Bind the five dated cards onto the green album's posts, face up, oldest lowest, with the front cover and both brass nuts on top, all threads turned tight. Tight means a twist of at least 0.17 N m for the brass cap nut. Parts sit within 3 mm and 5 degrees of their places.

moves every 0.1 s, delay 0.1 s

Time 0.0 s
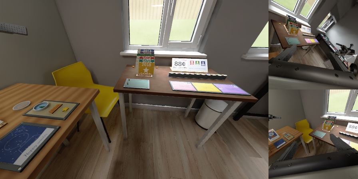C534 R555496284447529580581490558110e625539251 L431494311586522547552457426110e379548257 E495534

hold
R500498500 L500498500
R500493500e500493500 L500493500e500493500
R500486500e499486502 L500486500e500486499
R500480500e500480501 L500479500e500479500
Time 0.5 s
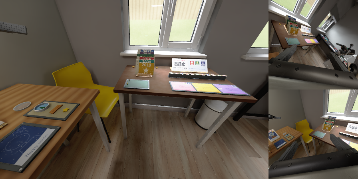C534 R557493284447529580581490558110e627537249 L433491310586522547551457426110e380547257 E495534

R500475500e502475495 L500475500e500476502
R500476500e502476495 L500477500e500478502
R500482500e500481499 L500482500e500482500
R500483500e500483500 L500483500e500483500
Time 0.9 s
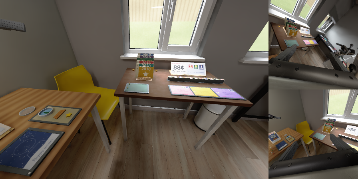C535 R557494288446529579580490559110e628538254 L432492313585522548553457427110e380548259 E495534

R500483500e500483500 L500483500e500483500
R500483500e500484500 L500483500e500483500
R500482500e500483500 L500483500e500483500
R500483500e500483501 L500484500e500483499
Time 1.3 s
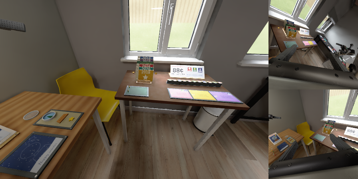C534 R557494287446529579581490558110e627538251 L432492312585522547552457426110e380548259 E495534

R500481500e500481500 L500481500e500481500
R500481500e500481501 L500480500e500480500
R500482500e500482501 L500481500e500481500
R500484500e499484502 L500484500e500483499
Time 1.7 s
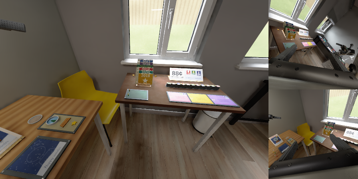C535 R555496287448529580582490557110e625539251 L431494315586522546551457425110e378550263 E495534

R500488500e498488507 L500488500e500487497
R500494500e498495507 L500494500
hold
L500500500
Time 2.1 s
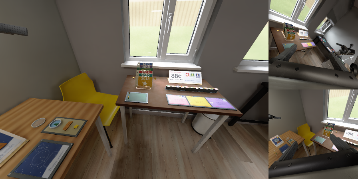C534 R556495292447529579581490558110e626538259 L432493318585522547552457426110e379548264 E495534

hold
hold
B502500499
B508500496
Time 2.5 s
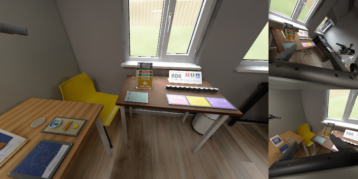C534 R556495292447529579581490558110e626538259 L432493318585522547552457426110e379548264 E495534

B518500491
B528500485
B537499481
B545499477
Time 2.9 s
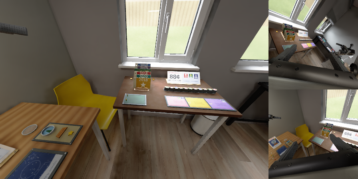C534 R557498288447529580582490557110e626541253 L432496315586522547551457426110e380550259 E495534

B552499473
B558498469
B562498467
L501500501 B565498466
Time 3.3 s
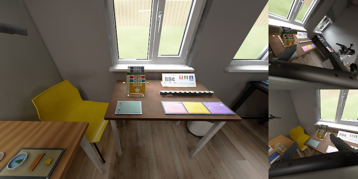C534 R558495289448529580582490557110e628538253 L434494316586522546551457425110e381548258 E495534

R500500500 B567498466
B567498465
B565498466
B562498467
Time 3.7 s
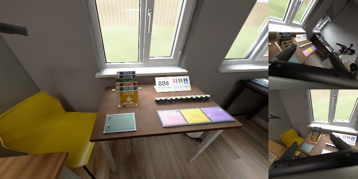C534 R562496287448529580582490557110e631539250 L438495314586522546551457425110e385549256 E495534

B558498470
B552498473
B545499476
B537500480
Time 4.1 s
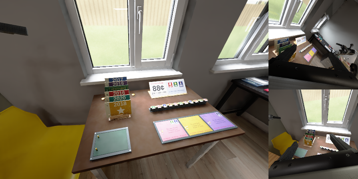C535 R558500290447529580581490557110e628543255 L434498317586522547551457426110e381552260 E495534

B529500485
B520500490
B510500495
B502500502
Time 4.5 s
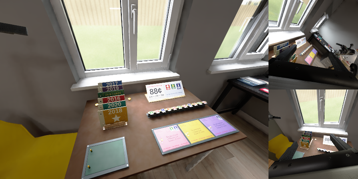C534 R557498288447529580581490558110e627541253 L433496314586522547551457426110e380550259 E495534

B499500512
B499500524
R499500501 L499500500 B500500535
B501500545
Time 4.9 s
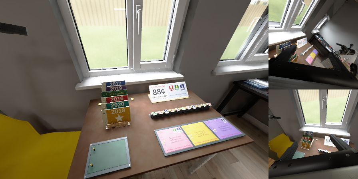C534 R557497289445529578580490560110e628540256 L431495312584522549553457427110e381549259 E495534

L499500499 B501500554
B500500562
R499500500 B500500569
B500500573
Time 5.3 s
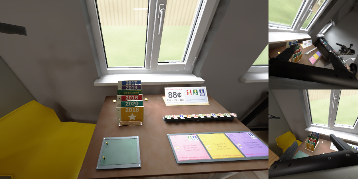C535 R556498289444529578579490561110e628541254 L430496310584522550554457428110e381551259 E495534

B500500575
L499500500 B500500576
R500500500 B500500575
L500500500 B500500571
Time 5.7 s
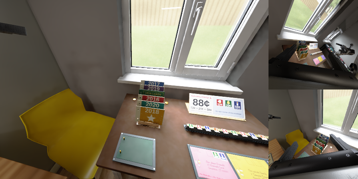C534 R552495290444529577579490561110e625538255 L427493311584522550554457428110e378548259 E495534

B500500566
B500500559
B500500551
B500500542
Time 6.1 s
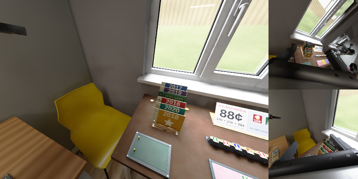C533 R558498294444529577579490561110e630541260 L432496315584522550554457428110e383550262 E495534

R501500499 L501500501 B500500532
B500500520
B500500508
R501500500 L501500500
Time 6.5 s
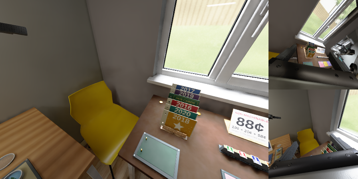C534 R558497287447529579581490558110e628540253 L433495312585522547552457426110e381549259 E495534

hold
hold
hold
E499501
E484507
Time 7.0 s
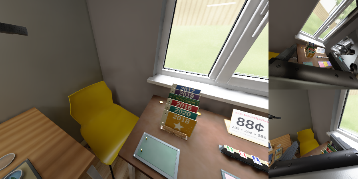C534 R558497287447529579581490558110e628540253 L433495313585522547552457426110e381549259 E495534

E455519
E421534
E395546
E383551
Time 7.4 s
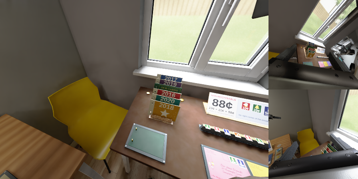C537 R549497302434529569570490571110e624539281 L422495305576522561564457436110e380549243 E483540

E389549
E412538
E447523
hold
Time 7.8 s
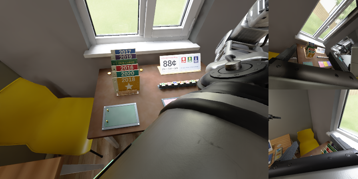C551 R510493313410529533531490594110e586536327 L394491261541522588585457471110e383545187 E457551

hold
hold
hold
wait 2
R501505504499499500460
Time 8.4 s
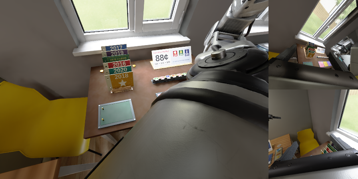C552 R501491310408529525523490597110e576534330 L390489248534522592587457478110e386543173 E454552

R501512509498498501460
R502522517497497502460
R503531524496495502460e460556504
R503537529495494502460e472564488
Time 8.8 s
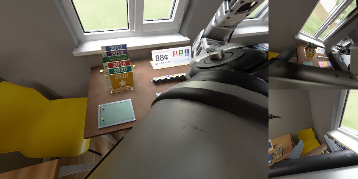C552 R502496314407528522521493598070e567544334 L390489248534522592587457478110e386543173 E454552

R504540531494494502480e487563473
R505542531494494502500e498556464
R505542531494495502500e507547460
R505541531494495502500e515535460
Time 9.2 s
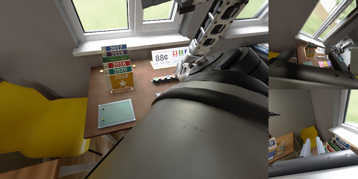C552 R504514327404526510511503599020e558572324 L390489248534522592587457478110e386544173 E454552

R505541531494494503500e512525466
R505541531494494503500e509518473
R505541532494494502500e508510480
R505541532494494502500e502506488
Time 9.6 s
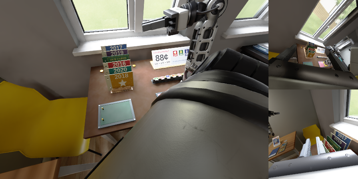C552 R506532341402521499501513599020e563584308 L390489248534522592587457478110e386543173 E454553

R505540531494494502500e504502493
R504541531494494502500e509497498
R504541531495494502500e506495503
R502542529495495503500e506492507
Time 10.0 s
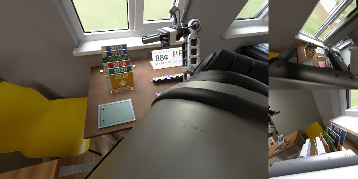C552 R509550355402517487491522597020e566585305 L390489248534522592587457478110e386544173 E454552

R498543526495495502500e502492510
R493543520495496501500
R489539514496497501500
R490529508498498501500
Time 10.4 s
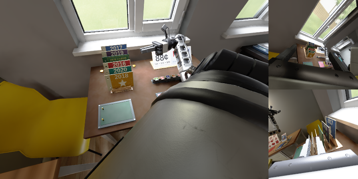C552 R508569366403512478482529594020e565582309 L390489248534522592587457478110e386543173 E454552

R493517505499499501500
R497508502
R499503500
hold
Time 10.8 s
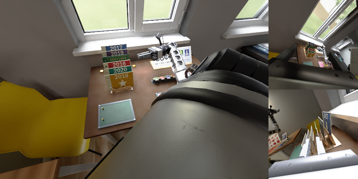C552 R505578368404509475479531593020e562583311 L390489248534522592587457478110e386543173 E454552

hold
R497502497
R494505494
R489509489
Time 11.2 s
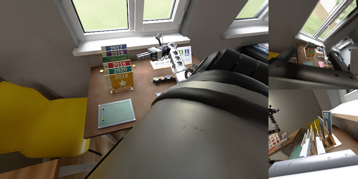C552 R504579367404510475479531593020e562583310 L390489248534522592587457478110e386543173 E454552

R485512486
R482511485
R480509487500501500500
R479506491
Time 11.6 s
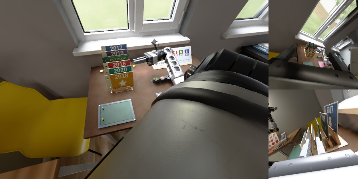C552 R497584362404510475479531593020e560587305 L390489248534522592587457478110e386543173 E454552

R480503494e489506496
R483501496e490505498
R488501497e494503499
R494501498
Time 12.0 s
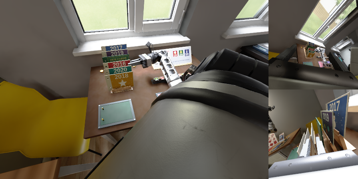C552 R489585359403510476480531593020e556590303 L390489248534522592587457478110e386543173 E454552

hold
hold
R500500500500500500480
hold
hold
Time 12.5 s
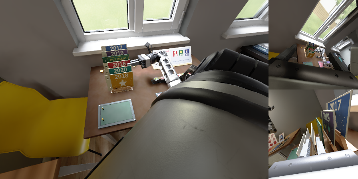C552 R488585359403510476480531593020e556591302 L390489248534522592587457478110e386543173 E454552

hold
hold
hold
R500494503
R499487505
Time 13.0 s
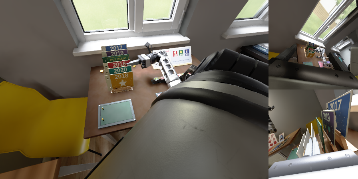C552 R488585359403510476480531593001e556591302 L390489248534522592587457478110e386543173 E454552

R498477508
R498469510500500500500
R497460513
R496456512499500499500
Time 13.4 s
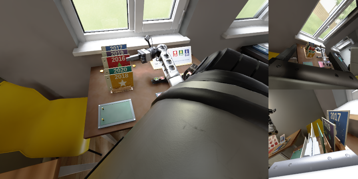C552 R487576362403510476480531593001e556588307 L390489248534522592587457478110e386543173 E454552

R497466497493501497500e501494508
R499483480487502495500
R500500469484502494500
R500510464483502494500
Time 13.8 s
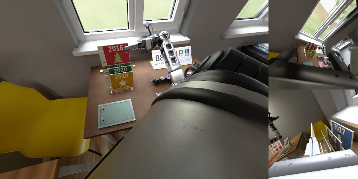C552 R486562361404512476483541589001e557585311 L390489248534522592587457478110e386543173 E454553

R501515463483502494500
R501515463483502494500
R501515464483502493500
R501515464483502493500
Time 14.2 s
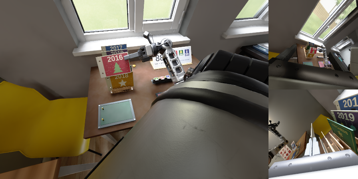C552 R486567344404515476491564576001e564590298 L390489248534522592587457478110e386543173 E454552

R501515464483501494500
R500515464483501494500e509504469
R500515464483502493500e509503468
R501514463483502493500e510500467
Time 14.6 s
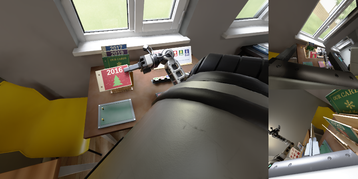C552 R486574328405518474500583556001e569592284 L390489248534522592587457478110e386543173 E454553

R501515463483501493500
R501517464483501493500
R501521467483502493500
R501525472484502494500
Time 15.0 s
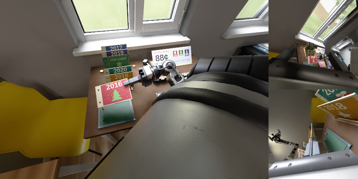C552 R486581312406521472511594533001e573591269 L390489248534522592587457478110e386543173 E454552

R500530482485502494500
R500534491487501495500
R501528497491500496500
R501518499495500498500
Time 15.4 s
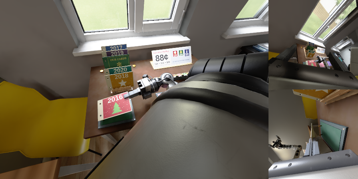C552 R486594303407522470520598510001e575590259 L390489248534522592587457478110e386543173 E454552

R500509500498500499500
hold
R500501501
hold
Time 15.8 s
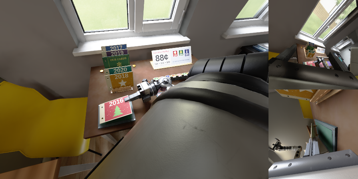C552 R486599303408522469522597505001e575590259 L390489248534522592587457478110e386543173 E454552

R500500500
hold
hold
R499501499500501500500
R498503499
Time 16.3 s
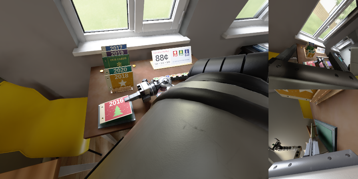C552 R486599303408523469522597505001e575590259 L390489248534522592587457478110e386543173 E454552

R499506499
R500507500
R500507500e496502496
R500506500
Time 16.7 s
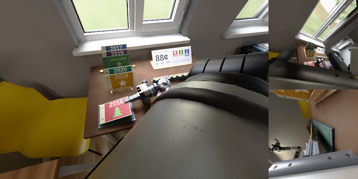C552 R486602303407522470522597505001e574590258 L390489248534522592587457478110e386543173 E454553

hold
hold
hold
R500500500500500500540
R500500500500500500540
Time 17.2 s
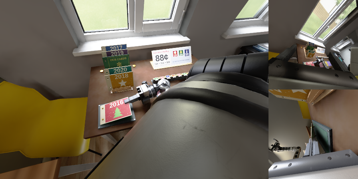C552 R486603303407522470522597505001e573591257 L390489248534522592587457478110e386544173 E454552

R500500500500500500536
hold
hold
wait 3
R506500500
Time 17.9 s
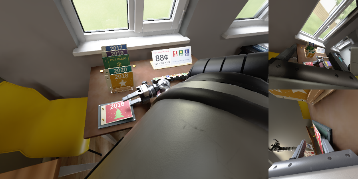C552 R486603303407522470522597505052e573591257 L390489248534522592587457478110e386544173 E454552

R513500500
R520499501
R523497504501500501469
R519490516506499503500
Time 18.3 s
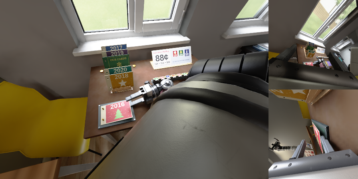C552 R491603303407523470522597505052e575589256 L390489248534522592587457478110e386544173 E454552

R514482528512499504500
R511477537515498506500
R511475540516498507500
R509475542516498507500
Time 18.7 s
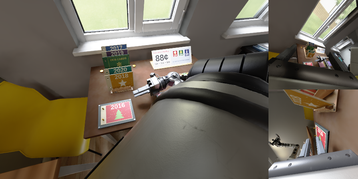C552 R498596314407522471516597521021e578588263 L390489248534522592587457478110e386544173 E454553

R507477542516498506500
R503480543517498506500e490502537
R500483542517498507500e486502537
R496487542517498507500
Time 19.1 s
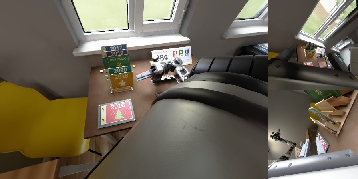C552 R502585333406519474506589545021e576589280 L390489248534522592587457478110e386543173 E454553

R493490543517499506500
R491491543516499506500
R491492542516498507500
R491493542517498507500
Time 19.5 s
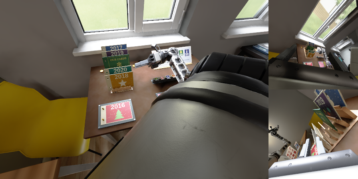C552 R499580352405517475496575566021e569587297 L390489248534522592587457478110e386543173 E454552

R490492542517499506500
R490492542517499506500
R490492542517499506500
R490493541516499506500
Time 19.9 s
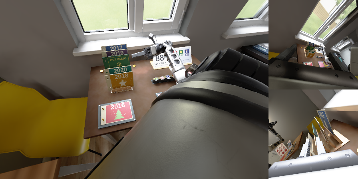C552 R495577371404513476486554583021e560581314 L390489248534522592587457478110e386543173 E454552

R491494538515499506500
R494495529511499504500
R497497518507499502500
R499498508503500501500
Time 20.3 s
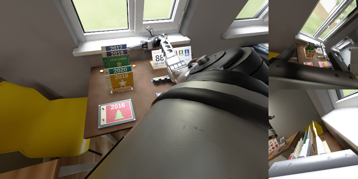C552 R492574386403510476481534592021e550570328 L390489248534522592587457478110e386543173 E454552

hold
R499500500
hold
hold
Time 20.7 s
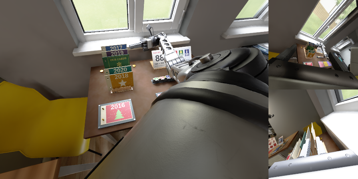C552 R492573389403510476480531593021e548568330 L390489248534522592587457478110e386543173 E454552

hold
R496501499
R490501498
R484502496
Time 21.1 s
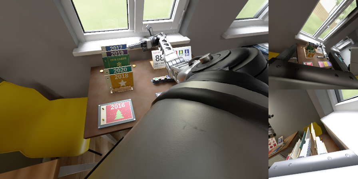C552 R490574388403510476480531593021e548568329 L390489248534522592587457478110e386543173 E454552

R481502495
R483502496
R488501497
R494501498
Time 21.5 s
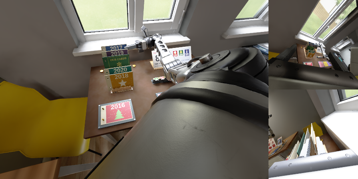C552 R483574387403510476480531593021e546571328 L390489248534522592587457478110e386543173 E454552

hold
R500500500
R500500501500500500479
hold
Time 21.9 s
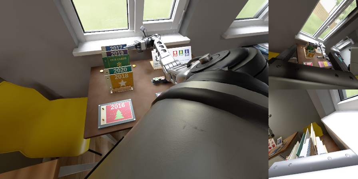C552 R482574386403510476480531593021e545571328 L390489248534522592587457478110e386543173 E454552

hold
R500500501
hold
hold
R500494503
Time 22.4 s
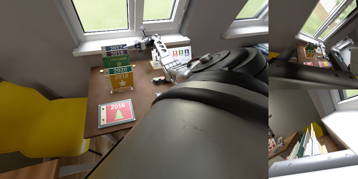C552 R482574386404510476480532593001e545571328 L390489248534522592587457478110e386544173 E454552

R499487505e496496504
R499479508e494492506
R498472510
R497462513
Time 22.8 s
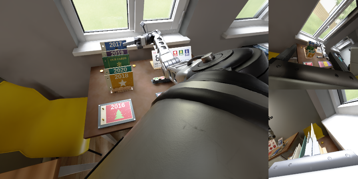C552 R481567388404510476480532593001e544569330 L390489248534522592587457478110e386543173 E454553

R497457512
R499466496495501498500
R500481477490502496500
R502499462487502495500
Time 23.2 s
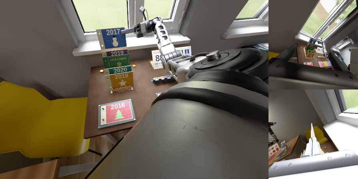C552 R480552389404511476482537591001e543563334 L390489248534522592587457478110e386543173 E454552

R504513454485502495500e523537469
R504519452484502495500e521535465
R504520452484501494500e521529465
R504520451484501494500e521525464
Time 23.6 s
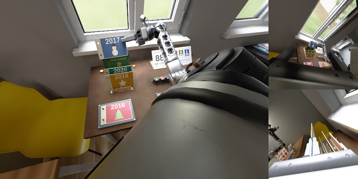C552 R482557369404514477489558581001e553578321 L390489248534522592587457478110e386543173 E454552

R504520452484501494500e519522463
R504520452484501494500
R504520452483502494500
R504519452484502494500
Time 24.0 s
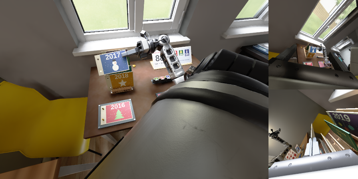C552 R483566348405517476497576564001e562587304 L390489248534522592587457478110e386543173 E454552

R503519452484501494500
R503519452484501494500
R504519452484501494500
R504520452485501494500e511502454
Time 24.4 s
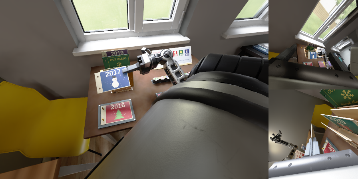C552 R484574326405520474507590544001e569592285 L390489248534522592587457478110e386543173 E454553

R504521453485501494500
R503524459485501494500
R503528468485501495500
R502532481487501495500
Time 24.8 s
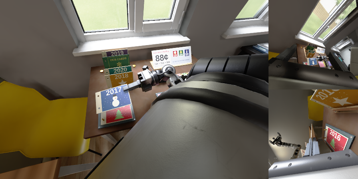C552 R486585307407521472516596521001e574591265 L390489248534522592587457478110e386543173 E454552

R501533492489501495500
R500527498492501496500
R500517499495501498500
R500508500497500499500
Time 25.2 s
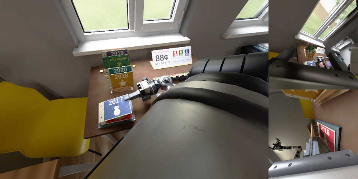C552 R486597303407522470522597506001e574590258 L390489248534522592587457478110e386544173 E454553

R500503500
hold
hold
R500502500
R500505500
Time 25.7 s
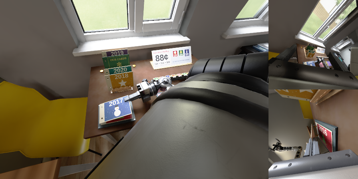C552 R486599303407522469522597504001e574590258 L390489248534522592587457478110e386544173 E454552

R500507500
R500507500
R500506500
R500506501
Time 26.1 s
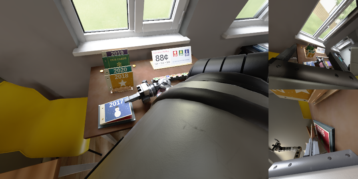C552 R486601303407522469522597504001e574590258 L390489248534522592587457478110e386544173 E454552

hold
hold
hold
R500500500500500500540
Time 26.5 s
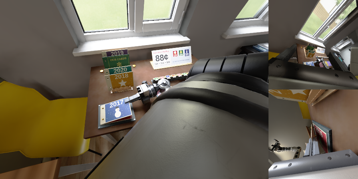C552 R486603303407522469522597504001e573591258 L390489248534522592587457478110e386544173 E454552

R500500500500500500540
R500500500500500500533
hold
hold
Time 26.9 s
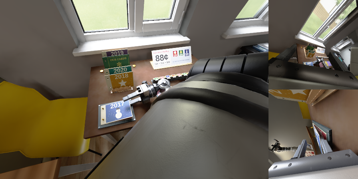C552 R486603303407522469522597504046e573590258 L390489248534522592587457478110e386544173 E454552

hold
R506500499
R513500499e504497495
R519499501501500500500e506495494
R522497503502499501475
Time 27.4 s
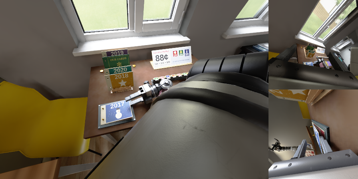C552 R490603303407522470522597505046e574590257 L390489248534522592587457478110e386543173 E454553

R521492509507498503500
R519487516512498504500
R516484520515497505500
R514483521516496505500
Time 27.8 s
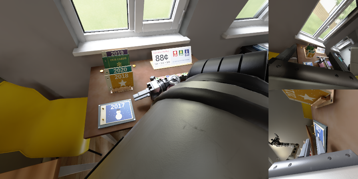C552 R499598308407523470518597518021e578587257 L390489248534522592587457478110e386543173 E454553

R512485521516497506500
R509487522517497506500
R506490521517497506500
R503492520516497506500
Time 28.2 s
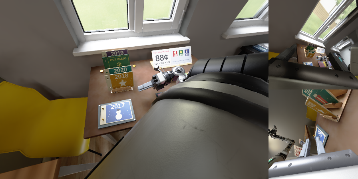C552 R504592318407522471508590543021e579588265 L390489248534522592587457478110e386543173 E454552

R501495520516497505500
R500497520516497505500
R499498519517497506500
R497498518517497506500
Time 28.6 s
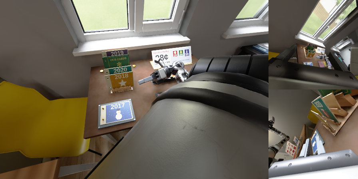C552 R504590327406522472498576565021e577589273 L390489248534522592587457478110e386543173 E454552

R496499518516497505500
R496500518516497505500e488505516
R496500518516497506500
R496500519516497506500
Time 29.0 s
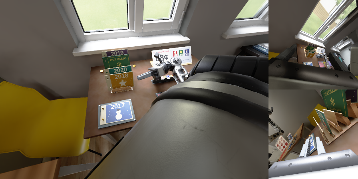C552 R503589335406521473489557581021e572591280 L390489248534522592587457478110e386543173 E454552

R496501518516497505500
R496500517515497504500
R497500512511498503500
R498500508507499503500
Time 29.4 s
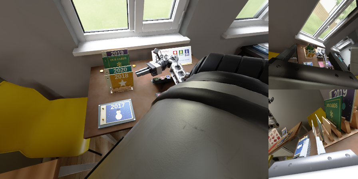C552 R501589342406520473481536592021e568592287 L390489248534522592587457478110e386543173 E454552

hold
R500500501501500500500
hold
hold
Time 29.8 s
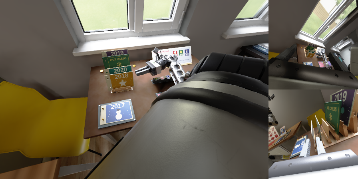C552 R501590344406520473480531593021e567592289 L390489248534522592587457478110e386543173 E454552

R495501499
R490502497
R485503495
R481504494
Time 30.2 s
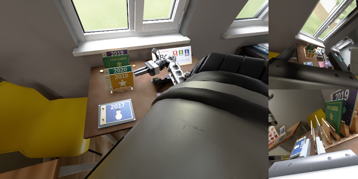C552 R498590343406520473480531593021e566592289 L390489248534522592587457478110e386543173 E454552

R483503495
R488503497
hold
R498500499
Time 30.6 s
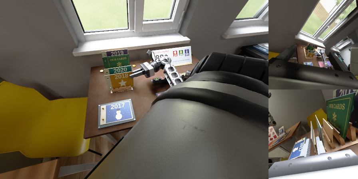C552 R492592341406520473480531593021e564594288 L390489248534522592587457478110e386543173 E454552

R500500500500500500480
hold
R500500500
hold
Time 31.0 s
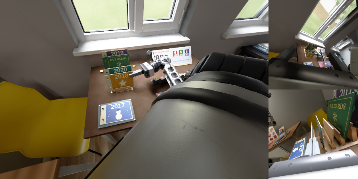C552 R492592341406520473480531593001e564594288 L390489248534522592587457478110e386543173 E454552

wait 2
R500494502
R499487505
R498478508
R498470510e498495516
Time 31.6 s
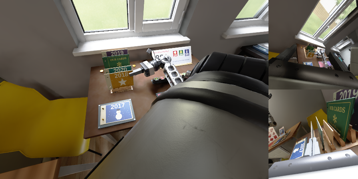C552 R491589342406520473480531593001e564593289 L390489248534522592587457478110e386543173 E454553

R497460513e497493522
R496455512499501500500
R497465501493501497500
R497480488487501495500
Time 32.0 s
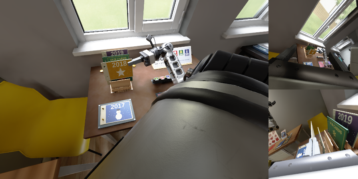C552 R490572347406520473481532593001e563590299 L390489248534522592587457478110e386543173 E454553

R497496479484502494500
R498506475483502494500
R498510474483502494500
R498511474483502493500
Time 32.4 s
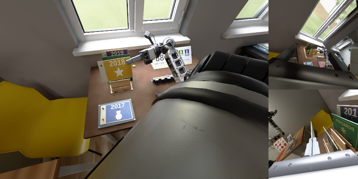C552 R489569339407522471487554583001e567589296 L390489248534522592587457478110e386543173 E454552

R499511474483502493500
R499511474483502494500
R498511474483502494500
R498511474483502493500e505502479
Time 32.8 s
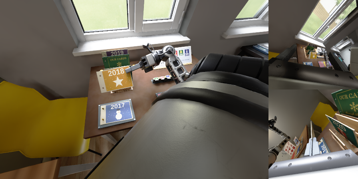C552 R488573327408523468496574567001e571590287 L390489248534522592587457478110e386543173 E454552

R499511474483502493500
R499511474483502494500
R498512474483501494500
R498513475484501493500
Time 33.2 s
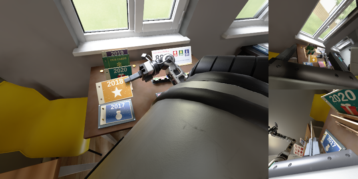C552 R487579316409523465506589545001e574591278 L390489248534522592587457478110e386544173 E454552

R499517477484502493500
R499522479483502494500
R499528486485502494500
R500532493487501494500
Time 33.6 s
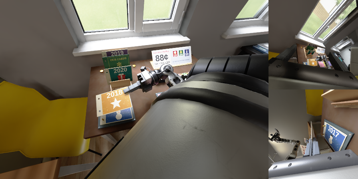C552 R486586305410522462516597520001e576590269 L390489248534522592587457478110e386543173 E454552

R500527498491501496500
R500518499495501498500
R500509500497500499500
hold
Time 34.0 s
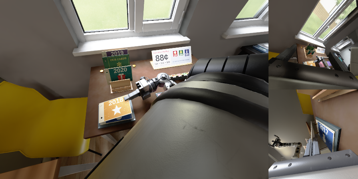C552 R486598303411522460522597506001e576590266 L390489248534522592587457478110e386543173 E454553

hold
hold
R500503500
R500506500
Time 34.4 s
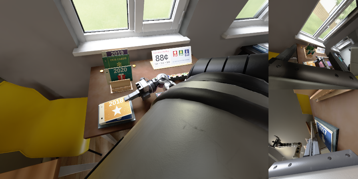C552 R486598304411522459522597505001e576590266 L390489248534522592587457478110e386543173 E454552

R500507500
R500507500
R500507500e496503497
R500507500
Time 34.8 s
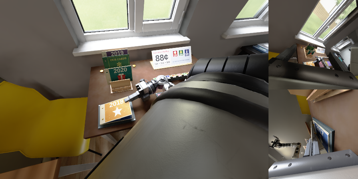C552 R486602303411522459522597504001e575590266 L390489248534522592587457478110e386543173 E454552

hold
R500501500
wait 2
R500500500500500500539
hold
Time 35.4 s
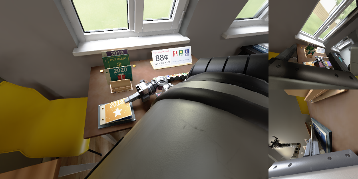C552 R486603304411522459522597505001e574591265 L390489248534522592587457478110e386543173 E454552

hold
hold
hold
hold
R506500500
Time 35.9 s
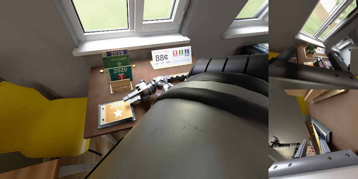C552 R486603304411522459522597505040e574591265 L390489248534522592587457478110e386543173 E454552

R513500500
R520499501501500500500
R523497505502500501480
R520490515507500503500
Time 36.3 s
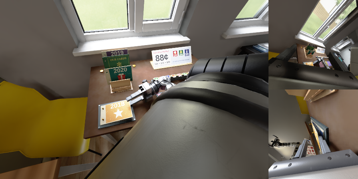C552 R491603304411522460522597505040e577589264 L390489248534522592587457478110e386543173 E454552

R515482527512500505500
R512478534515499507500
R511476537516499508500
R509477537516499508500
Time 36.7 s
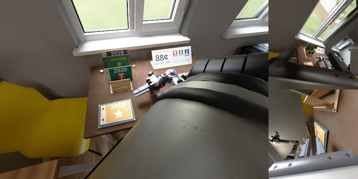C552 R499596314410522463515597521020e579587269 L390489248534522592587457478110e386543173 E454552

R507480537516499507500
R503483538517500507500
R500485538517500508500e487503528
R497488537516499508500e484502529
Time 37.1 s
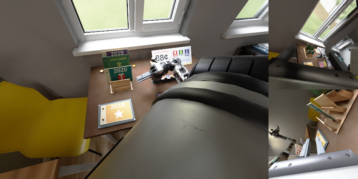C552 R502587331408521467504589545020e577587282 L390489248534522592587457478110e386543173 E454552

R495491537516499507500
R493493537516500507500
R492493537516500508500
R491493537517500508500
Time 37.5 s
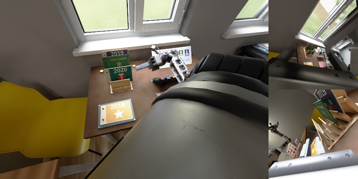C552 R501582347406518471494575566020e570587295 L390489248534522592587457478110e386543173 E454552

R491494536517500507500
R491494536516500507500
R492494537516500507500
R492494536516500507500
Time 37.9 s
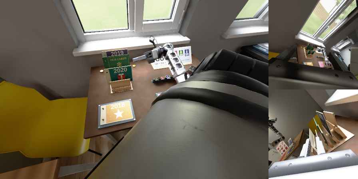C552 R497579364404514474486555582020e563584308 L390489248534522592587457478110e386543173 E454552

R492494533515500506500
R494496525511500505500
R497497516507500503500
R498499507504500501500
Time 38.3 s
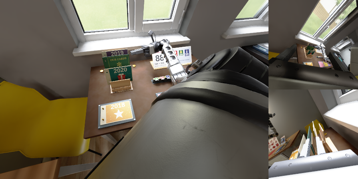C552 R494577378403510476481534592020e555578320 L390489248534522592587457478110e386543173 E454552

hold
R500500500
hold
R500500500
R496501499
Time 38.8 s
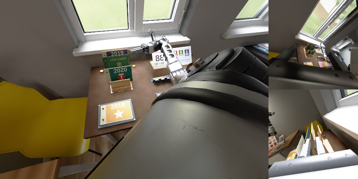C552 R493577380403510476480531593020e554577321 L390489248534522592587457478110e386543173 E454552

R490501497
R484502496
R481502495
R483501496
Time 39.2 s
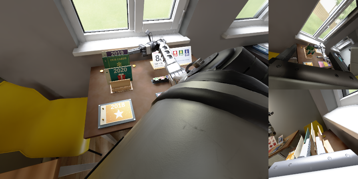C552 R488577378403510476480531593020e552578321 L390489248534522592587457478110e386543173 E454552

R488501497e491505498
R494501498
hold
hold
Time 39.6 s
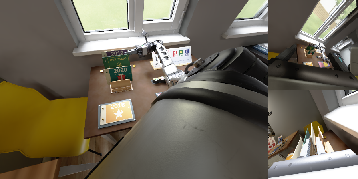C552 R484578377403510476480531593020e549580320 L390489248534522592587457478110e386543173 E454553

R500500500500500500480
hold
hold
hold
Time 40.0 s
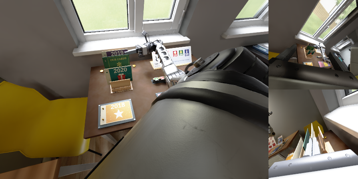C552 R484578377403510476480531593001e549580320 L390489248534522592587457478110e386543173 E454552

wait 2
R499494503
R499487505
R498477508
R498469511
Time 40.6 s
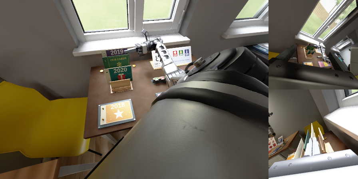C552 R484575378403510476480531593001e549579321 L390489248534522592587457478110e386543173 E454552

R497459513
R497455511499501500500
R498468493493501498500
R501487472487502495500
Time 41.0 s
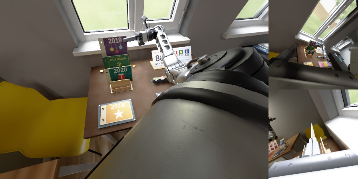C552 R482558383403510476481532593001e548571327 L390489248534522592587457478110e386543173 E454552

R502505459484502494500e518526473
R503515453483502494500e518529466
R503519452483502493500
R503519452483501493500
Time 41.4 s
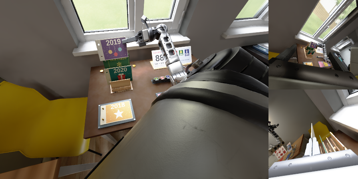C552 R483558367404513477487553584001e555580317 L390489248534522592587457478110e386543173 E454553

R503520453482501494500
R503520453482502494500
R503519453483502494500
R503518453483501493500
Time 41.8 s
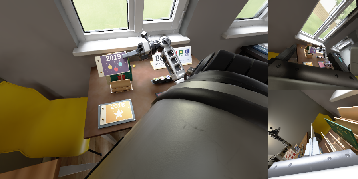C552 R484567346404517476496575567001e564588300 L390489248534522592587457478110e386543173 E454553

R503519453483501493500e513508459
R503519453483502493500
R503519452482502494500
R503520453483501494500
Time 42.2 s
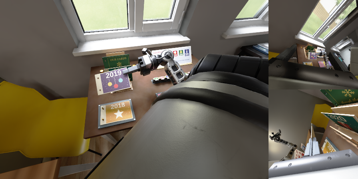C552 R485575325405520474507589545001e571592281 L390489248534522592587457478110e386543173 E454553

R503523458483501494500
R502528466484501493500
R502533478486501494500
R501535489488501495500
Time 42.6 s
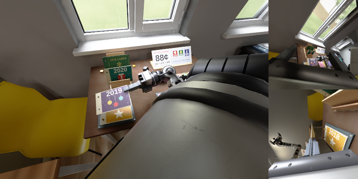C552 R486585306407521471516597520001e575590263 L390489248534522592587457478110e386543173 E454552

R500528496491501496500
R500518500494501498500
R500509501497500499500
R500503500
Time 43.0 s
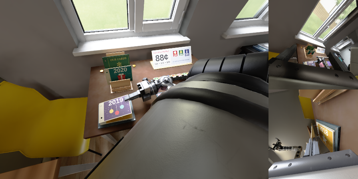C552 R486597303407522470522598505001e575589259 L390489248534522592587457478110e386543173 E454553

hold
hold
R500503500
R500505501
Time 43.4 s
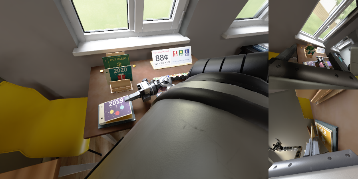C552 R486598303407522469522597505001e575589259 L390489248534522592587457478110e386543173 E454552

R500507501
R500507500e496502497
R500507500
R500506500
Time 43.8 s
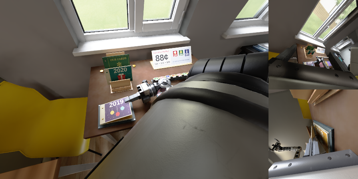C552 R486601304407522469522597505001e574590259 L390489248534522592587457478110e386543173 E454553

hold
hold
hold
R500500500500500500537
hold
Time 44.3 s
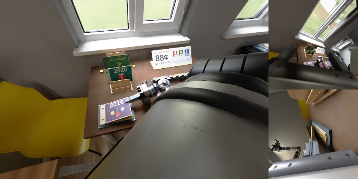C552 R486603304407522469522597505001e574590258 L390489248534522592587457478110e386543173 E454552

hold
hold
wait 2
R506500500
R513500500
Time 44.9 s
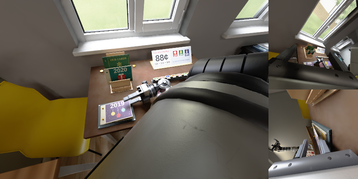C552 R486603304407522469522597505038e574590258 L390489248534522592587457478110e386543173 E454552

R520499501501500500500
R523497503502500501482
R521492510507499503500
R517486519512498504500
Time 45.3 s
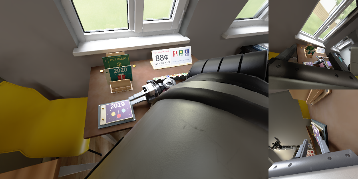C552 R494602304407522470521597506023e577587256 L390489248534522592587457478110e386543173 E454552

R514482524515497505500
R513481525516497506500
R511483525516497506500
R508486525516497506500
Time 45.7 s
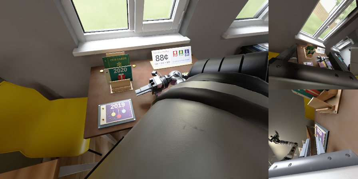C552 R501595314407522471514595528020e579587263 L390489248534522592587457478110e386543173 E454553

R504489525517498507500
R502491525517498507500e490507519
R501493524516498506500
R499495524516498506500
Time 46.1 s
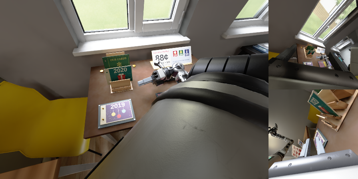C552 R504589325406520473503586552020e577589272 L390489248534522592587457478110e386543173 E454552

R497496523516497506500
R496497523517497506500
R495498523517498506500
R495499523516498506500
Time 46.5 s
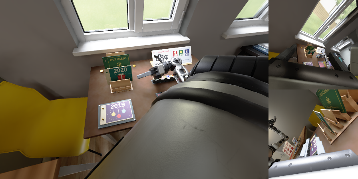C552 R503587335405518474493570571020e573590281 L390489248534522592587457478110e386543173 E454552

R495499522516498505500
R495499522516498505500
R495499522516498506500
R495499521515498506500
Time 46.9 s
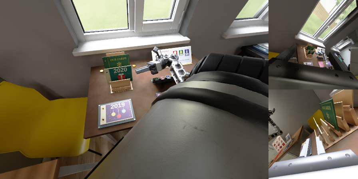C552 R501587345405517475486549586020e568591290 L390489248534522592587457478110e386543173 E454552

R496499516511498504500
R498499510507499502500
R499500504
R500500501501500500500
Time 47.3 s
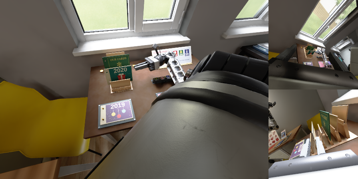C552 R499586352404515475480532593020e565590296 L390489248534522592587457478110e386543173 E454553

R500500500
hold
R499500500
R495501499
R490502497
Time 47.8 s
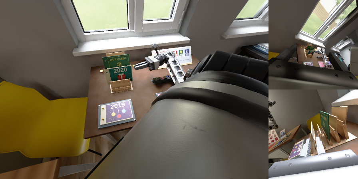C552 R499587353404515475480531593020e565590297 L390489248534522592587457478110e386543173 E454552

R485502495
R482503495
R483503496
R488502497
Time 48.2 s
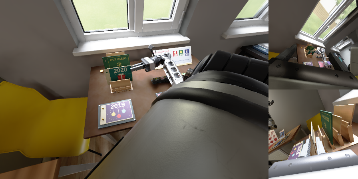C552 R492588351404515475480531593020e562591296 L390489248534522592587457478110e386543173 E454552

R494500498
R498500499e496502498
hold
R500500500500500500480
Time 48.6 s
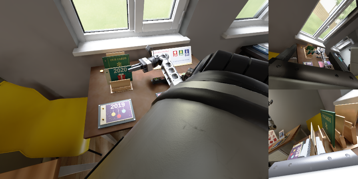C552 R489588350404515475480531593020e561592295 L390489248534522592587457478110e386543173 E454552

hold
hold
hold
hold
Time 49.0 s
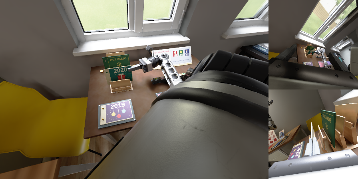C552 R490588350404515475480531593001e560592295 L390489248534522592587457478110e386543173 E454552

hold
R500494503
R499487505
R498478508
R498470510
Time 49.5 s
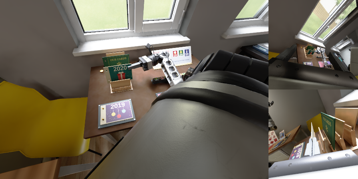C552 R489584351405515474480531593001e560592297 L390489248534522592587457478110e386543173 E454552

R497460513
R497455512499501500500
R497465499493501498500
R497481484487501495500e505500498
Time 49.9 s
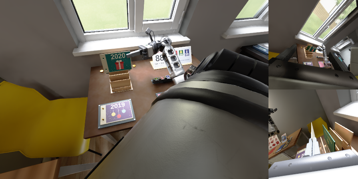C552 R488567356404515475481533592001e561587305 L390489248534522592587457478110e386543173 E454553

R498498475484502494500e507506485
R499509470483502494500e510508477
R500512468483502494500e511508474
R500513468483502493500
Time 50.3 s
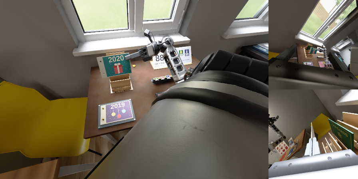C552 R487567344405518473488556582001e564588301 L390489248534522592587457478110e386543173 E454552

R500513469483502493500
R499513469483502494500
R499513469483502494500
R500512469483502493500
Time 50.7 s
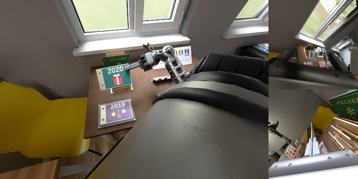C552 R487573330406520472497577564001e569590289 L390489248534522592587457478110e386543173 E454552

R500512469483501493500
R500513469483501494500
R500514469483502494500
R499515469483502493500
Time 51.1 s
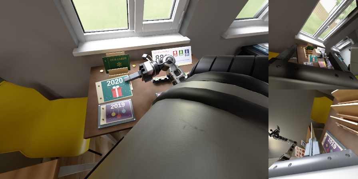C552 R487578316407521469507591542001e574590278 L390489248534522592587457478110e386543173 E454552

R499519472483502493500
R500523476484502493500e503499475
R500529484485501494500
R500534492487501495500
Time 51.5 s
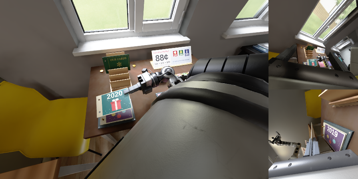C552 R486587305408522467517597517001e576589266 L390489248534522592587457478110e386543173 E454553

R501528497491501497500
R501518499495501498500
R500509500
R500503500499500499500
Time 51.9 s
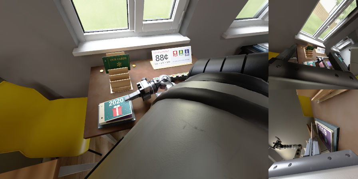C552 R486598303409522465522598505001e576589262 L390489248534522592587457478110e386543173 E454552

hold
hold
R499502501
R498504501
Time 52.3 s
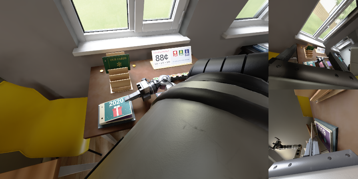C552 R486598303409522465522597504001e576589262 L390489248534522592587457478110e386543173 E454553

R499505501
R500506500
R500506500
R500505500500499500500
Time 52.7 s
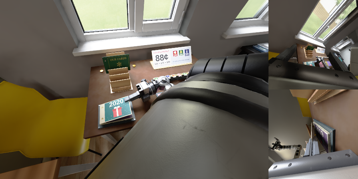C552 R486601304409522465522597504001e575590263 L390489248534522592587457478110e386543173 E454552

R500503500
hold
hold
R500500500500500500538
hold
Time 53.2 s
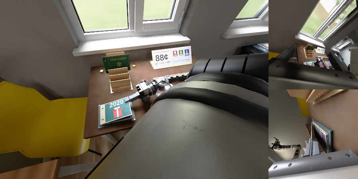C552 R486602304409522464522597504001e575590263 L390489248534522592587457478110e386543173 E454552

hold
hold
hold
hold
R506500500
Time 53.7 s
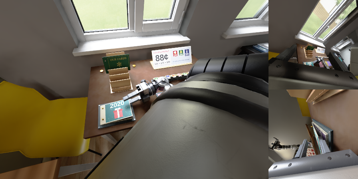C552 R486602304409522464522597504039e575590263 L390489248534522592587457478110e386543173 E454552

R513500500
R520499501501500500500
R523497504502500501481
R520491513507500503500
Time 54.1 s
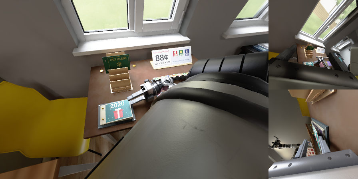C552 R493601304409523464522597506039e578588261 L390489248534522592587457478110e386543173 E454553

R516484524512499505500
R513479531515498507500
R512478533516498507500e496503522
R510480533516499507500
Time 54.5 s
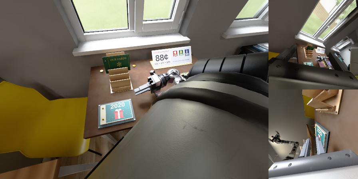C552 R500594315408522467514596524020e580587266 L390489248534522592587457478110e386543173 E454553

R507483533516499507500
R504485533517499507500
R502487533517499507500
R499490533516499507500
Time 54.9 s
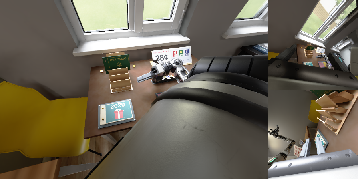C552 R503587330406520471504587548020e577588277 L390489248534522592587457478110e386544173 E454553

R496493533516499507500
R494495532516499507500
R493495532517499507500
R493495532517499507500
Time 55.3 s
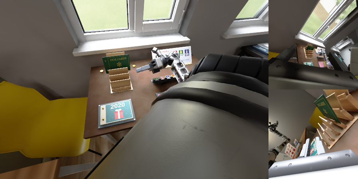C552 R501584344405517473494573568020e572589289 L390489248534522592587457478110e386544173 E454552

R492496532516499507500
R492496532516499507500
R493496531517499507500
R493496531516499506500
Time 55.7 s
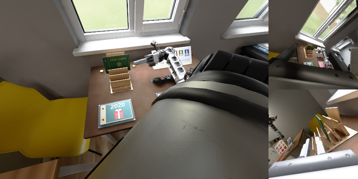C552 R498582359404513475485552584020e566587301 L390489248534522592587457478110e386543173 E454552

R493496529514499506500
R495497522511500505500
R497498513507500503500
R499499506504500501500
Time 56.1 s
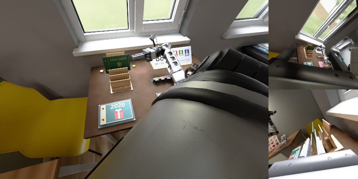C552 R496580370403510476480533592020e559583311 L390489248534522592587457478110e386543173 E454553

hold
hold
R495501499
R490502497
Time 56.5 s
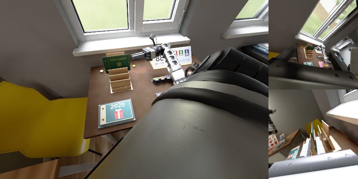C552 R495580371403510476480531593020e558583313 L390489248534522592587457478110e386543173 E454552

R484502495e491506497
R481502495e489507497
R483501496
R488501497
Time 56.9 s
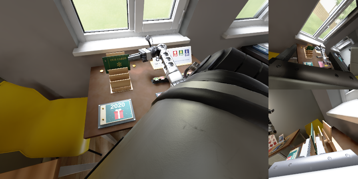C552 R488581369403510476480531593020e555585312 L390489248534522592587457478110e386543173 E454552

R494501498
hold
R500500500
R500500500500500500480
hold
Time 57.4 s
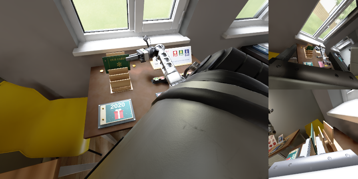C552 R486581368403510476480531593020e554586311 L390489248534522592587457478110e386543173 E454552

hold
hold
R500500501
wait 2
R500494503
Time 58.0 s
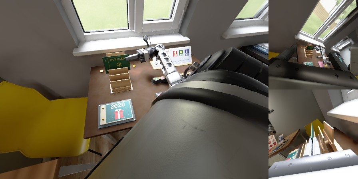C552 R486581368403510476480531593002e554586311 L390489248534522592587457478110e386543173 E454552

R499487505
R498477508
R498468511
R497458513
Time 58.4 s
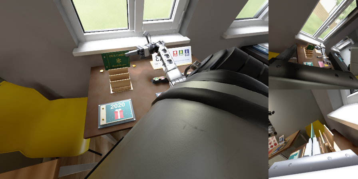C552 R485574370404510476480531593002e554584314 L390489248534522592587457478110e386543173 E454552

R497454512499501500500
R498467495493501498500e502494505
R499485476487501495500e509508488
R501502464484502494500e515517476
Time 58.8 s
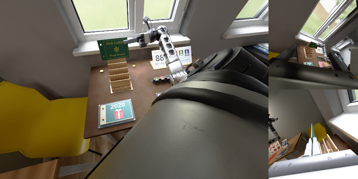C552 R484558371404511476482538591002e554578320 L390489248534522592587457478110e386543173 E454552

R502513459483502494500
R502517458482502494500
R502517458483502494500
R502517458483501494500
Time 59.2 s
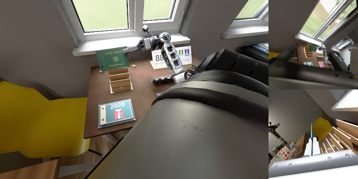C552 R485563353404515477491562578002e561586307 L390489248534522592587457478110e386543173 E454553

R502517458483501494500
R501516459483502493500
R501516459482502493500
R502516458482501494500e510505463
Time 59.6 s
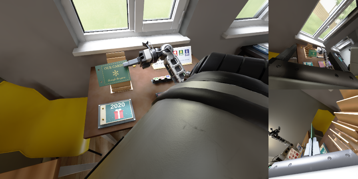C552 R485571334405518476500581559002e568590292 L390489248534522592587457478110e386543173 E454553

R502517458483501494500
R502517458483502493500
R502518459483502493500
R502522463483502494500
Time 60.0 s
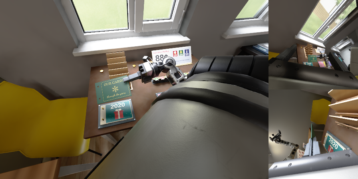C552 R486579316406521474510593535002e573591275 L390489248534522592587457478110e386543173 E454553

R502527468484501494500
R501531479485501494500
R500534491487501495500
R500528497491501497500
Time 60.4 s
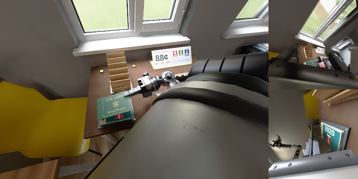C552 R486591304407522471519597512002e577589261 L390489248534522592587457478110e386543173 E454552

R501518499495501498500
R501509500
R500503500499500500500
hold
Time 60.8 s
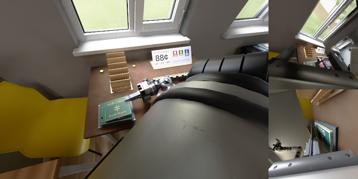C552 R486598303407522470522597505002e576589259 L390489248534522592587457478110e386543173 E454552

hold
R499503501
R499506501
R500507500e496503499
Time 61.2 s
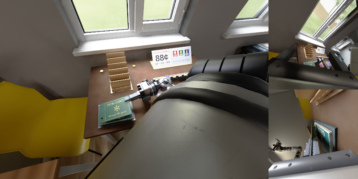C552 R486599304407522470522597505002e576589259 L390489248534522592587457478110e386543173 E454552

R500507500e496503498
Re498501500
R500501500
hold
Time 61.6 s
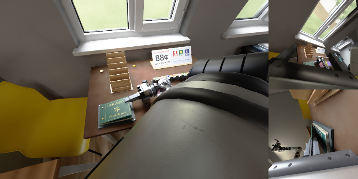C552 R486601304407522470522597505002e575590259 L390489248534522592587457478110e386543173 E454552

hold
R500500500500500500536
hold
hold
hold
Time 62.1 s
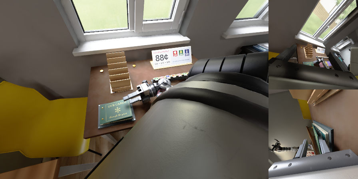C552 R486601304407522470522597505038e575590259 L390489248534522592587457478110e386543173 E454552

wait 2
R506500500
R513500500
R520499501501500499500
R522496504502500497500
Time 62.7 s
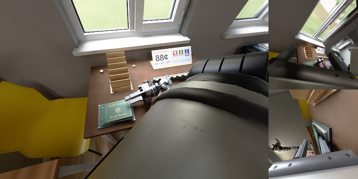C552 R489601304407522470522597505038e576589258 L390489248534522592587457478110e386543173 E454553

R515489512505500493500
R506482519508500489500
R502479524510500487500
R501478526511501486500
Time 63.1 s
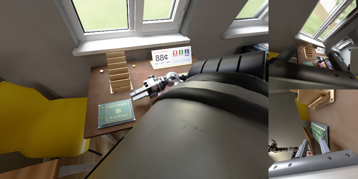C552 R495597309410534472532594512038e582585262 L390489248534522592587457478110e386543173 E454552

R501478527512501486500e507491540
R501480528511501486500
R501483531511501486500
R501486533511501486497
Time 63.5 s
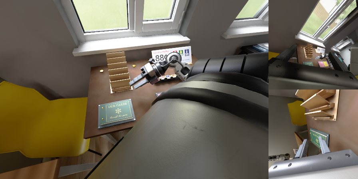C552 R496587321420557481552581526038e586580281 L390489248534522592587457478110e386543173 E454552

R501491537511501486500
R501496541511501486500
R501501545511501486500
R500504547512501486500
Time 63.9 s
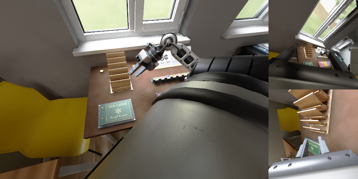C552 R497583337435575493568563538035e586570301 L390489248534522592587457478110e386543173 E454552

R500504547512501486500
R500504546511501486500
R500503542510501487500
R501502537509501489500e489468523
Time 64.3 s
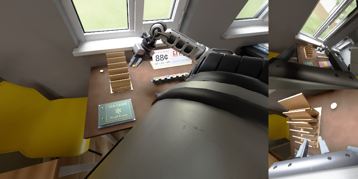C552 R497585358453588508580539546035e584554318 L390489248534522592588457478110e386543173 E454552

R502504536509501490500e482496516
R501508541510501489500e472519514
R499513543509500488500
R499520536508500490500
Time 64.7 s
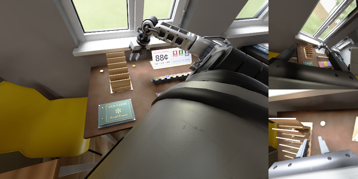C552 R498587375469593521586517548035e576550327 L390489248534522592588457478110e386543173 E454552

R500528527506500493500
R500533520504500495500
R499532515503500497500
R499524510
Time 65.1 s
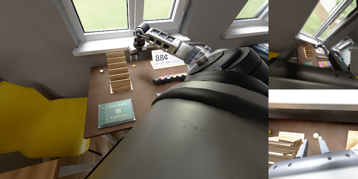C552 R499598388481594529587502549035e566557329 L390489248534522592588457478110e386543173 E454552

R500515505501500499500
R500507502
hold
hold
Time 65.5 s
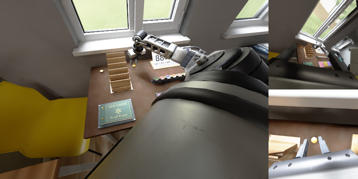C552 R498606391483594531587500549035e564560329 L390489248534522592587457478110e386543173 E454552

R500504500
R500508500
R501512499
R501513499
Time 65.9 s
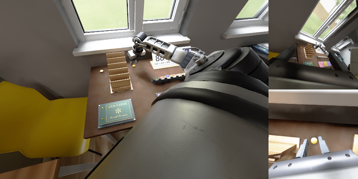C552 R498608391483594531587500549035e564560329 L390489248534522592587457478110e386543173 E454552

R500512500
R500509500
R500505500
hold
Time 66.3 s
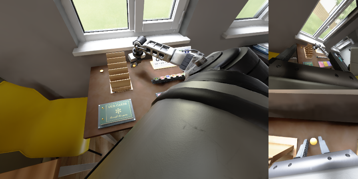C552 R499613391483594531587500549035e563562328 L390489248534522592587457478110e386543173 E454552

hold
R500499500500500500465
hold
hold
hold
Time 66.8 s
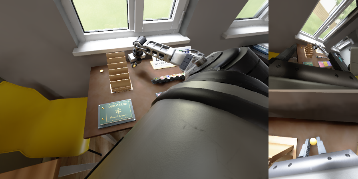C552 R499613391483594531587500549023e563562328 L390489248534522592587457478110e386543173 E454552

R500500500
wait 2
R500493500
R500484500
R500470500
R500458500
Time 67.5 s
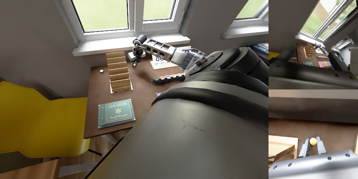C552 R499610391483594531587500549023e564561328 L390489248534522592587457478110e386543173 E454553

R499450500
R498449496
R493458482500498500500
R487471467500495500500
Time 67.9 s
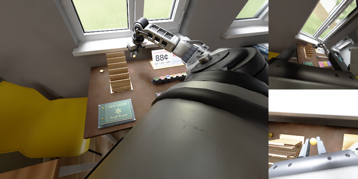C552 R498589391483594531587500549023e564554332 L390489248534522592587457478110e386543173 E454552

R483485456500493500500e503501498
R481496450500493500500
R480501448499493500500
R479501448499492500500
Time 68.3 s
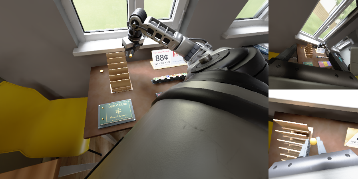C552 R491581373480593530582499557023e565553331 L390489248534522592587457478110e386543173 E454552

R479501448499492500500
R480501449499493500500
R479500449500493501500e482510503
R479500449500492501500e479505505
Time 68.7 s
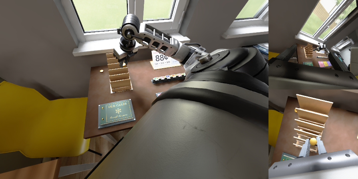C552 R482581350477594527575500566023e561558331 L390489248534522592587457478110e386543173 E454552

R480500449499492500500e476499508
R480500448499492500500e471495510
R480500448499492500500e466493510
R480501449499493500500e461492509
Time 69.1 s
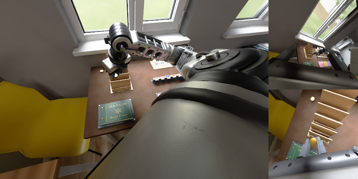C552 R473581327473593524567500574023e550558335 L390489248534522592587457478110e386543173 E454552

R481502451499493500500e458490507
R483505455500493500500e459490505
R487511466500495500500e470493502
R491517477499496500500e483497500
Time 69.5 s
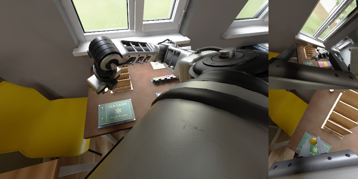C552 R464582306471593521559500581023e532554338 L390489248534522592588457478110e386543173 E454552

R495523486499497500500e493504497
R496525491
R497526493500498500500
R498525494
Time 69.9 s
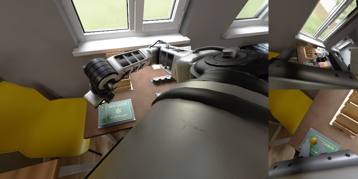C552 R461591298470593520555500583023e527556337 L390489248534522592587457478110e386543173 E454553

R498521495500499500500
R499515496
R500508498
R499503500
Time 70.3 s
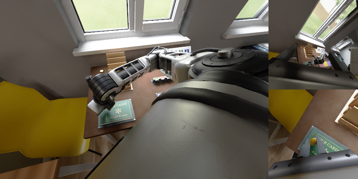C552 R460601296470594519554500584023e528560335 L390489248534522592587457478110e386543173 E454552

hold
hold
hold
R495502504
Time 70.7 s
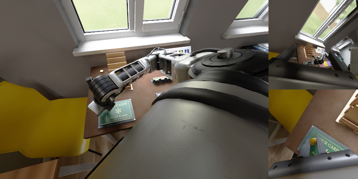C552 R460602296470594519554500584023e528561335 L390489248534522592587457478110e386543173 E454552

R489504508
R489505508
R493505505
R497505502
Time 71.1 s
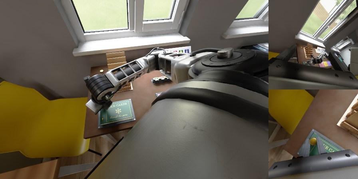C552 R456604299471594519554500584023e527561335 L390489248534522592587457478110e386543173 E454552

R500505500
R501506500
R500507500
R500504500
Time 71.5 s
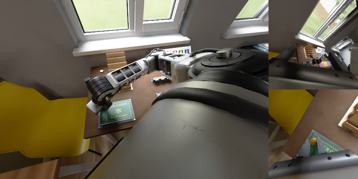C552 R456606299470594519554500584023e527562334 L390489248534522592587457478110e386543173 E454552

hold
R500500500500499500500
hold
hold
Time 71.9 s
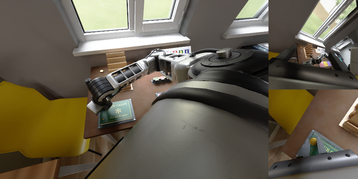C552 R456607299470594519553500585023e528562334 L390489248534522592587457478110e386543173 E454552

R500500500500508500500
R500500501500516500500
R500500500500518500500
R501500500500518500500
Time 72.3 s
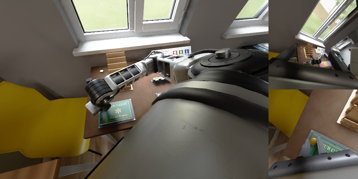C552 R456607299473594523565500576023e526564333 L390489248534522592587457478110e386543173 E454552

R501500500500518500500e487501497
R500500501500518500500e485494500
R500500501500518500500e485493500
R500500500500517500511e486494500
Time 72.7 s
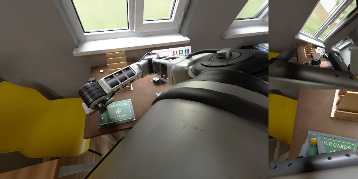C552 R456607299481594530584500555023e520564332 L390489248534522592587457478110e386543173 E454552

R500500500500511500500
hold
hold
R500500500500499500500
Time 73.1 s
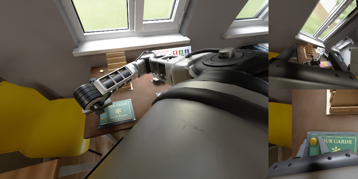C552 R456607299485594532590500543034e516563332 L390489248534522592587457478110e386543173 E454552

R500501500499497499500e501495503
R500501499497495498500e501490506
R500500500495491496500e502485508
R500500499494487494500
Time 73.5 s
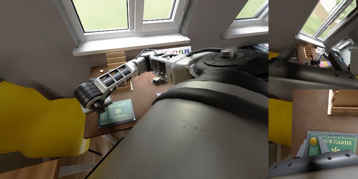C552 R456607299485595528588499548034e516561333 L390489248534522592587457478110e386543173 E454553

R500500499493485493500
R500500499492484493500
R500500499492484493500
R500500499492484493500
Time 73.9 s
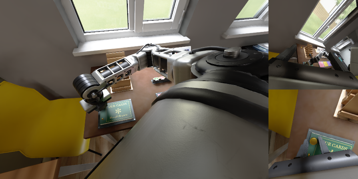C552 R456607299490598515574497567034e518556335 L390489248534522592587457478110e386543173 E454552

R501500500492485494500
R501500500493486494500
R501500500495489495500
R500500499497493497500
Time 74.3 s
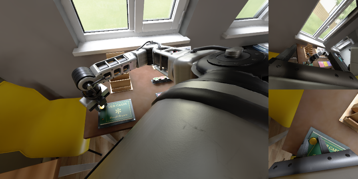C552 R457607299498600502557499582034e519554336 L390489248534522592587457478110e386543173 E454553

hold
R500500500499496500500
R500500500500479500500
R500500500500460500500
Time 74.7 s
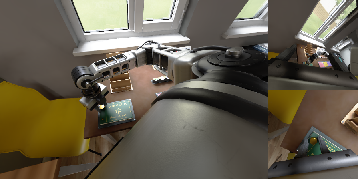C552 R457607299500600500548500588034e518554336 L390489248534522592587457478110e386543173 E454552

R500500500500452500500
R500500501500451500500
R500500500500451500500
R500500500500450500500
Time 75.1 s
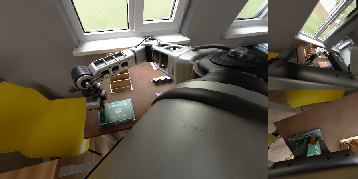C552 R457607299500600500478500598034e518551337 L390489248534522592587457478110e386543173 E454552

R500500500500450500500e498489503
R500500500500451500500
R500500500500451500500
R500500499500450500500
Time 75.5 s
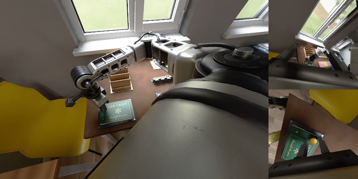C552 R457607299500600500417500556034e516547338 L390489248534522592587457478110e386543173 E454552

R500500500500450500500
R500500500499450500500
R500500500499451500500
R500500500500451500500
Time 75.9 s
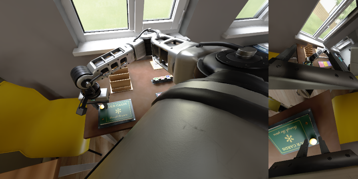C552 R457607298500600500401500483034e516544339 L390489248534522592587457478110e386543173 E454552

R500500500500450500500
R500500500500450500500
R500501500500451500500
R500500500500451500500
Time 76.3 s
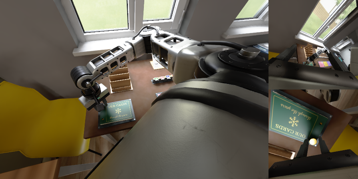C552 R457607298500600500440500420034e515541339 L390489248534522592587457478110e386543173 E454552

R500500500500450500500e498491501
R500500500500454500500
R500500500500472500500
R500500500500490500500
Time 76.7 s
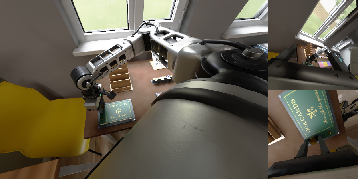C552 R457608298500600500505500400034e514538339 L390489248534522592587457478110e386544173 E454552

hold
R500500500500500500466
hold
hold
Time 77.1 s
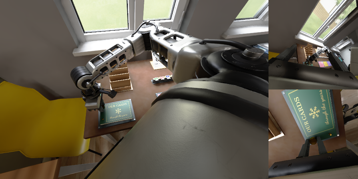C552 R457608298500600500509500400024e514538339 L390489248534522592587457478110e386544173 E454552

hold
R500500500500504500500
R500500500500523500500
R500500500500544500500
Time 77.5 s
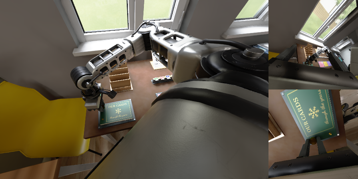C552 R457608298500600500502500400024e514538339 L390489248534522592587457478110e386544173 E454552

R500500500500553500500
R500500500500554500500
R500500500500555500500
R500500500500555500500
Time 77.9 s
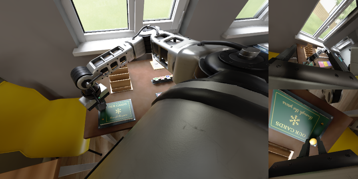C552 R457608298500600500430500429024e515541339 L390489248534522592587457478110e386544173 E454552

R500500500500555500500e502505500
R500500500500555500500
R500500500500554500500
R500500500500554500500
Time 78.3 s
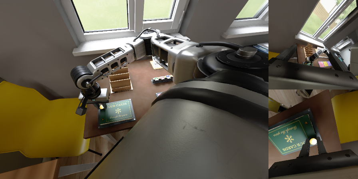C552 R457607299500600500400500505024e516544339 L390489248534522592587457478110e386543173 E454553

R500500500500555500500
R500500500500555500500
R500500500500554500500
R500500500500554500500
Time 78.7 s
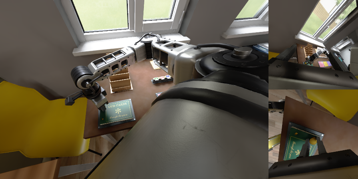C552 R457607299500600500436500577024e517548338 L390489248534522592587457478110e386543173 E454552

R500500500500555500500
R500500500500555500500
R500500500500555500500e501506498
R500501500500555500500
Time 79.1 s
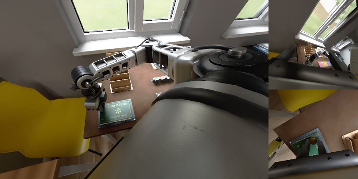C552 R457607299500600500514500599024e518552337 L390489248534522592587457478110e386543173 E454553

R500501500500554500500
R500501500500554500500
R500501500500555500500
R500501500500555500500
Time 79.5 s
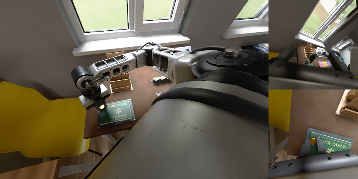C552 R457607299500600500583500556024e518556336 L390489248534522592587457478110e386543173 E454552

R500501500500555500500
R500501500500551500500
R500501500500531500500
R500501500499511500500
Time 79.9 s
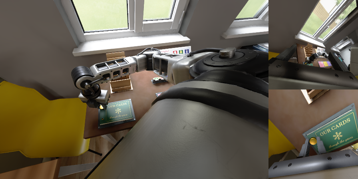C552 R457607299500600500599500483024e519561334 L390489248534522592587457478110e386543173 E454552

hold
R500501500500500500500
R500501500500499500510
hold
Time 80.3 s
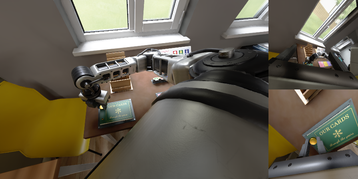C552 R457607299500600500598500479025e519561333 L390489248534522592587457478110e386543173 E454552

R500500500500500500500
hold
R500500500500496500500
R500500500500477500500
R500500500500456500500
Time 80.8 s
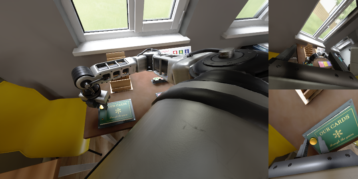C552 R457608298500600500598500482034e519561333 L390489248534522592587457478110e386543173 E454552

R500499500500447500500
R500500500500446500500e498486506
R500500500500445500500
R500500501500445500500
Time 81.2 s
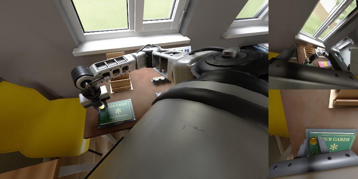C552 R457608298500600500585500552034e518556335 L390489248534522592587457478110e386543173 E454552

R500500500500446500500
R500500500500446500500
R500499500499445500500
R500500500499445500500
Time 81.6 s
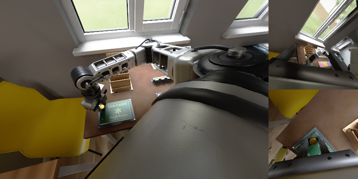C552 R457608299500600500518499598034e517552337 L390489248534522592587457478110e386543173 E454553

R500500500500445501500
R500500500500445501500
R500500500500446500500
R500500500500446500500
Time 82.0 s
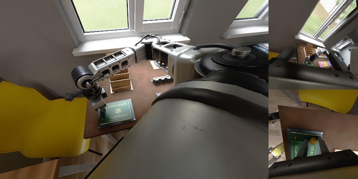C552 R457608299500600500439500579034e517548338 L390489248534522592587457478110e386543173 E454552

R500500499500445500500
R500500500500445500500
R500500500500446500500e497488502
R500500500500446500500
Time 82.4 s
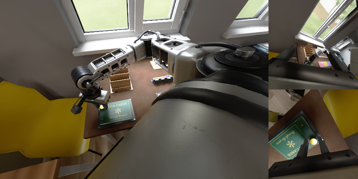C552 R457608299500600500400500508034e516545339 L390489248534522592587457478110e386543173 E454552

R500499500500445500500
R500500500500445500500
R500500500500445500500
R500500500500445500500
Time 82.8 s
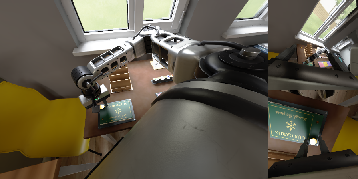C552 R457608299500600500427500432034e515541339 L390489248534522592587457478110e386543173 E454552

R500500500500446500500
R500500500500450500500
R500500500500468500500
hold
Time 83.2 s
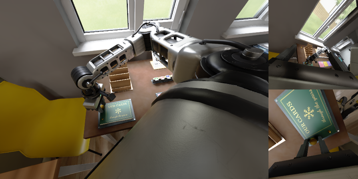C552 R457608299500600500499500400034e514538340 L390489248534522592587457478110e386543173 E454552

hold
R500500500500500500466
hold
hold
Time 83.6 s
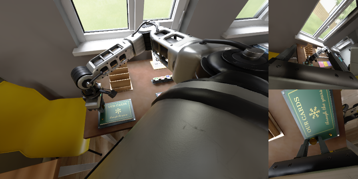C552 R457608299500600500509500400024e514538340 L390489248534522592587457478110e386543173 E454552

hold
R500500500500504500500
R500500500500523500500
R500500500500544500500
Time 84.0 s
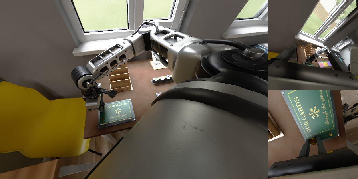C552 R457608298500600500507500400023e514538339 L390489248534522592587457478110e386543173 E454552

R500500500500553500500
R500500500500555500500
R500500500500555500500e502504500
R500500500500554500500
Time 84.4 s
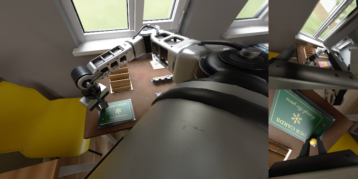C552 R457608298500600500437500422023e515541339 L390489248534522592587457478110e386543173 E454552

R500500500500554500500
R500500500500555500500
R500500500500555500500
R500500500500555500500
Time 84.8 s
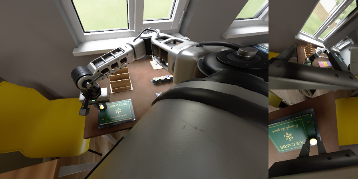C552 R457608299500600500400500494023e516544339 L390489248534522592587457478110e386543173 E454552

R500500500500555500500
R500500500500554500500
R500500500500554500500
R500500500499555500500e502505499
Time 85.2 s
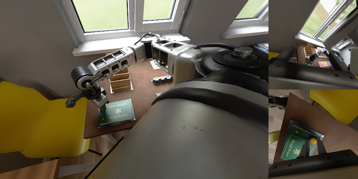C552 R457608299500600500428500570023e517548338 L390489248534522592587457478110e386543173 E454552

R500500500499555500500
R500500500500555500500
R500500500500555500500
R500500500500554500500
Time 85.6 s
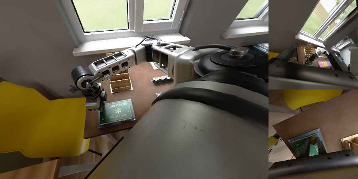C552 R457608299500600500504500600023e518551337 L390489248534522592587457478110e386543173 E454552

R500500499500554500500
R500500499500555500500
R500500500500555500500
R500500500500554500500
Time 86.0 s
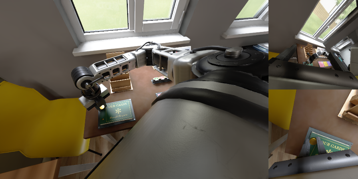C552 R457608298500600500576500564023e518556336 L390489248534522592587457478110e386543173 E454552

R500500500500554500500
R500500500500551500500
R500500500500532500500
R500500500500511500500
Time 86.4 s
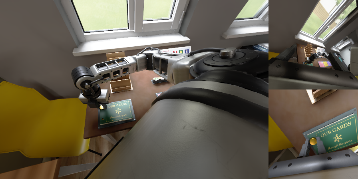C552 R457608298500600500599500489023e519561334 L390489248534522592587457478110e386543173 E454552

hold
hold
R500500500500500500511
hold
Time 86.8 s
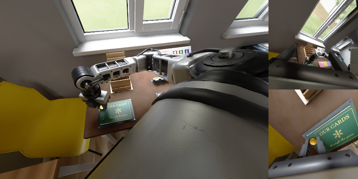C552 R457608299500600500598500479023e519561333 L390489248534522592587457478110e386543173 E454552

hold
hold
R500500500500487500500
R500500500500465500500
R500500500500451500500
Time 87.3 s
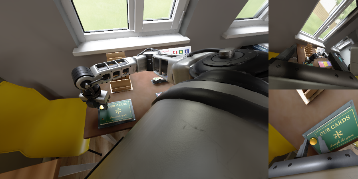C552 R457608298500600500599500487034e519561334 L390489248534522592587457478110e386543173 E454552

R500500500500446500500e498486506
R500500500500445500500
R500500500500446500500
R500500500499446500500
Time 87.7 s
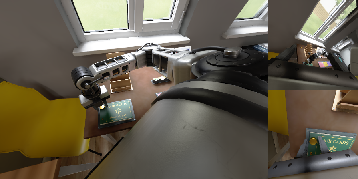C552 R457608298500600500579500561034e518555336 L390489248534522592587457478110e386543173 E454552

R500500500499445500500
R500500500500445501500
R500500500500445501500
R500499500500446500500
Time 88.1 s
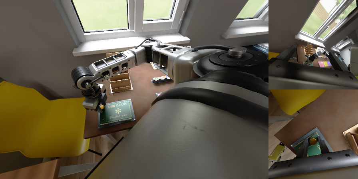C552 R457608298500600500508500600034e518552337 L390489248534522592587457478110e386543173 E454552

R500500500500446500500
R500500500500445500500
R501500500500445500500
R499499500500445500500
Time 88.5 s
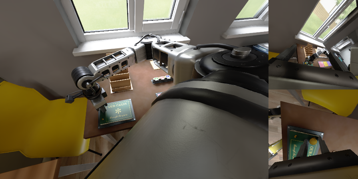C552 R457608299500600500431500573034e517548338 L390489248534522592587457478110e386543173 E454552

R500500500500446500500
R500500500500446500500e497489502
R500500500500445500500
R500500500500445500500
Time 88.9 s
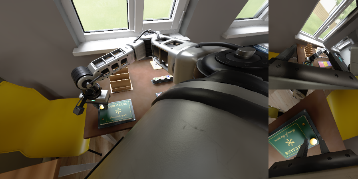C552 R457608299500600500400500498034e516544339 L390489248534522592587457478110e386543173 E454552

R500500500500445500500
R500500500500445500500
R500500500500446500500
R500500500500446500500
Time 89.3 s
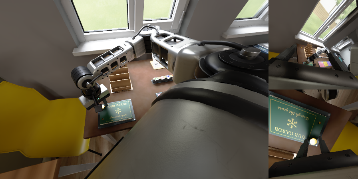C552 R457608299500600500435500424034e515541339 L390489248534522592587457478110e386543173 E454552

R500499500500445500500
R500500500500458500500
R500500500500480500500
R500500500
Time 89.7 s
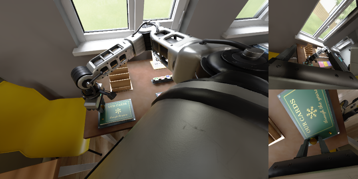C552 R457608299500600500504500400034e514538340 L390489248534522592587457478110e386543173 E454552

hold
R500500500500500500466
hold
hold
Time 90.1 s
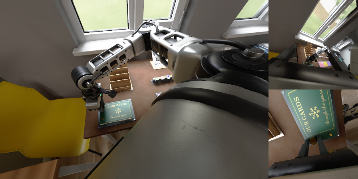C552 R457608298500600500509500400024e514538340 L390489248534522592587457478110e386543173 E454552

hold
R500500500500513500500
R500500500500535500500
R500500500500550500500e501502500
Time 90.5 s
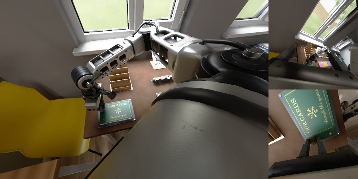C552 R457608298500600500493500400024e514538339 L390489248534522592587457478110e386543173 E454552

R500500500500554500500
R500500500500554500500
R500500500500555500500
R500500500500555500500
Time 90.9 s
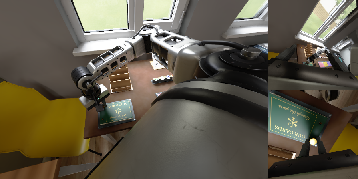C552 R457608299500600500423500436024e515540339 L390489248534522592587457478110e386543173 E454552

R500500500500554500500
R500500500500554500500
R500500500500555500500
R500500500499555500500
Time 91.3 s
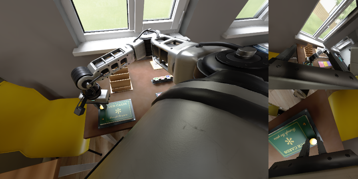C552 R457608299500600500401500514024e516544339 L390489248534522592587457478110e386543173 E454552

R500500500499555500500
R500500500500555500500
R500500500500554500500
R500500500500554500500e501507498
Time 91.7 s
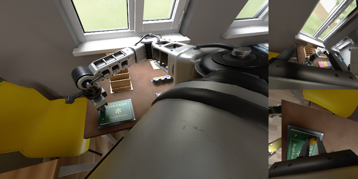C552 R457608299500600500445500583024e517548338 L390489248534522592587457478110e386543173 E454552

R500500500500555500500
R500500500500555500500
R500500500500555500500
R500501500500555500500
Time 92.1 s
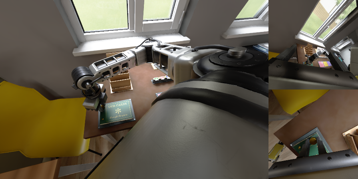C552 R457608299500600500524500597024e518552337 L390489248534522592587457478110e386543173 E454552

R500501500500554500500e501506498
R500501500499554500500
R500501500499555500500
R500501500500555500500
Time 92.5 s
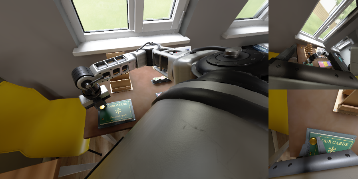C552 R457608299500600500588500547024e519555336 L390489248534522592587457478110e386543173 E454552

R500501500500555500500
R500501500500542500500
R500501500500520500500
hold
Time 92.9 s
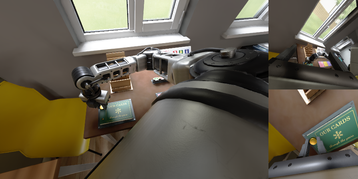C552 R457608299500600500598500481024e519560334 L390489248534522592587457478110e386543173 E454552

hold
R500501500500499500510
hold
R500500500
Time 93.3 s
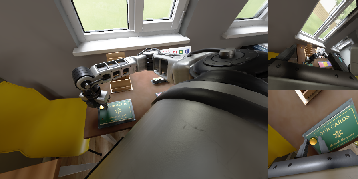C552 R457608299500600500598500479034e519560334 L390489248534522592587457478110e386543173 E454552

hold
R500499500500496500500
R500500500500477500500
R500500500500456500500
R500500500500447500500
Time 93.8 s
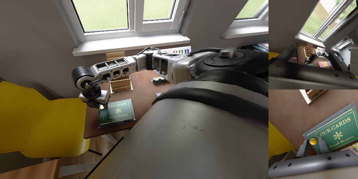C552 R457608298500600500600500495034e519560334 L390489248534522592587457478110e386543173 E454552

R500500500500446500500
R500500500500446500500
R500500500500445500500
R500500500500445500500
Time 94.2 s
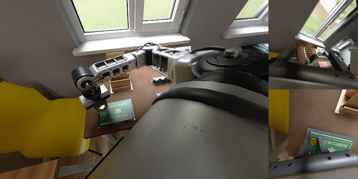C552 R457608298500600500572500569034e518555336 L390489248534522592587457478110e386543173 E454552

R500500500499446500500
R500500500500446500500
R500500500500445500500
R500499499500445500500
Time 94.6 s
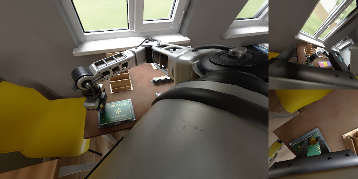C552 R457608299500600500498500600034e518551337 L390489248534522592587457478110e386543173 E454552

R500500500500445500500e498488503
R500500500499445500500
R500500500499446500500
R500500500500446500500
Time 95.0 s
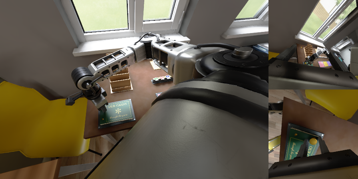C552 R457608298500600500424500565034e517547338 L390489248534522592587457478110e386544173 E454552

R500500500500445500500
R500500500500445500500
R500500500500446500500
R500499500500446500500
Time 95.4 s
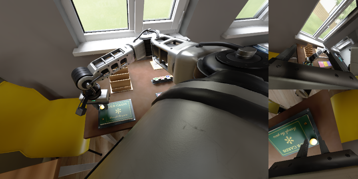C552 R457608299500600500401500488034e516544339 L390489248534522592587457478110e386544173 E454552

R500499500500445500500
R500500500500445500500
R500500500500445500500
R500500500500446500500
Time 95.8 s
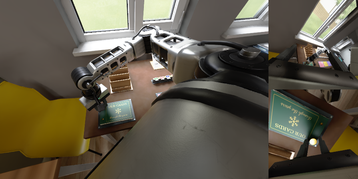C552 R457608299500600500442500418034e515541339 L390489248534522592587457478110e386544173 E454552

R500500500500449500500
R500500500500468500500
hold
hold
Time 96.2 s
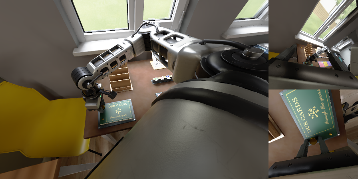C552 R457608299500600500507500400034e514538339 L390489248534522592587457478110e386544173 E454552

R500500500500500500466
hold
hold
hold
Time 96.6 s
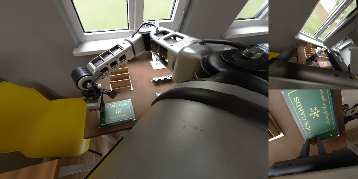C552 R457608298500600500509500400023e514538339 L390489248534522592587457478110e386544173 E454552

R500500500500504500500e499498500
R500500500500523500500e501499501
R500500500500544500500
R500500500500553500500
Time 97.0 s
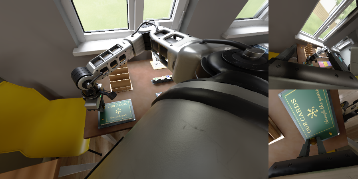C552 R457608298500600500494500400023e514538339 L390489248534522592587457478110e386543173 E454552

R500500500500554500500
R500500500500555500500
R500500500500555500500
R500500500500555500500
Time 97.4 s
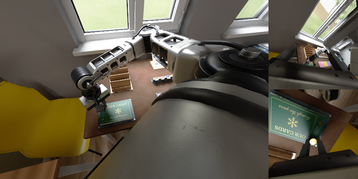C552 R457608298500600500423500437023e515541339 L390489248534522592587457478110e386543173 E454552

R500500500500555500500
R500500500500554500500
R500500500500554500500e501505499
R500500500500555500500
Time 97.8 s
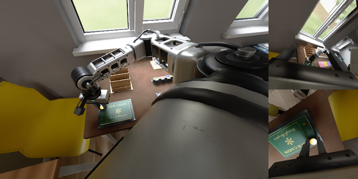C552 R457608298500600500401500515023e516545339 L390489248534522592587457478110e386543173 E454552

R500500500500555500500
R500500500500555500500
R500500500500555500500
R500500500500554500500
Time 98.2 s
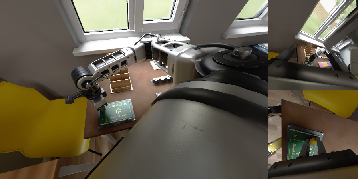C552 R457608298500600500445500583023e517548338 L390489248534522592587457478110e386543173 E454553

R500500500500554500500
R500500500500555500500
R500501500500555500500
R500501500500554500500
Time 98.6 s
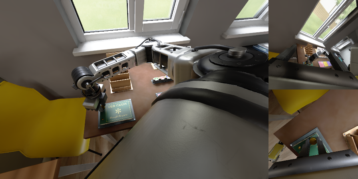C552 R457608299500600500524500597023e518552337 L390489248534522592587457478110e386543173 E454552

R500501500500554500500e502507498
R500501499500555500500
R500501499500555500500
R500501500500554500500
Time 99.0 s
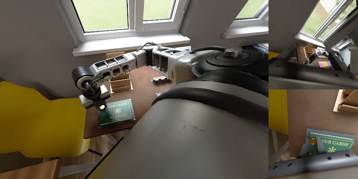C552 R457608299500600500588500547023e519556336 L390489248534522592587457478110e386543173 E454552

R500501500500551500500
R500501500500532500500
R500501500500511500500
hold
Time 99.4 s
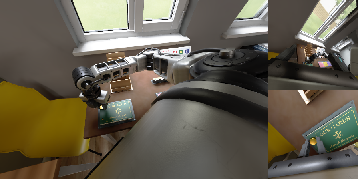C552 R457608299500600500598500481023e519560334 L390489248534522592587457478110e386543173 E454552

hold
R500501500500499500511
hold
hold
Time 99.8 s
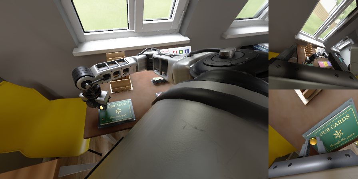C552 R457608299500600500598500479026e519561334 L390489248534522592587457478110e386543173 E454552

hold
R500499500500496500500
R500499500500477500500
R500500500500456500500
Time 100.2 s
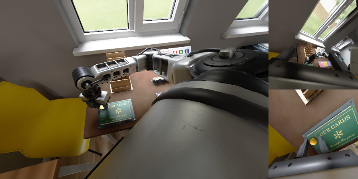C552 R457608298500600500598500482034e519560334 L390489248534522592587457478110e386543173 E454552

R500500500500447500500
R500500500500446500500
R500500500500446500500
R500500500500445500500
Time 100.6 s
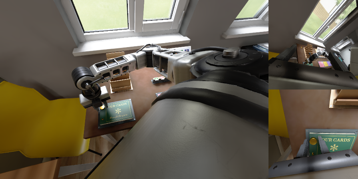C552 R457608298500600500585500553034e519556335 L390489248534522592587457478110e386543173 E454552

R500500500500445500500
R500500500500445500500e498487504
R500500500500446500500
R500500500500446500500
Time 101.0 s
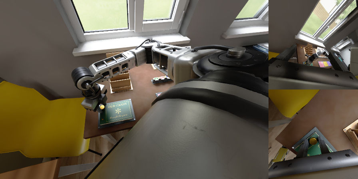C552 R457608298500600500518500598034e518552337 L390489248534522592587457478110e386543173 E454553

R500500500499445500500
R500499500499445500500
R500500500500446500500
R500500500500446500500
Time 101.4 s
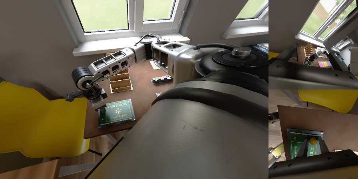C552 R457608299500600500439500579034e517548338 L390489248534522592587457478110e386544173 E454552

R500500500500445500500
R500500500500445500500
R500500499500445500500
R500500500500445500500
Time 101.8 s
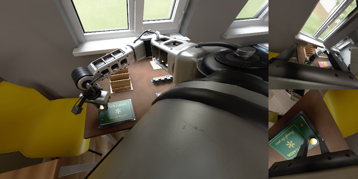C552 R457608299500600500400500509034e516545339 L390489248534522592587457478110e386544173 E454552

R500500500499446500500
R500500500500446500500e498489502
R500500501500445500500
R500499500500445500500
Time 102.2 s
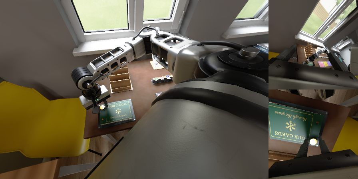C552 R457608298500600500426500432034e515541339 L390489248534522592587457478110e386544173 E454552

R500500500500446500500
R500500500500449500500
R500500500500468500500
hold
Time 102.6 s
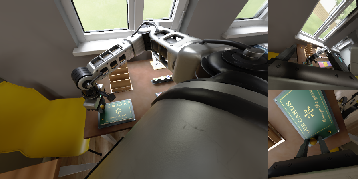C552 R457608299500600500499500400034e514538339 L390489248534522592587457478110e386543173 E454552

hold
R500500500500500500466
hold
hold
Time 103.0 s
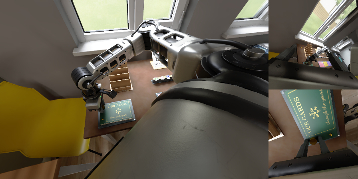C552 R457608298500600500509500400024e514537339 L390489248534522592587457478110e386543173 E454552

hold
R500500500500504500500
R500500500500523500500
R500500500500544500500
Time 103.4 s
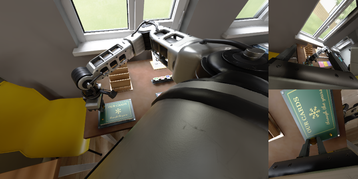C552 R457608298500600500506500400024e514538339 L390489248534522592587457478110e386543173 E454552

R500500500500553500500
R500500500500554500500
R500500500500555500500
R500500500500555500500e501506499
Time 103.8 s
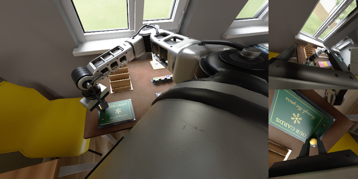C552 R457608298500600500438500422024e515541339 L390489248534522592587457478110e386543173 E454552

R500500500500554500500
R500500500500555500500
R500500500500555500500
R500500500500554500500
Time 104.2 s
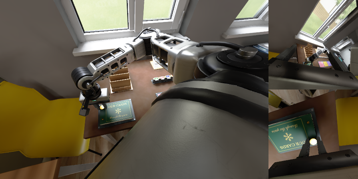C552 R457608298500600500400500494024e516544339 L390489248534522592587457478110e386543173 E454552

R500500500500554500500
R500500500500555500500e502506499
R500500500500555500500
R500500500500555500500
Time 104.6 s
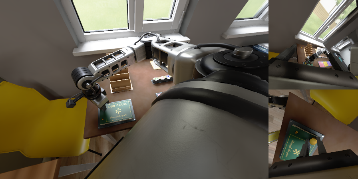C552 R457608299500600500428500570024e517547338 L390489248534522592587457478110e386543173 E454553

R500500500500555500500
R500500500500554500500
R500500500500554500500
R500500500500555500500
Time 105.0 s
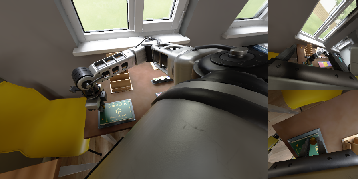C552 R457608299500600500503500600024e518551337 L390489248534522592587457478110e386543173 E454552

R500500499500555500500e502507498
R500500499500555500500
R500500500500554500500
R500500500500554500500
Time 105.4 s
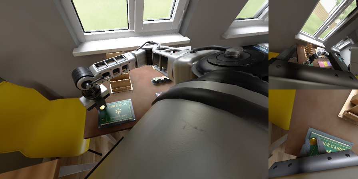C552 R457608298500600500577500564024e518555336 L390489248534522592587457478110e386543173 E454552

R500500500500555500500
R500501500500552500500
R500500500500532500500
R500500500500512500500
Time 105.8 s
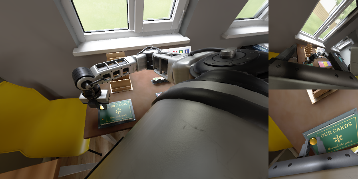C552 R457608299500600500599500490024e519560334 L390489248534522592587457478110e386544173 E454553

hold
hold
R500500499500501500512
hold
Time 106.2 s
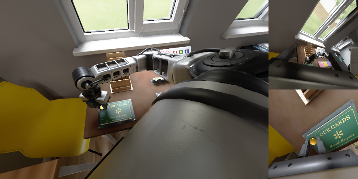C552 R457608299500600500598500481024e519561334 L390489248534522592587457478110e386544173 E454552

hold
hold
hold
hold
R500494500
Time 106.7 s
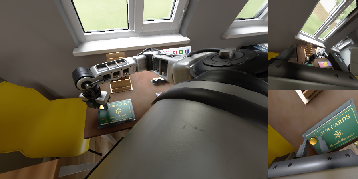C552 R457608298500600500598500480036e519561334 L390489248534522592587457478110e386544173 E454552

R499486503
R496479514502500500500
R494478528504500499500
R490486542506500499500
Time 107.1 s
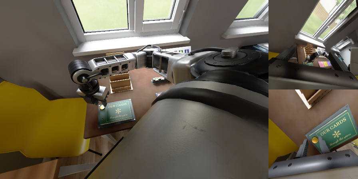C552 R456602303500600502598500480036e519558335 L390489248534522592587457478110e386544173 E454552

R487496551507500499500
R486500554508500498500
R486500555509499498500
R486499555509499499500
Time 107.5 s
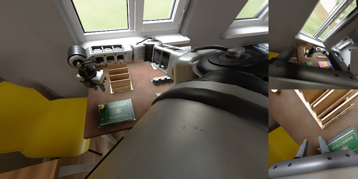C552 R450599325503599513598500480036e518552337 L390489248534522592587457478110e386544173 E454553

R486500555508500499500
R486500555508500499500
R486500555509499499500
R486501553509499499500
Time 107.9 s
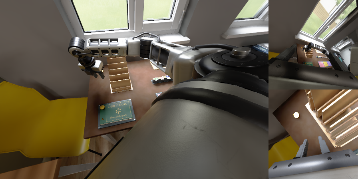C552 R445599350505597525598500480036e515548337 L390489248534522592587457478110e386544173 E454552

R486503551508500499500
R488509545507500499500
R490514537505499500500
R493515525503499500500
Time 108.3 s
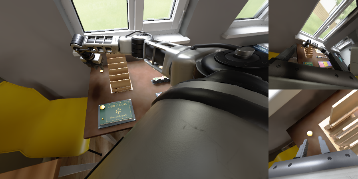C552 R440602371507594534598499481036e507546335 L390489248534522592588457478110e386543173 E454552

R495512514
R497507506
hold
hold
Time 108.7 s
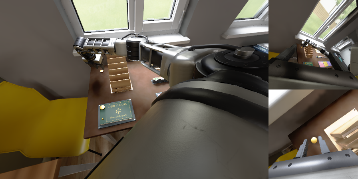C552 R438606377507593536598500481036e502547333 L390489248534522592587457478110e386543173 E454552

R500501500501500500500
R500501500
hold
hold
R500503499
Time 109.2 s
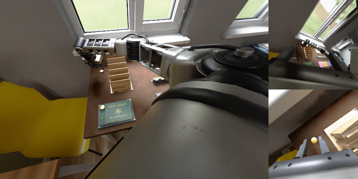C552 R438606377507593537598500481036e502547333 L390489248534522592587457478110e386544173 E454552

R501507499
R501511499
R501514500
R500513499
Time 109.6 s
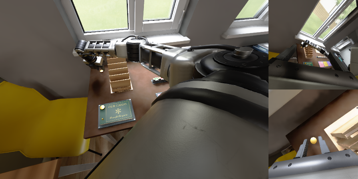C552 R438610376507593537598500481036e502548332 L390489248534522592587457478110e386544173 E454552

R500509499
R500504500
hold
hold
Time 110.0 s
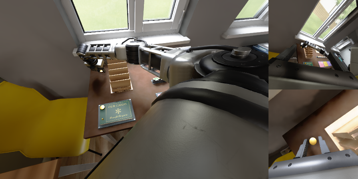C552 R438613376507593537598500481036e501550331 L390489248534522592587457478110e386544173 E454552

R500500500500500500464
hold
hold
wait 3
R500493500
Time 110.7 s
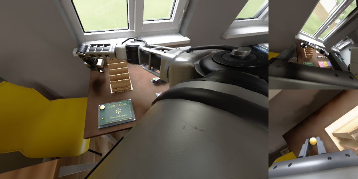C552 R438613376507593537598500481023e501550331 L390489248534522592587457478110e386544173 E454552

R500485499500499500500
R501473495500495500500
R503466488500490500500
R506469478500485500500
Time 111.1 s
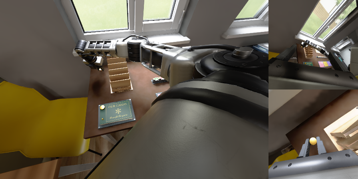C552 R439607375506593537599500485023e504547334 L390489248534522592587457478110e386544173 E454552

R509478467499482500500
R511489459499482500500
R513497453500482500500e525499507
R514501451500482499500e521500505
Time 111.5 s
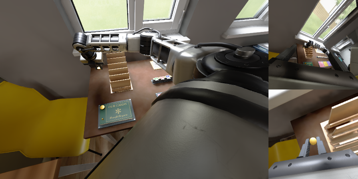C552 R442596362496593538600500510023e516544339 L390489248534522592587457478110e386544173 E454552

R514501450499481499500e517502503
R513501450499481500500e515502502
R514501451499482500500
R514501451499482500500
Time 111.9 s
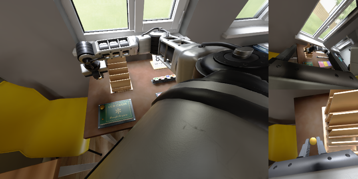C552 R448596340486592535593500538023e525544340 L390489248534522592587457478110e386543173 E454553

R513501451500481499500
R513501451500481499500
R513501450499481500500
R514501450499482500500
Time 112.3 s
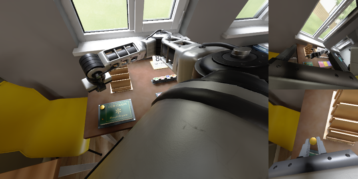C552 R454596318477593530578500562023e527546340 L390489248534522592587457478110e386543173 E454552

R514501450500482500500e488504497
R513501452500482500500
R512502456500483500500
R510506464499486499500
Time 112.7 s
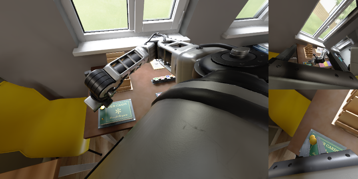C552 R459596296469592522558500582023e523549339 L390489248534522592587457478110e386543173 E454552

R508509473499489500500
R505511482500491500500
R503511489500493500500
R501507494
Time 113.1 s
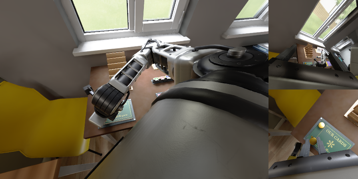C552 R463600283466593516542500591023e519553337 L390489248534522592587457478110e386543173 E454552

R501502498500499500500
R500500500
hold
hold
R493502503
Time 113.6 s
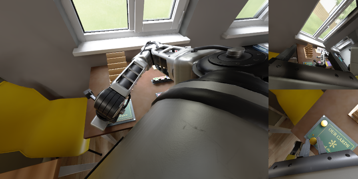C552 R463602282465593515539500592023e518554336 L390489248534522592587457478110e386543173 E454552

R487504506
R489505505
R494506504
R497506502
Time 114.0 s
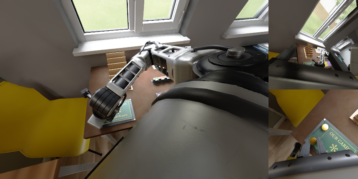C552 R460603284466593515539500592023e518554336 L390489248534522592587457478110e386543173 E454552

R499505501
R500506499
R500506499
R500504500
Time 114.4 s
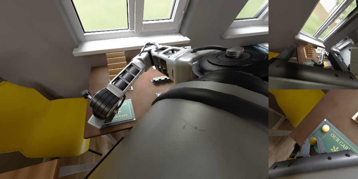C552 R459606284466593515539500592023e518555336 L390489248534522592587457478110e386543173 E454553

hold
hold
R500501501500508500500e494501498
R500501501500515500500
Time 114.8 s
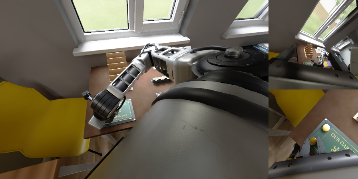C552 R459607284465593515539500592023e518556336 L390489248534522592587457478110e386543173 E454552

R500501501500518500500
R500501501500519500500
R500501501500519500500
R500501501500518500500e486502494
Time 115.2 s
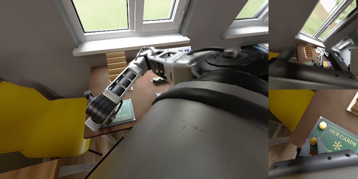C552 R459607284470593523561500579023e513559333 L390489248534522592587457478110e386543173 E454552

R500501501500518500500e484495496
R500501501500517500511e485494496
R500501501500511500500
R500500500
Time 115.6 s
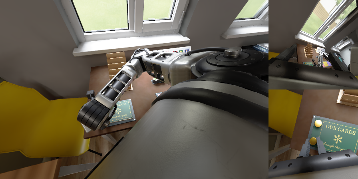C552 R459607284477593530580500560034e507559331 L390489248534522592587457478110e386544173 E454552

hold
hold
R500500500499498499500e499494503
R500500500498496498500e499489505
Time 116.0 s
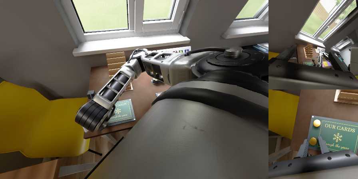C552 R459607284478593531582500558034e507559330 L390489248534522592587457478110e386544173 E454552

R500500500497493496500e500485507
R499500500495490494500
R499501499494488493500
R500501499494487493500
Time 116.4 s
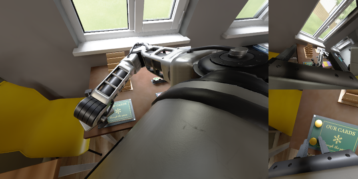C552 R459607284481595524575498566034e507553333 L390489248534522592587457478110e386543173 E454552

R500500500494486493500
R500500500494486493500
R501500499494487493500
R501499500495487493500
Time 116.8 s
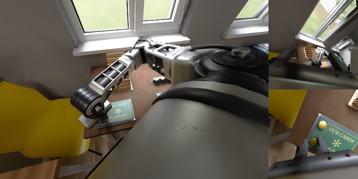C552 R459607284488599512559498580034e509550335 L390489248534522592587457478110e386543173 E454552

R500499500495487493500
R500500500495489493500
R501501500496492495500
R501500500498495497500
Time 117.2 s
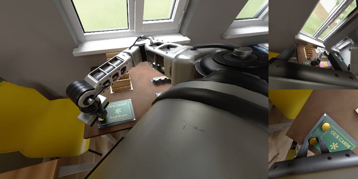C552 R459607284497600502543499590034e510549336 L390489248534522592587457478110e386543173 E454552

R500500500499498499500
R499500500500496500500
R500500500500478500500e497492501
R500500500500459500500
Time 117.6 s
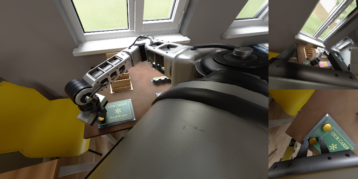C552 R459607284500600500537500593034e510548336 L390489248534522592587457478110e386543173 E454552

R500500500500450500500
R500500500500448500500
R500500500500448500500
R500500500500449500500
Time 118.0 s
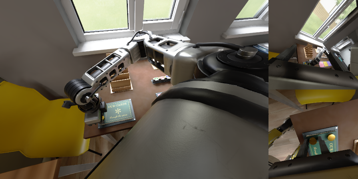C552 R459607284500600500468500595034e508544336 L390489248534522592587457478110e386543173 E454552

R500500500500449500500
R500500500500448500500
R501500500500448500500e498490501
R500500500499449500500
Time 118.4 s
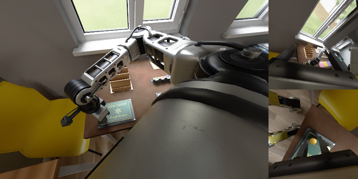C552 R459607284500600500410500544034e507540337 L390489248534522592587457478110e386543173 E454552

R500500500500449500500
R500501500500448500500
R500500499500448500500
R500500500500449500500e496490499
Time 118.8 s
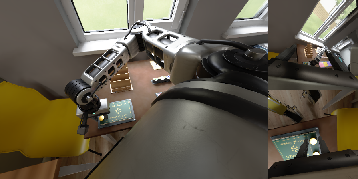C552 R459607284500600500405500468034e506537337 L390489248534522592587457478110e386543173 E454553

R500500500500449500500
R500500500500448500500
R500500500500448500500
R500500500500449500500
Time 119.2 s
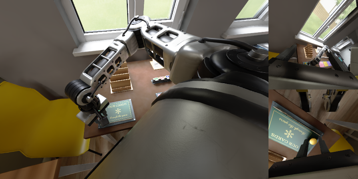C552 R459608284500600500456500410034e505533337 L390489248534522592587457478110e386544173 E454552

R500500500500449500500
R500500500500452500500
R500500500500470500500
R500500500500489500500
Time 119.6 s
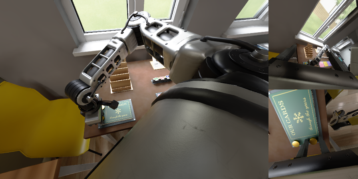C552 R459608284500600500530500405034e504530336 L390489248534522592587457478110e386544173 E454552

hold
R500500500500501500466
R500500500500501500500
hold
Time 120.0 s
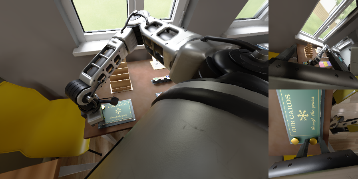C552 R459608284500600500539500408024e504530336 L390489248534522592587457478110e386544173 E454552

hold
R500500500500504500500
R500500500500523500500e501500501
R500500500500544500500
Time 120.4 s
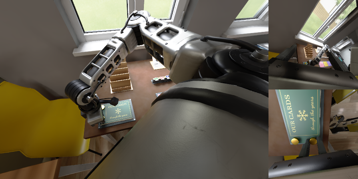C552 R459608284500600500537500407024e504530336 L390489248534522592587457478110e386544173 E454552

R500500500500553500500
R500500500500554500500
R500500501500554500500
R500500501500555500500
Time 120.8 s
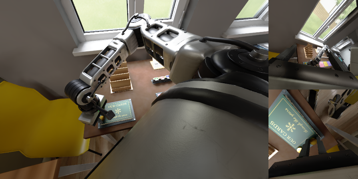C552 R459607284500600500465500406024e505533337 L390489248534522592587457478110e386543173 E454553

R500500501500555500500e502506500
R499500500500555500500
R499500500500555500500
R500500501500555500500
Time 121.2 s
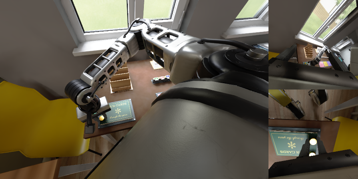C552 R459607284500600500407500463024e506536337 L390489248534522592587457478110e386543173 E454552

R500500501500554500500
R500500501500554500500
R500500501500555500500e503507500
R500500501500555500500
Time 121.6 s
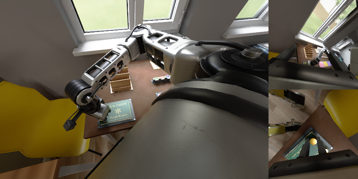C552 R459607284500600500410500544024e507540337 L390489248534522592587457478110e386543173 E454552

R500500501500555500500
R500501501500555500500
R500501500500555500500
R500500500500554500500
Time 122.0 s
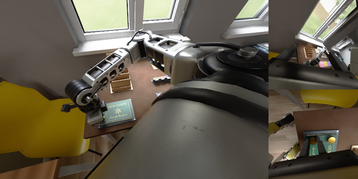C552 R459608284500600500473500596024e508545336 L390489248534522592587457478110e386543173 E454552

R500500500500554500500e503508499
R500501500500555500500
R500501500500555500500
R500501500500555500500
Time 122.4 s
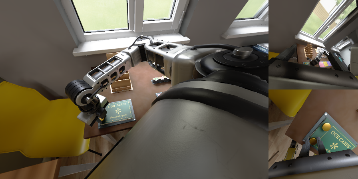C552 R459608284500600500553500585024e510549335 L390489248534522592587457478110e386544173 E454552

R500501500500554500500
R499501500500550500500e503509498
R500501500500532500500
hold
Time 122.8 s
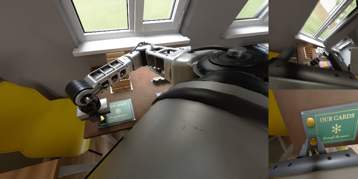C552 R459608284500600500598500521024e511554334 L390489248534522592587457478110e386544173 E454553

hold
hold
R500500500500500500510
hold
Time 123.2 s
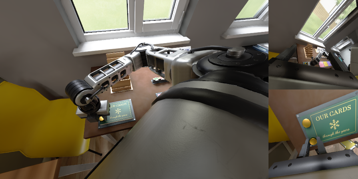C552 R459608284500600500599500510024e511555334 L390489248534522592587457478110e386544173 E454552

hold
R500500500
R500500500500487500500
R500500500500465500500
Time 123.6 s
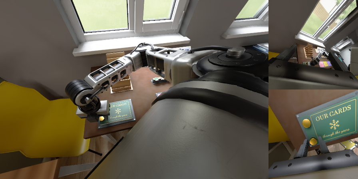C552 R459608284500600500599500513034e511555334 L390489248534522592587457478110e386544173 E454552

R500500500500450500500
R500500500499446500500
R500500500499445500500
R500500500500445501500
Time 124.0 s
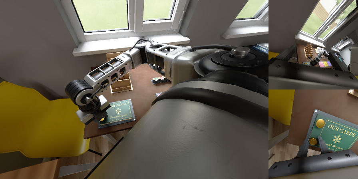C552 R459608284500600500565500576034e510551335 L390489248534522592587457478110e386544173 E454552

R500500499500446500500e495488502
R500500500500446500500
R499500500500445500500
R500500500500445500500
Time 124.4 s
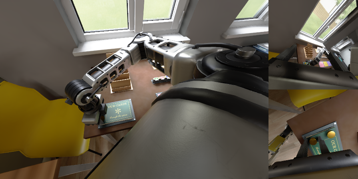C552 R459608284500600500487500599034e509546336 L390489248534522592587457478110e386543173 E454553

R500500500500446500500
R500500500500446500500e497487502
R500499500499445500500
R500499500500445500500
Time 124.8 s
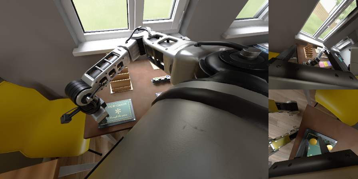C552 R459608284500600500418500557034e507541336 L390489248534522592587457478110e386543173 E454553

R500500500500445500500
R500500500500445500500
R500500500500446500500
R500500500500446500500
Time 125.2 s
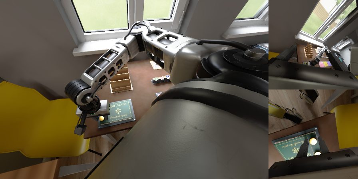C552 R459608284500600500403500477034e506537337 L390489248534522592587457478110e386544173 E454552

R500500500500445500500
R500500500500445500500e497489500
R500500500500446500500
R500500500500446500500
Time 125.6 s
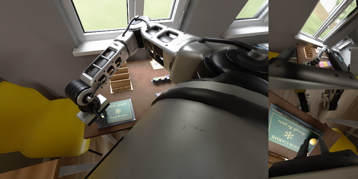C552 R459608284500600500451500413034e505534337 L390489248534522592587457478110e386544173 E454553

R500500500500445500500
R500500500500445500500
R500500500500458500500
R500500500500480500500
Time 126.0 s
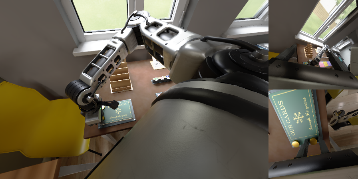C552 R459608284500600500530500404034e504530336 L390489248534522592587457478110e386544173 E454552

hold
R500500500
R500500500500500500466
hold
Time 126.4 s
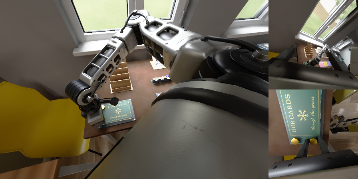C552 R459608284500600500539500408034e503530336 L390489248534522592587457478110e386544173 E454552

hold
hold
R500500500500513500500
R500500500500535500500
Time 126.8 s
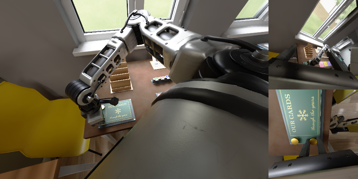C552 R459608284500600500537500407023e503530336 L390489248534522592587457478110e386544173 E454552

R500500500500550500500e501505500
R500500500500554500500
R500500501500554500500
R500500501500554500500
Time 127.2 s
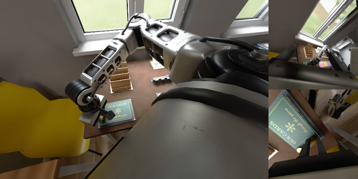C552 R459608284500600500465500406023e504532336 L390489248534522592587457478110e386543173 E454553

R500500501500555499500
R499500501500555500500
R499500501500555500500e502506500
R500500501500555500500
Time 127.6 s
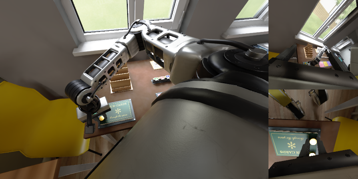C552 R459608284500600500407500463023e506536337 L390489248534522592587457478110e386543173 E454552

R500500501500555500500
R500500501500555500500
R499500501500554500500
R499500501500554500500
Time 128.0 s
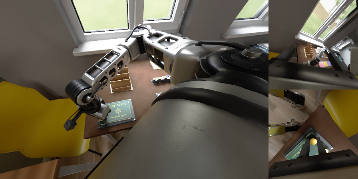C552 R459608284500600500410500544023e507540337 L390489248534522592587457478110e386543173 E454552

R500500501500555500500e502507499
R500500501500555500500
R500500501500555500500
R500500501500555500500
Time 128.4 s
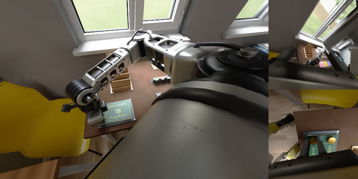C552 R459608284500600500472500596023e508544336 L390489248534522592587457478110e386543173 E454553

R500500500500555499500
R500500500500555500500
R499500500500554500500e502509498
R500500500500554500500
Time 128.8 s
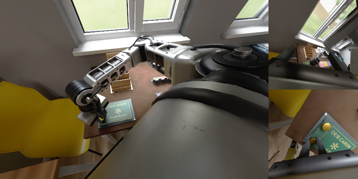C552 R459608284500600500553500585023e510549336 L390489248534522592587457478110e386543173 E454552

R500500500500555500500
R500500501500555500500
R500500500500542500500
R500500500500520500500
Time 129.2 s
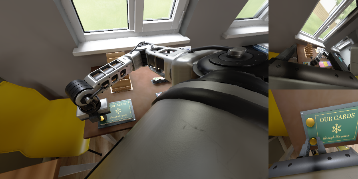C552 R459608284500600500598500520023e511554334 L390489248534522592587457478110e386543173 E454552

hold
hold
R500500500500500500511
hold
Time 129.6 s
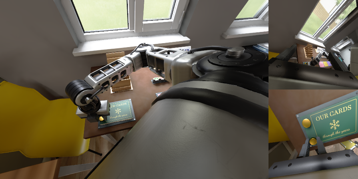C552 R459608284500600500599500511023e511555334 L390489248534522592587457478110e386543173 E454552

hold
hold
R500500500500496500500
R500500500500476500500e498491503
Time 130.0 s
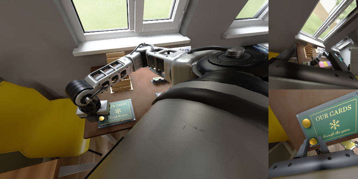C552 R459608284500600500599500511034e511555334 L390489248534522592587457478110e386543173 E454552

R500500500500456500500
R500500500500447500500
R500500500499446500500
R500500500500446500500
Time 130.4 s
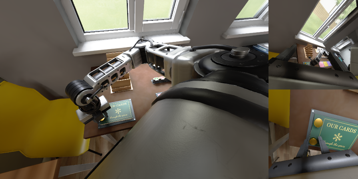C552 R459608284500600500572500569034e510551335 L390489248534522592587457478110e386543173 E454552

R500500500500445500500
R500500499500445500500
R500500500500446500500
R500500500500445500500e496487502
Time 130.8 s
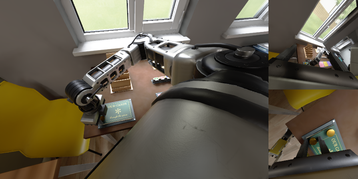C552 R459608284500600500497500600034e509547336 L390489248534522592587457478110e386543173 E454552

R500500500500445500500
R500500500500446500500
R500500500499446500500
R500499500500445500500
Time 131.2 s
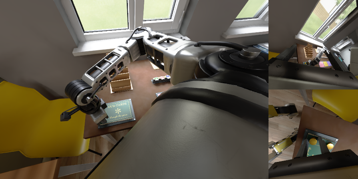C552 R459608284500600500424500565034e507542337 L390489248534522592587457478110e386543173 E454553

R500500500500445500500
R500500500500445500500e496488500
R500500500500446500500
R500499500500446500500
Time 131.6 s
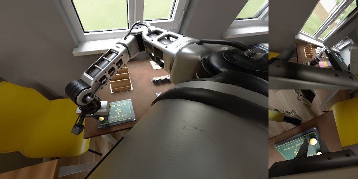C552 R459608284500600500401500487034e506537337 L390489248534522592587457478110e386543173 E454553

R500500500500445500500
R500500500500445500500
R500500500500445500500
R500500500500446500500
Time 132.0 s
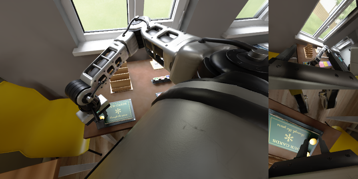C552 R459608284500600500443500418034e505534337 L390489248534522592587457478110e386543173 E454552

R500500500500446500500
R500500500500445500500e496488499
R500500500500449500500
R500500500500469500500
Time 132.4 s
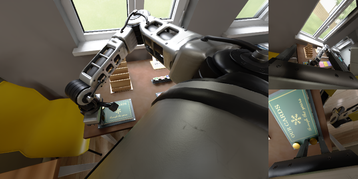C552 R459608284500600500521500402034e504530336 L390489248534522592587457478110e386543173 E454553

R500500500500489500500
hold
R500500500500500500466
hold
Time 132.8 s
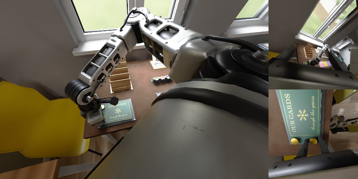C552 R459608284500600500539500408033e503528336 L390488248534522592587457478110e386543173 E454552

hold
hold
R500500501500504500500
R500500501500524500500
R500500500500544500500
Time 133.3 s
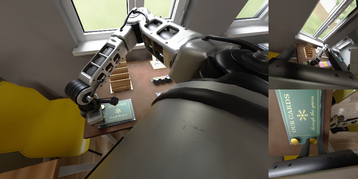C552 R459608284500600500537500407024e503528336 L390488248534522592587457478110e386543173 E454552

R500500500500553500500
R500500500500554500500
R500500500500554499500
R500500500500555499500
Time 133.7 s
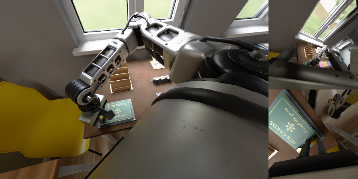C552 R459608284500600500465500406024e504532337 L390488248534522592587457478110e386543173 E454553

R500500500500555500500
R500500500500555500500e502506500
R500500500500555500500
R500500500500554500500
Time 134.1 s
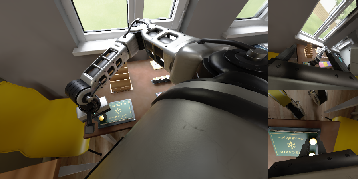C552 R459608284500600500407500463024e506536337 L390488248534522592587457478110e386543173 E454553

R500500500500554500500
R500500500500555500500
R500500500500555500500
R500500500500555500500e502508499
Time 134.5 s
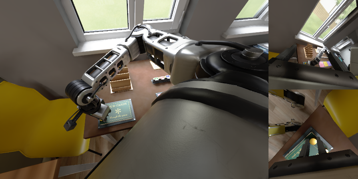C552 R459608284500600500410500544024e507540337 L390489248534522592587457478110e386543173 E454553

R499500500500555500500
R499500500500554500500
R500500501500554500500
R500500501499555500500
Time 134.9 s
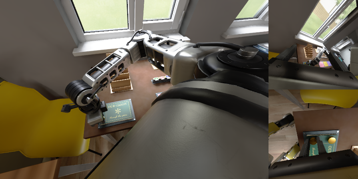C552 R459608284500600500472500596024e508544336 L390489248534522592587457478110e386543173 E454552

R500500501500555500500e503508499
R500501500500555500500
R499500500500555500500
R499500501500554500500
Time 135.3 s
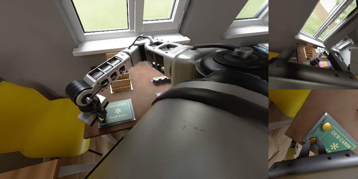C552 R459608284500600500553500585024e509549336 L390489248534522592587457478110e386543173 E454552

R500500501500554500500
R500500501500551500500
R500500501500532500500
R500500501500511500500
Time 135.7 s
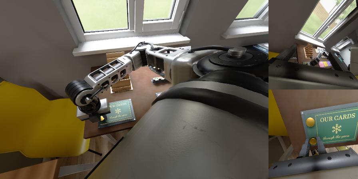C552 R459608284500600500598500521024e511554334 L390489248534522592587457478110e386543173 E454552

hold
hold
R500500501500500500510
hold
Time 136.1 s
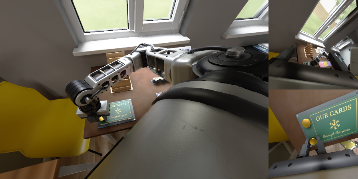C552 R459608284500600500599500510024e511555334 L390489248534522592587457478110e386543173 E454552

hold
hold
R500500499500487500500e498493502
R500500500500465500500
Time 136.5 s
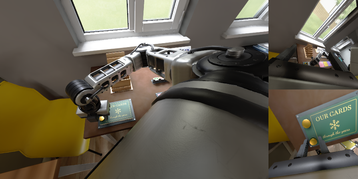C552 R459608284500600500599500513034e511555334 L390489248534522592587457478110e386543173 E454553

R500500500500450500500
R500500500500446500500
R500500499499445500500
R500500499499445500500
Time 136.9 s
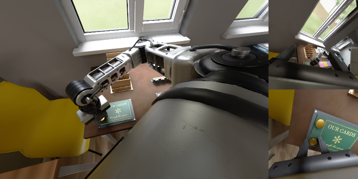C552 R459608284500600500565500576034e510551335 L390489248534522592587457478110e386544173 E454553

R500500500500445500500
R500500500500445500500e496488502
R500500500500446501500
R500500500500446501500
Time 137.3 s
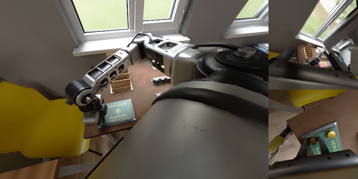C552 R459608284500600500487500599034e509546336 L390489248534522592587457478110e386543173 E454552

R500500500500445500500
R500499500500445500500
R500500500500446500500e496488501
R500500500500446500500
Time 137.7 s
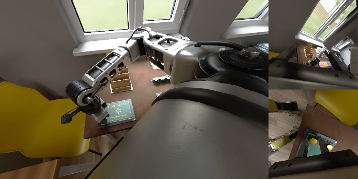C552 R459608284500600500418500557034e508542337 L390489248534522592587457478110e386543173 E454552

R500500500500445500500
R500500500500445500500
R500499500500445500500
R500500500500446500500
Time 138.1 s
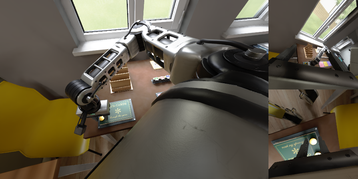C552 R459608284500600500403500477034e506537337 L390489248534522592587457478110e386543173 E454552

R500500500500446500500
R500500500500445500500e496489499
R500500500500445500500
R500500500500446500500
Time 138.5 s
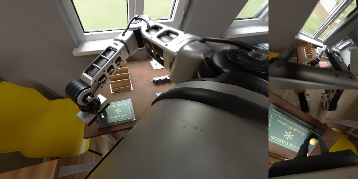C552 R459608284500600500452500413034e505533337 L390489248534522592587457478110e386543173 E454553

R500500500500446500500
R500500500500445500500
R500500500500457500500
R500500500500480500500
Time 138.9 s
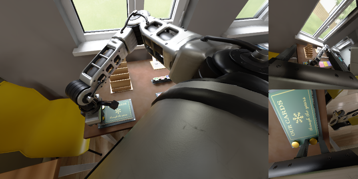C552 R459608284500600500530500405034e504530336 L390489248534522592587457478110e386543173 E454552

R500500500
hold
R500500500500500500466
hold
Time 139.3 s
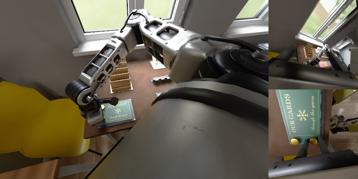C552 R459608284500600500539500408034e503529336 L390489248534522592587457478110e386543173 E454552

hold
hold
R500500501501513500500
R500500501501535500500
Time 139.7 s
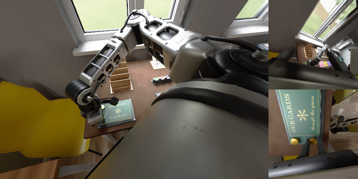C552 R459608284500600500537500407024e503529336 L390489248534522592587457478110e386543173 E454552

R500500501500549500500e501503500
R500500500500554500500
R500500500501555500500
R500500500500554500500
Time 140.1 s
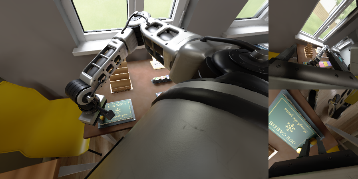C552 R459608284500600500464500407024e504531337 L390489248534522592587457478110e386543173 E454553

R500500500500554500500
R500500500500555499500
R500500500500555499500
R500500500500555500500
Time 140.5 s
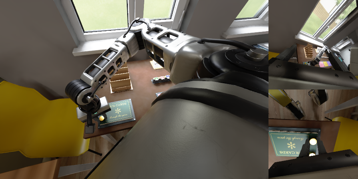C552 R459608284500600500407500463024e505535337 L390489248534522592587457478110e386543173 E454552

R500500500500555500500
R500500500500554499500
R500500500500554499500e501506499
R500500500500555499500
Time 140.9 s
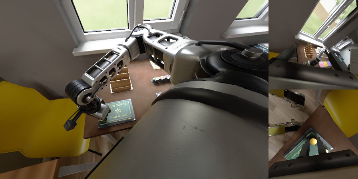C552 R459608284500600500410500544024e507540337 L390489248534522592587457478110e386543173 E454553

R500500500500555499500
R500500501500555499500
R500500501500555500500
R500501500500555500500
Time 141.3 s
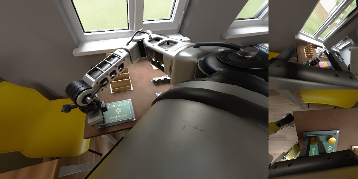C552 R459608284500600500473500596024e508544336 L390489248534522592587457478110e386544173 E454553

R500501501500554500500
R500500501499554500500e503509498
R500500501499555500500
R500501501500555500500
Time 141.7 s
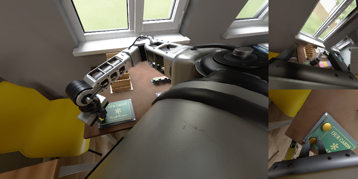C552 R459608284500600500552500585024e509548336 L390489248534522592587457478110e386543173 E454552

R500501501500555500500
R499501501500555500500
R499501501500542500500e502507498
R499500501500520500500
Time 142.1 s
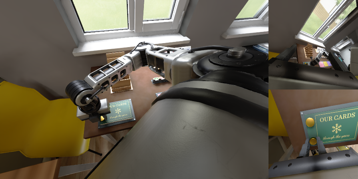C552 R459608284500600500598500521024e511554334 L390489248534522592587457478110e386543173 E454552

hold
hold
R500500501500500500510
hold
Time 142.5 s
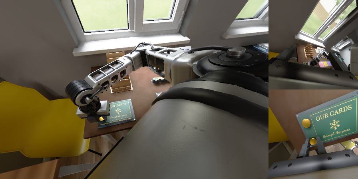C552 R459608284500600500599500510025e511554334 L390489248534522592587457478110e386543173 E454552

hold
hold
R500500499500495500500
R500500499500476501500
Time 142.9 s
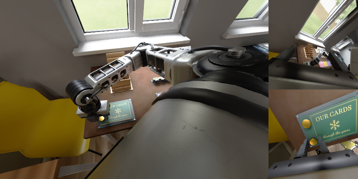C552 R459608284500600500599500511034e511554334 L390489248534522592587457478110e386543173 E454552

R500500500500456501500
R500500500500447500500
R500500500500446500500
R500500500500446500500
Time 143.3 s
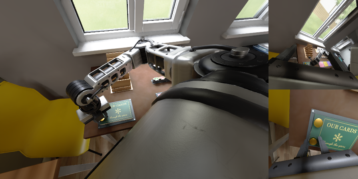C552 R459608284500600500572500569034e510551335 L390489248534522592587457478110e386543173 E454552

R500500500500445500500e496486503
R500500500500445500500
R500500500500446500500
R500500500500446500500
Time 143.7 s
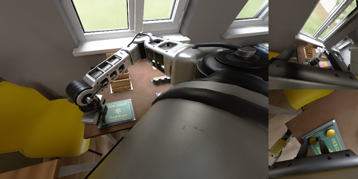C552 R459608284500600500497500600034e509546336 L390489248534522592587457478110e386543173 E454552

R500500500500445500500
R499499500500445500500
R500500500500445500500
R500500500500446500500e497489501
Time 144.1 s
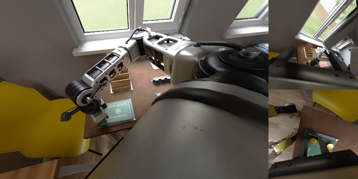C552 R459608284500600500424500565034e507542336 L390489248534522592587457478110e386543173 E454552

R500500499499446500500
R500499500500445500500
R500500500500445500500
R500500500500445500500
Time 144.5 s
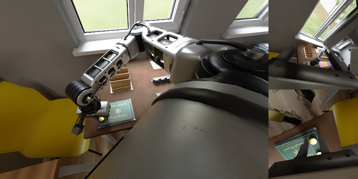C552 R459608284500600500401500487034e506538337 L390489248534522592587457478110e386543173 E454552

R500500500500446500500e497490500
R500500500500446500500
R500500500500445500500
R500500500500445500500
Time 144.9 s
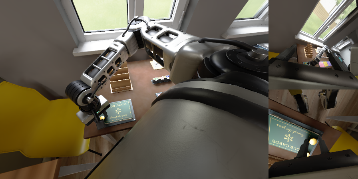C552 R459608284500600500442500418034e505534336 L390489248534522592587457478110e386544173 E454552

R500500500500445500500
R500500500500446500500e496488499
R500500500500450500500
R500499500500468500500
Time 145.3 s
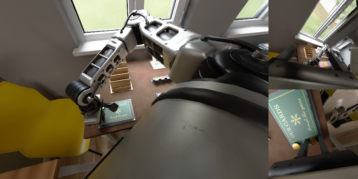C552 R459608284500600500521500402034e503530336 L390489248534522592587457478110e386543173 E454553

hold
R500500500
R500500500500500500466
hold
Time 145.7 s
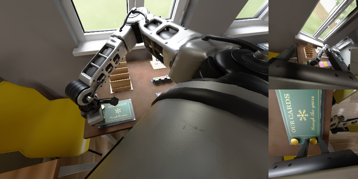C552 R459608284500600500539500408034e503528336 L390489248534522592587457478110e386543173 E454552

hold
hold
R500500501500504500500
R500500501500523500500
R500500500500544500500
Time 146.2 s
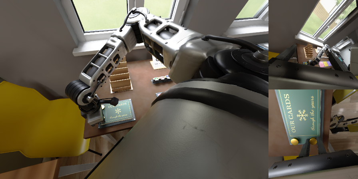C552 R459608284500600500537500407024e503528336 L390489248534522592587457478110e386543173 E454553

R500500500500553500500
R500500500500554500500
R500500500500555500500
R500500500500555500500
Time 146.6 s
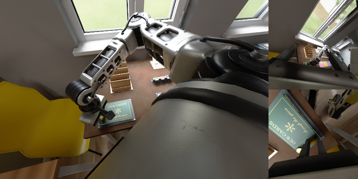C552 R459608284500600500465500406024e504532336 L390489248534522592587457478110e386543173 E454553

R500500500500555499500
R500500500500555499500e501505500
R500500501500554500500
R500500501500554500500
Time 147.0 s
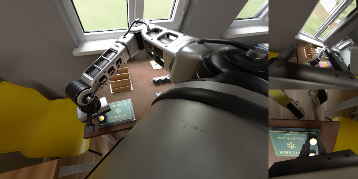C552 R459608284500600500407500464024e505536337 L390489248534522592587457478110e386543173 E454553

R500500501500555499500
R500500500500555499500
R500501500500555500500
R500501500500555500500
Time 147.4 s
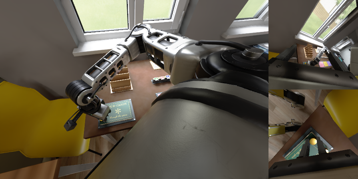C552 R459608284500600500410500544024e507540337 L390489248534522592587457478110e386543173 E454552

R500501501500555500500
R500501501500554500500e502507499
R500501501500554500500
R500501501499555500500
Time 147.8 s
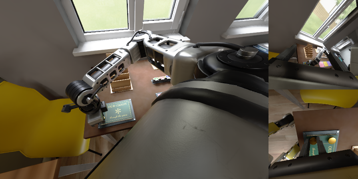C552 R459608284500600500472500596024e508544336 L390489248534522592587457478110e386543173 E454552

R500501501499555500500
R500501500500555500500
R499501500500555500500
R500501501500555500500e503509498
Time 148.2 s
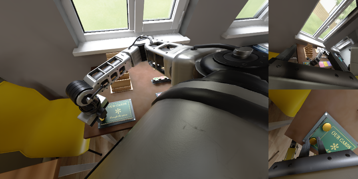C552 R459608284500600500553500585024e510549336 L390489248534522592587457478110e386543173 E454552

R500501501500554500500
R500501501500551500500
R500501501500532500500
R500501501500512500500
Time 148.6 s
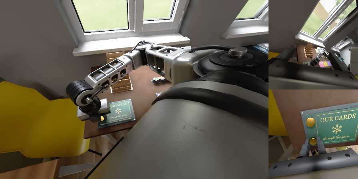C552 R459608284500600500598500521024e511554334 L390489248534522592587457478110e386543173 E454552

hold
hold
R500501501500501500513
hold
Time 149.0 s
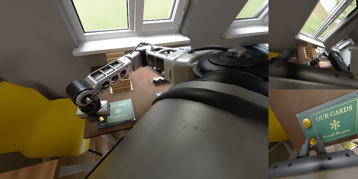C552 R459608284500600500599500511024e511554334 L390489248534522592587457478110e386543173 E454552

hold
R500500499
R500499499
R500493499
R500485500
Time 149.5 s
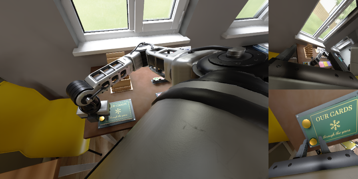C552 R459609284500600500599500510037e511554334 L390489248534522592587457478110e386543173 E454552

R503473503500498500500
R507464509500496500523
R517468520500492500500
R527476531500488500500
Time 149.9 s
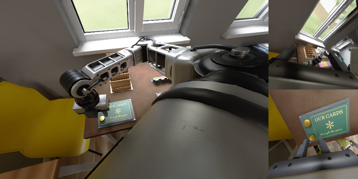C552 R461597286500600500599500514045e512549336 L390489248534522592587457478110e386543173 E454552

R533482537500485500500
R534485538500484499500
R531487536500485499500
R528488532500487500500
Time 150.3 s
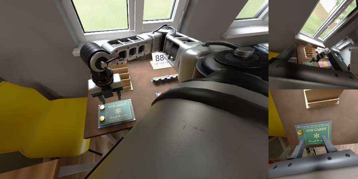C552 R474588301500600500594500534060e533541342 L390489248534522592587457478110e386543173 E454552

R521492523500490500500
R512495514500494500500
R505498506
R501499502501499499500
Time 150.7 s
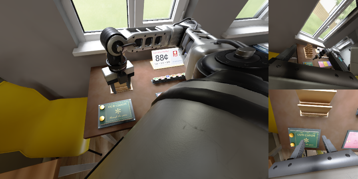C552 R484585311499600500588501548060e550537341 L390489248534522592587457478110e386543173 E454552

hold
R499500500500500500500
hold
hold
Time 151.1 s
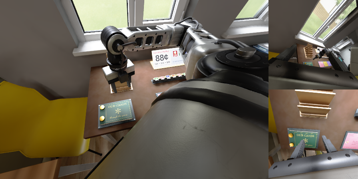C552 R484584312500600500587500549060e550537341 L390489248534522592587457478110e386543173 E454552

hold
hold
hold
hold
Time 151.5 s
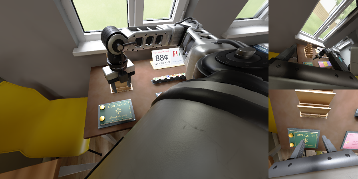C552 R484584312500600500587500549060e550537341 L390489248534522592587457478110e386543173 E454552

hold
hold
hold
hold
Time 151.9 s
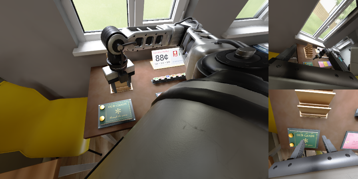C552 R484584312500600500587500549060e550537341 L390489248534522592587457478110e386543173 E454552

done
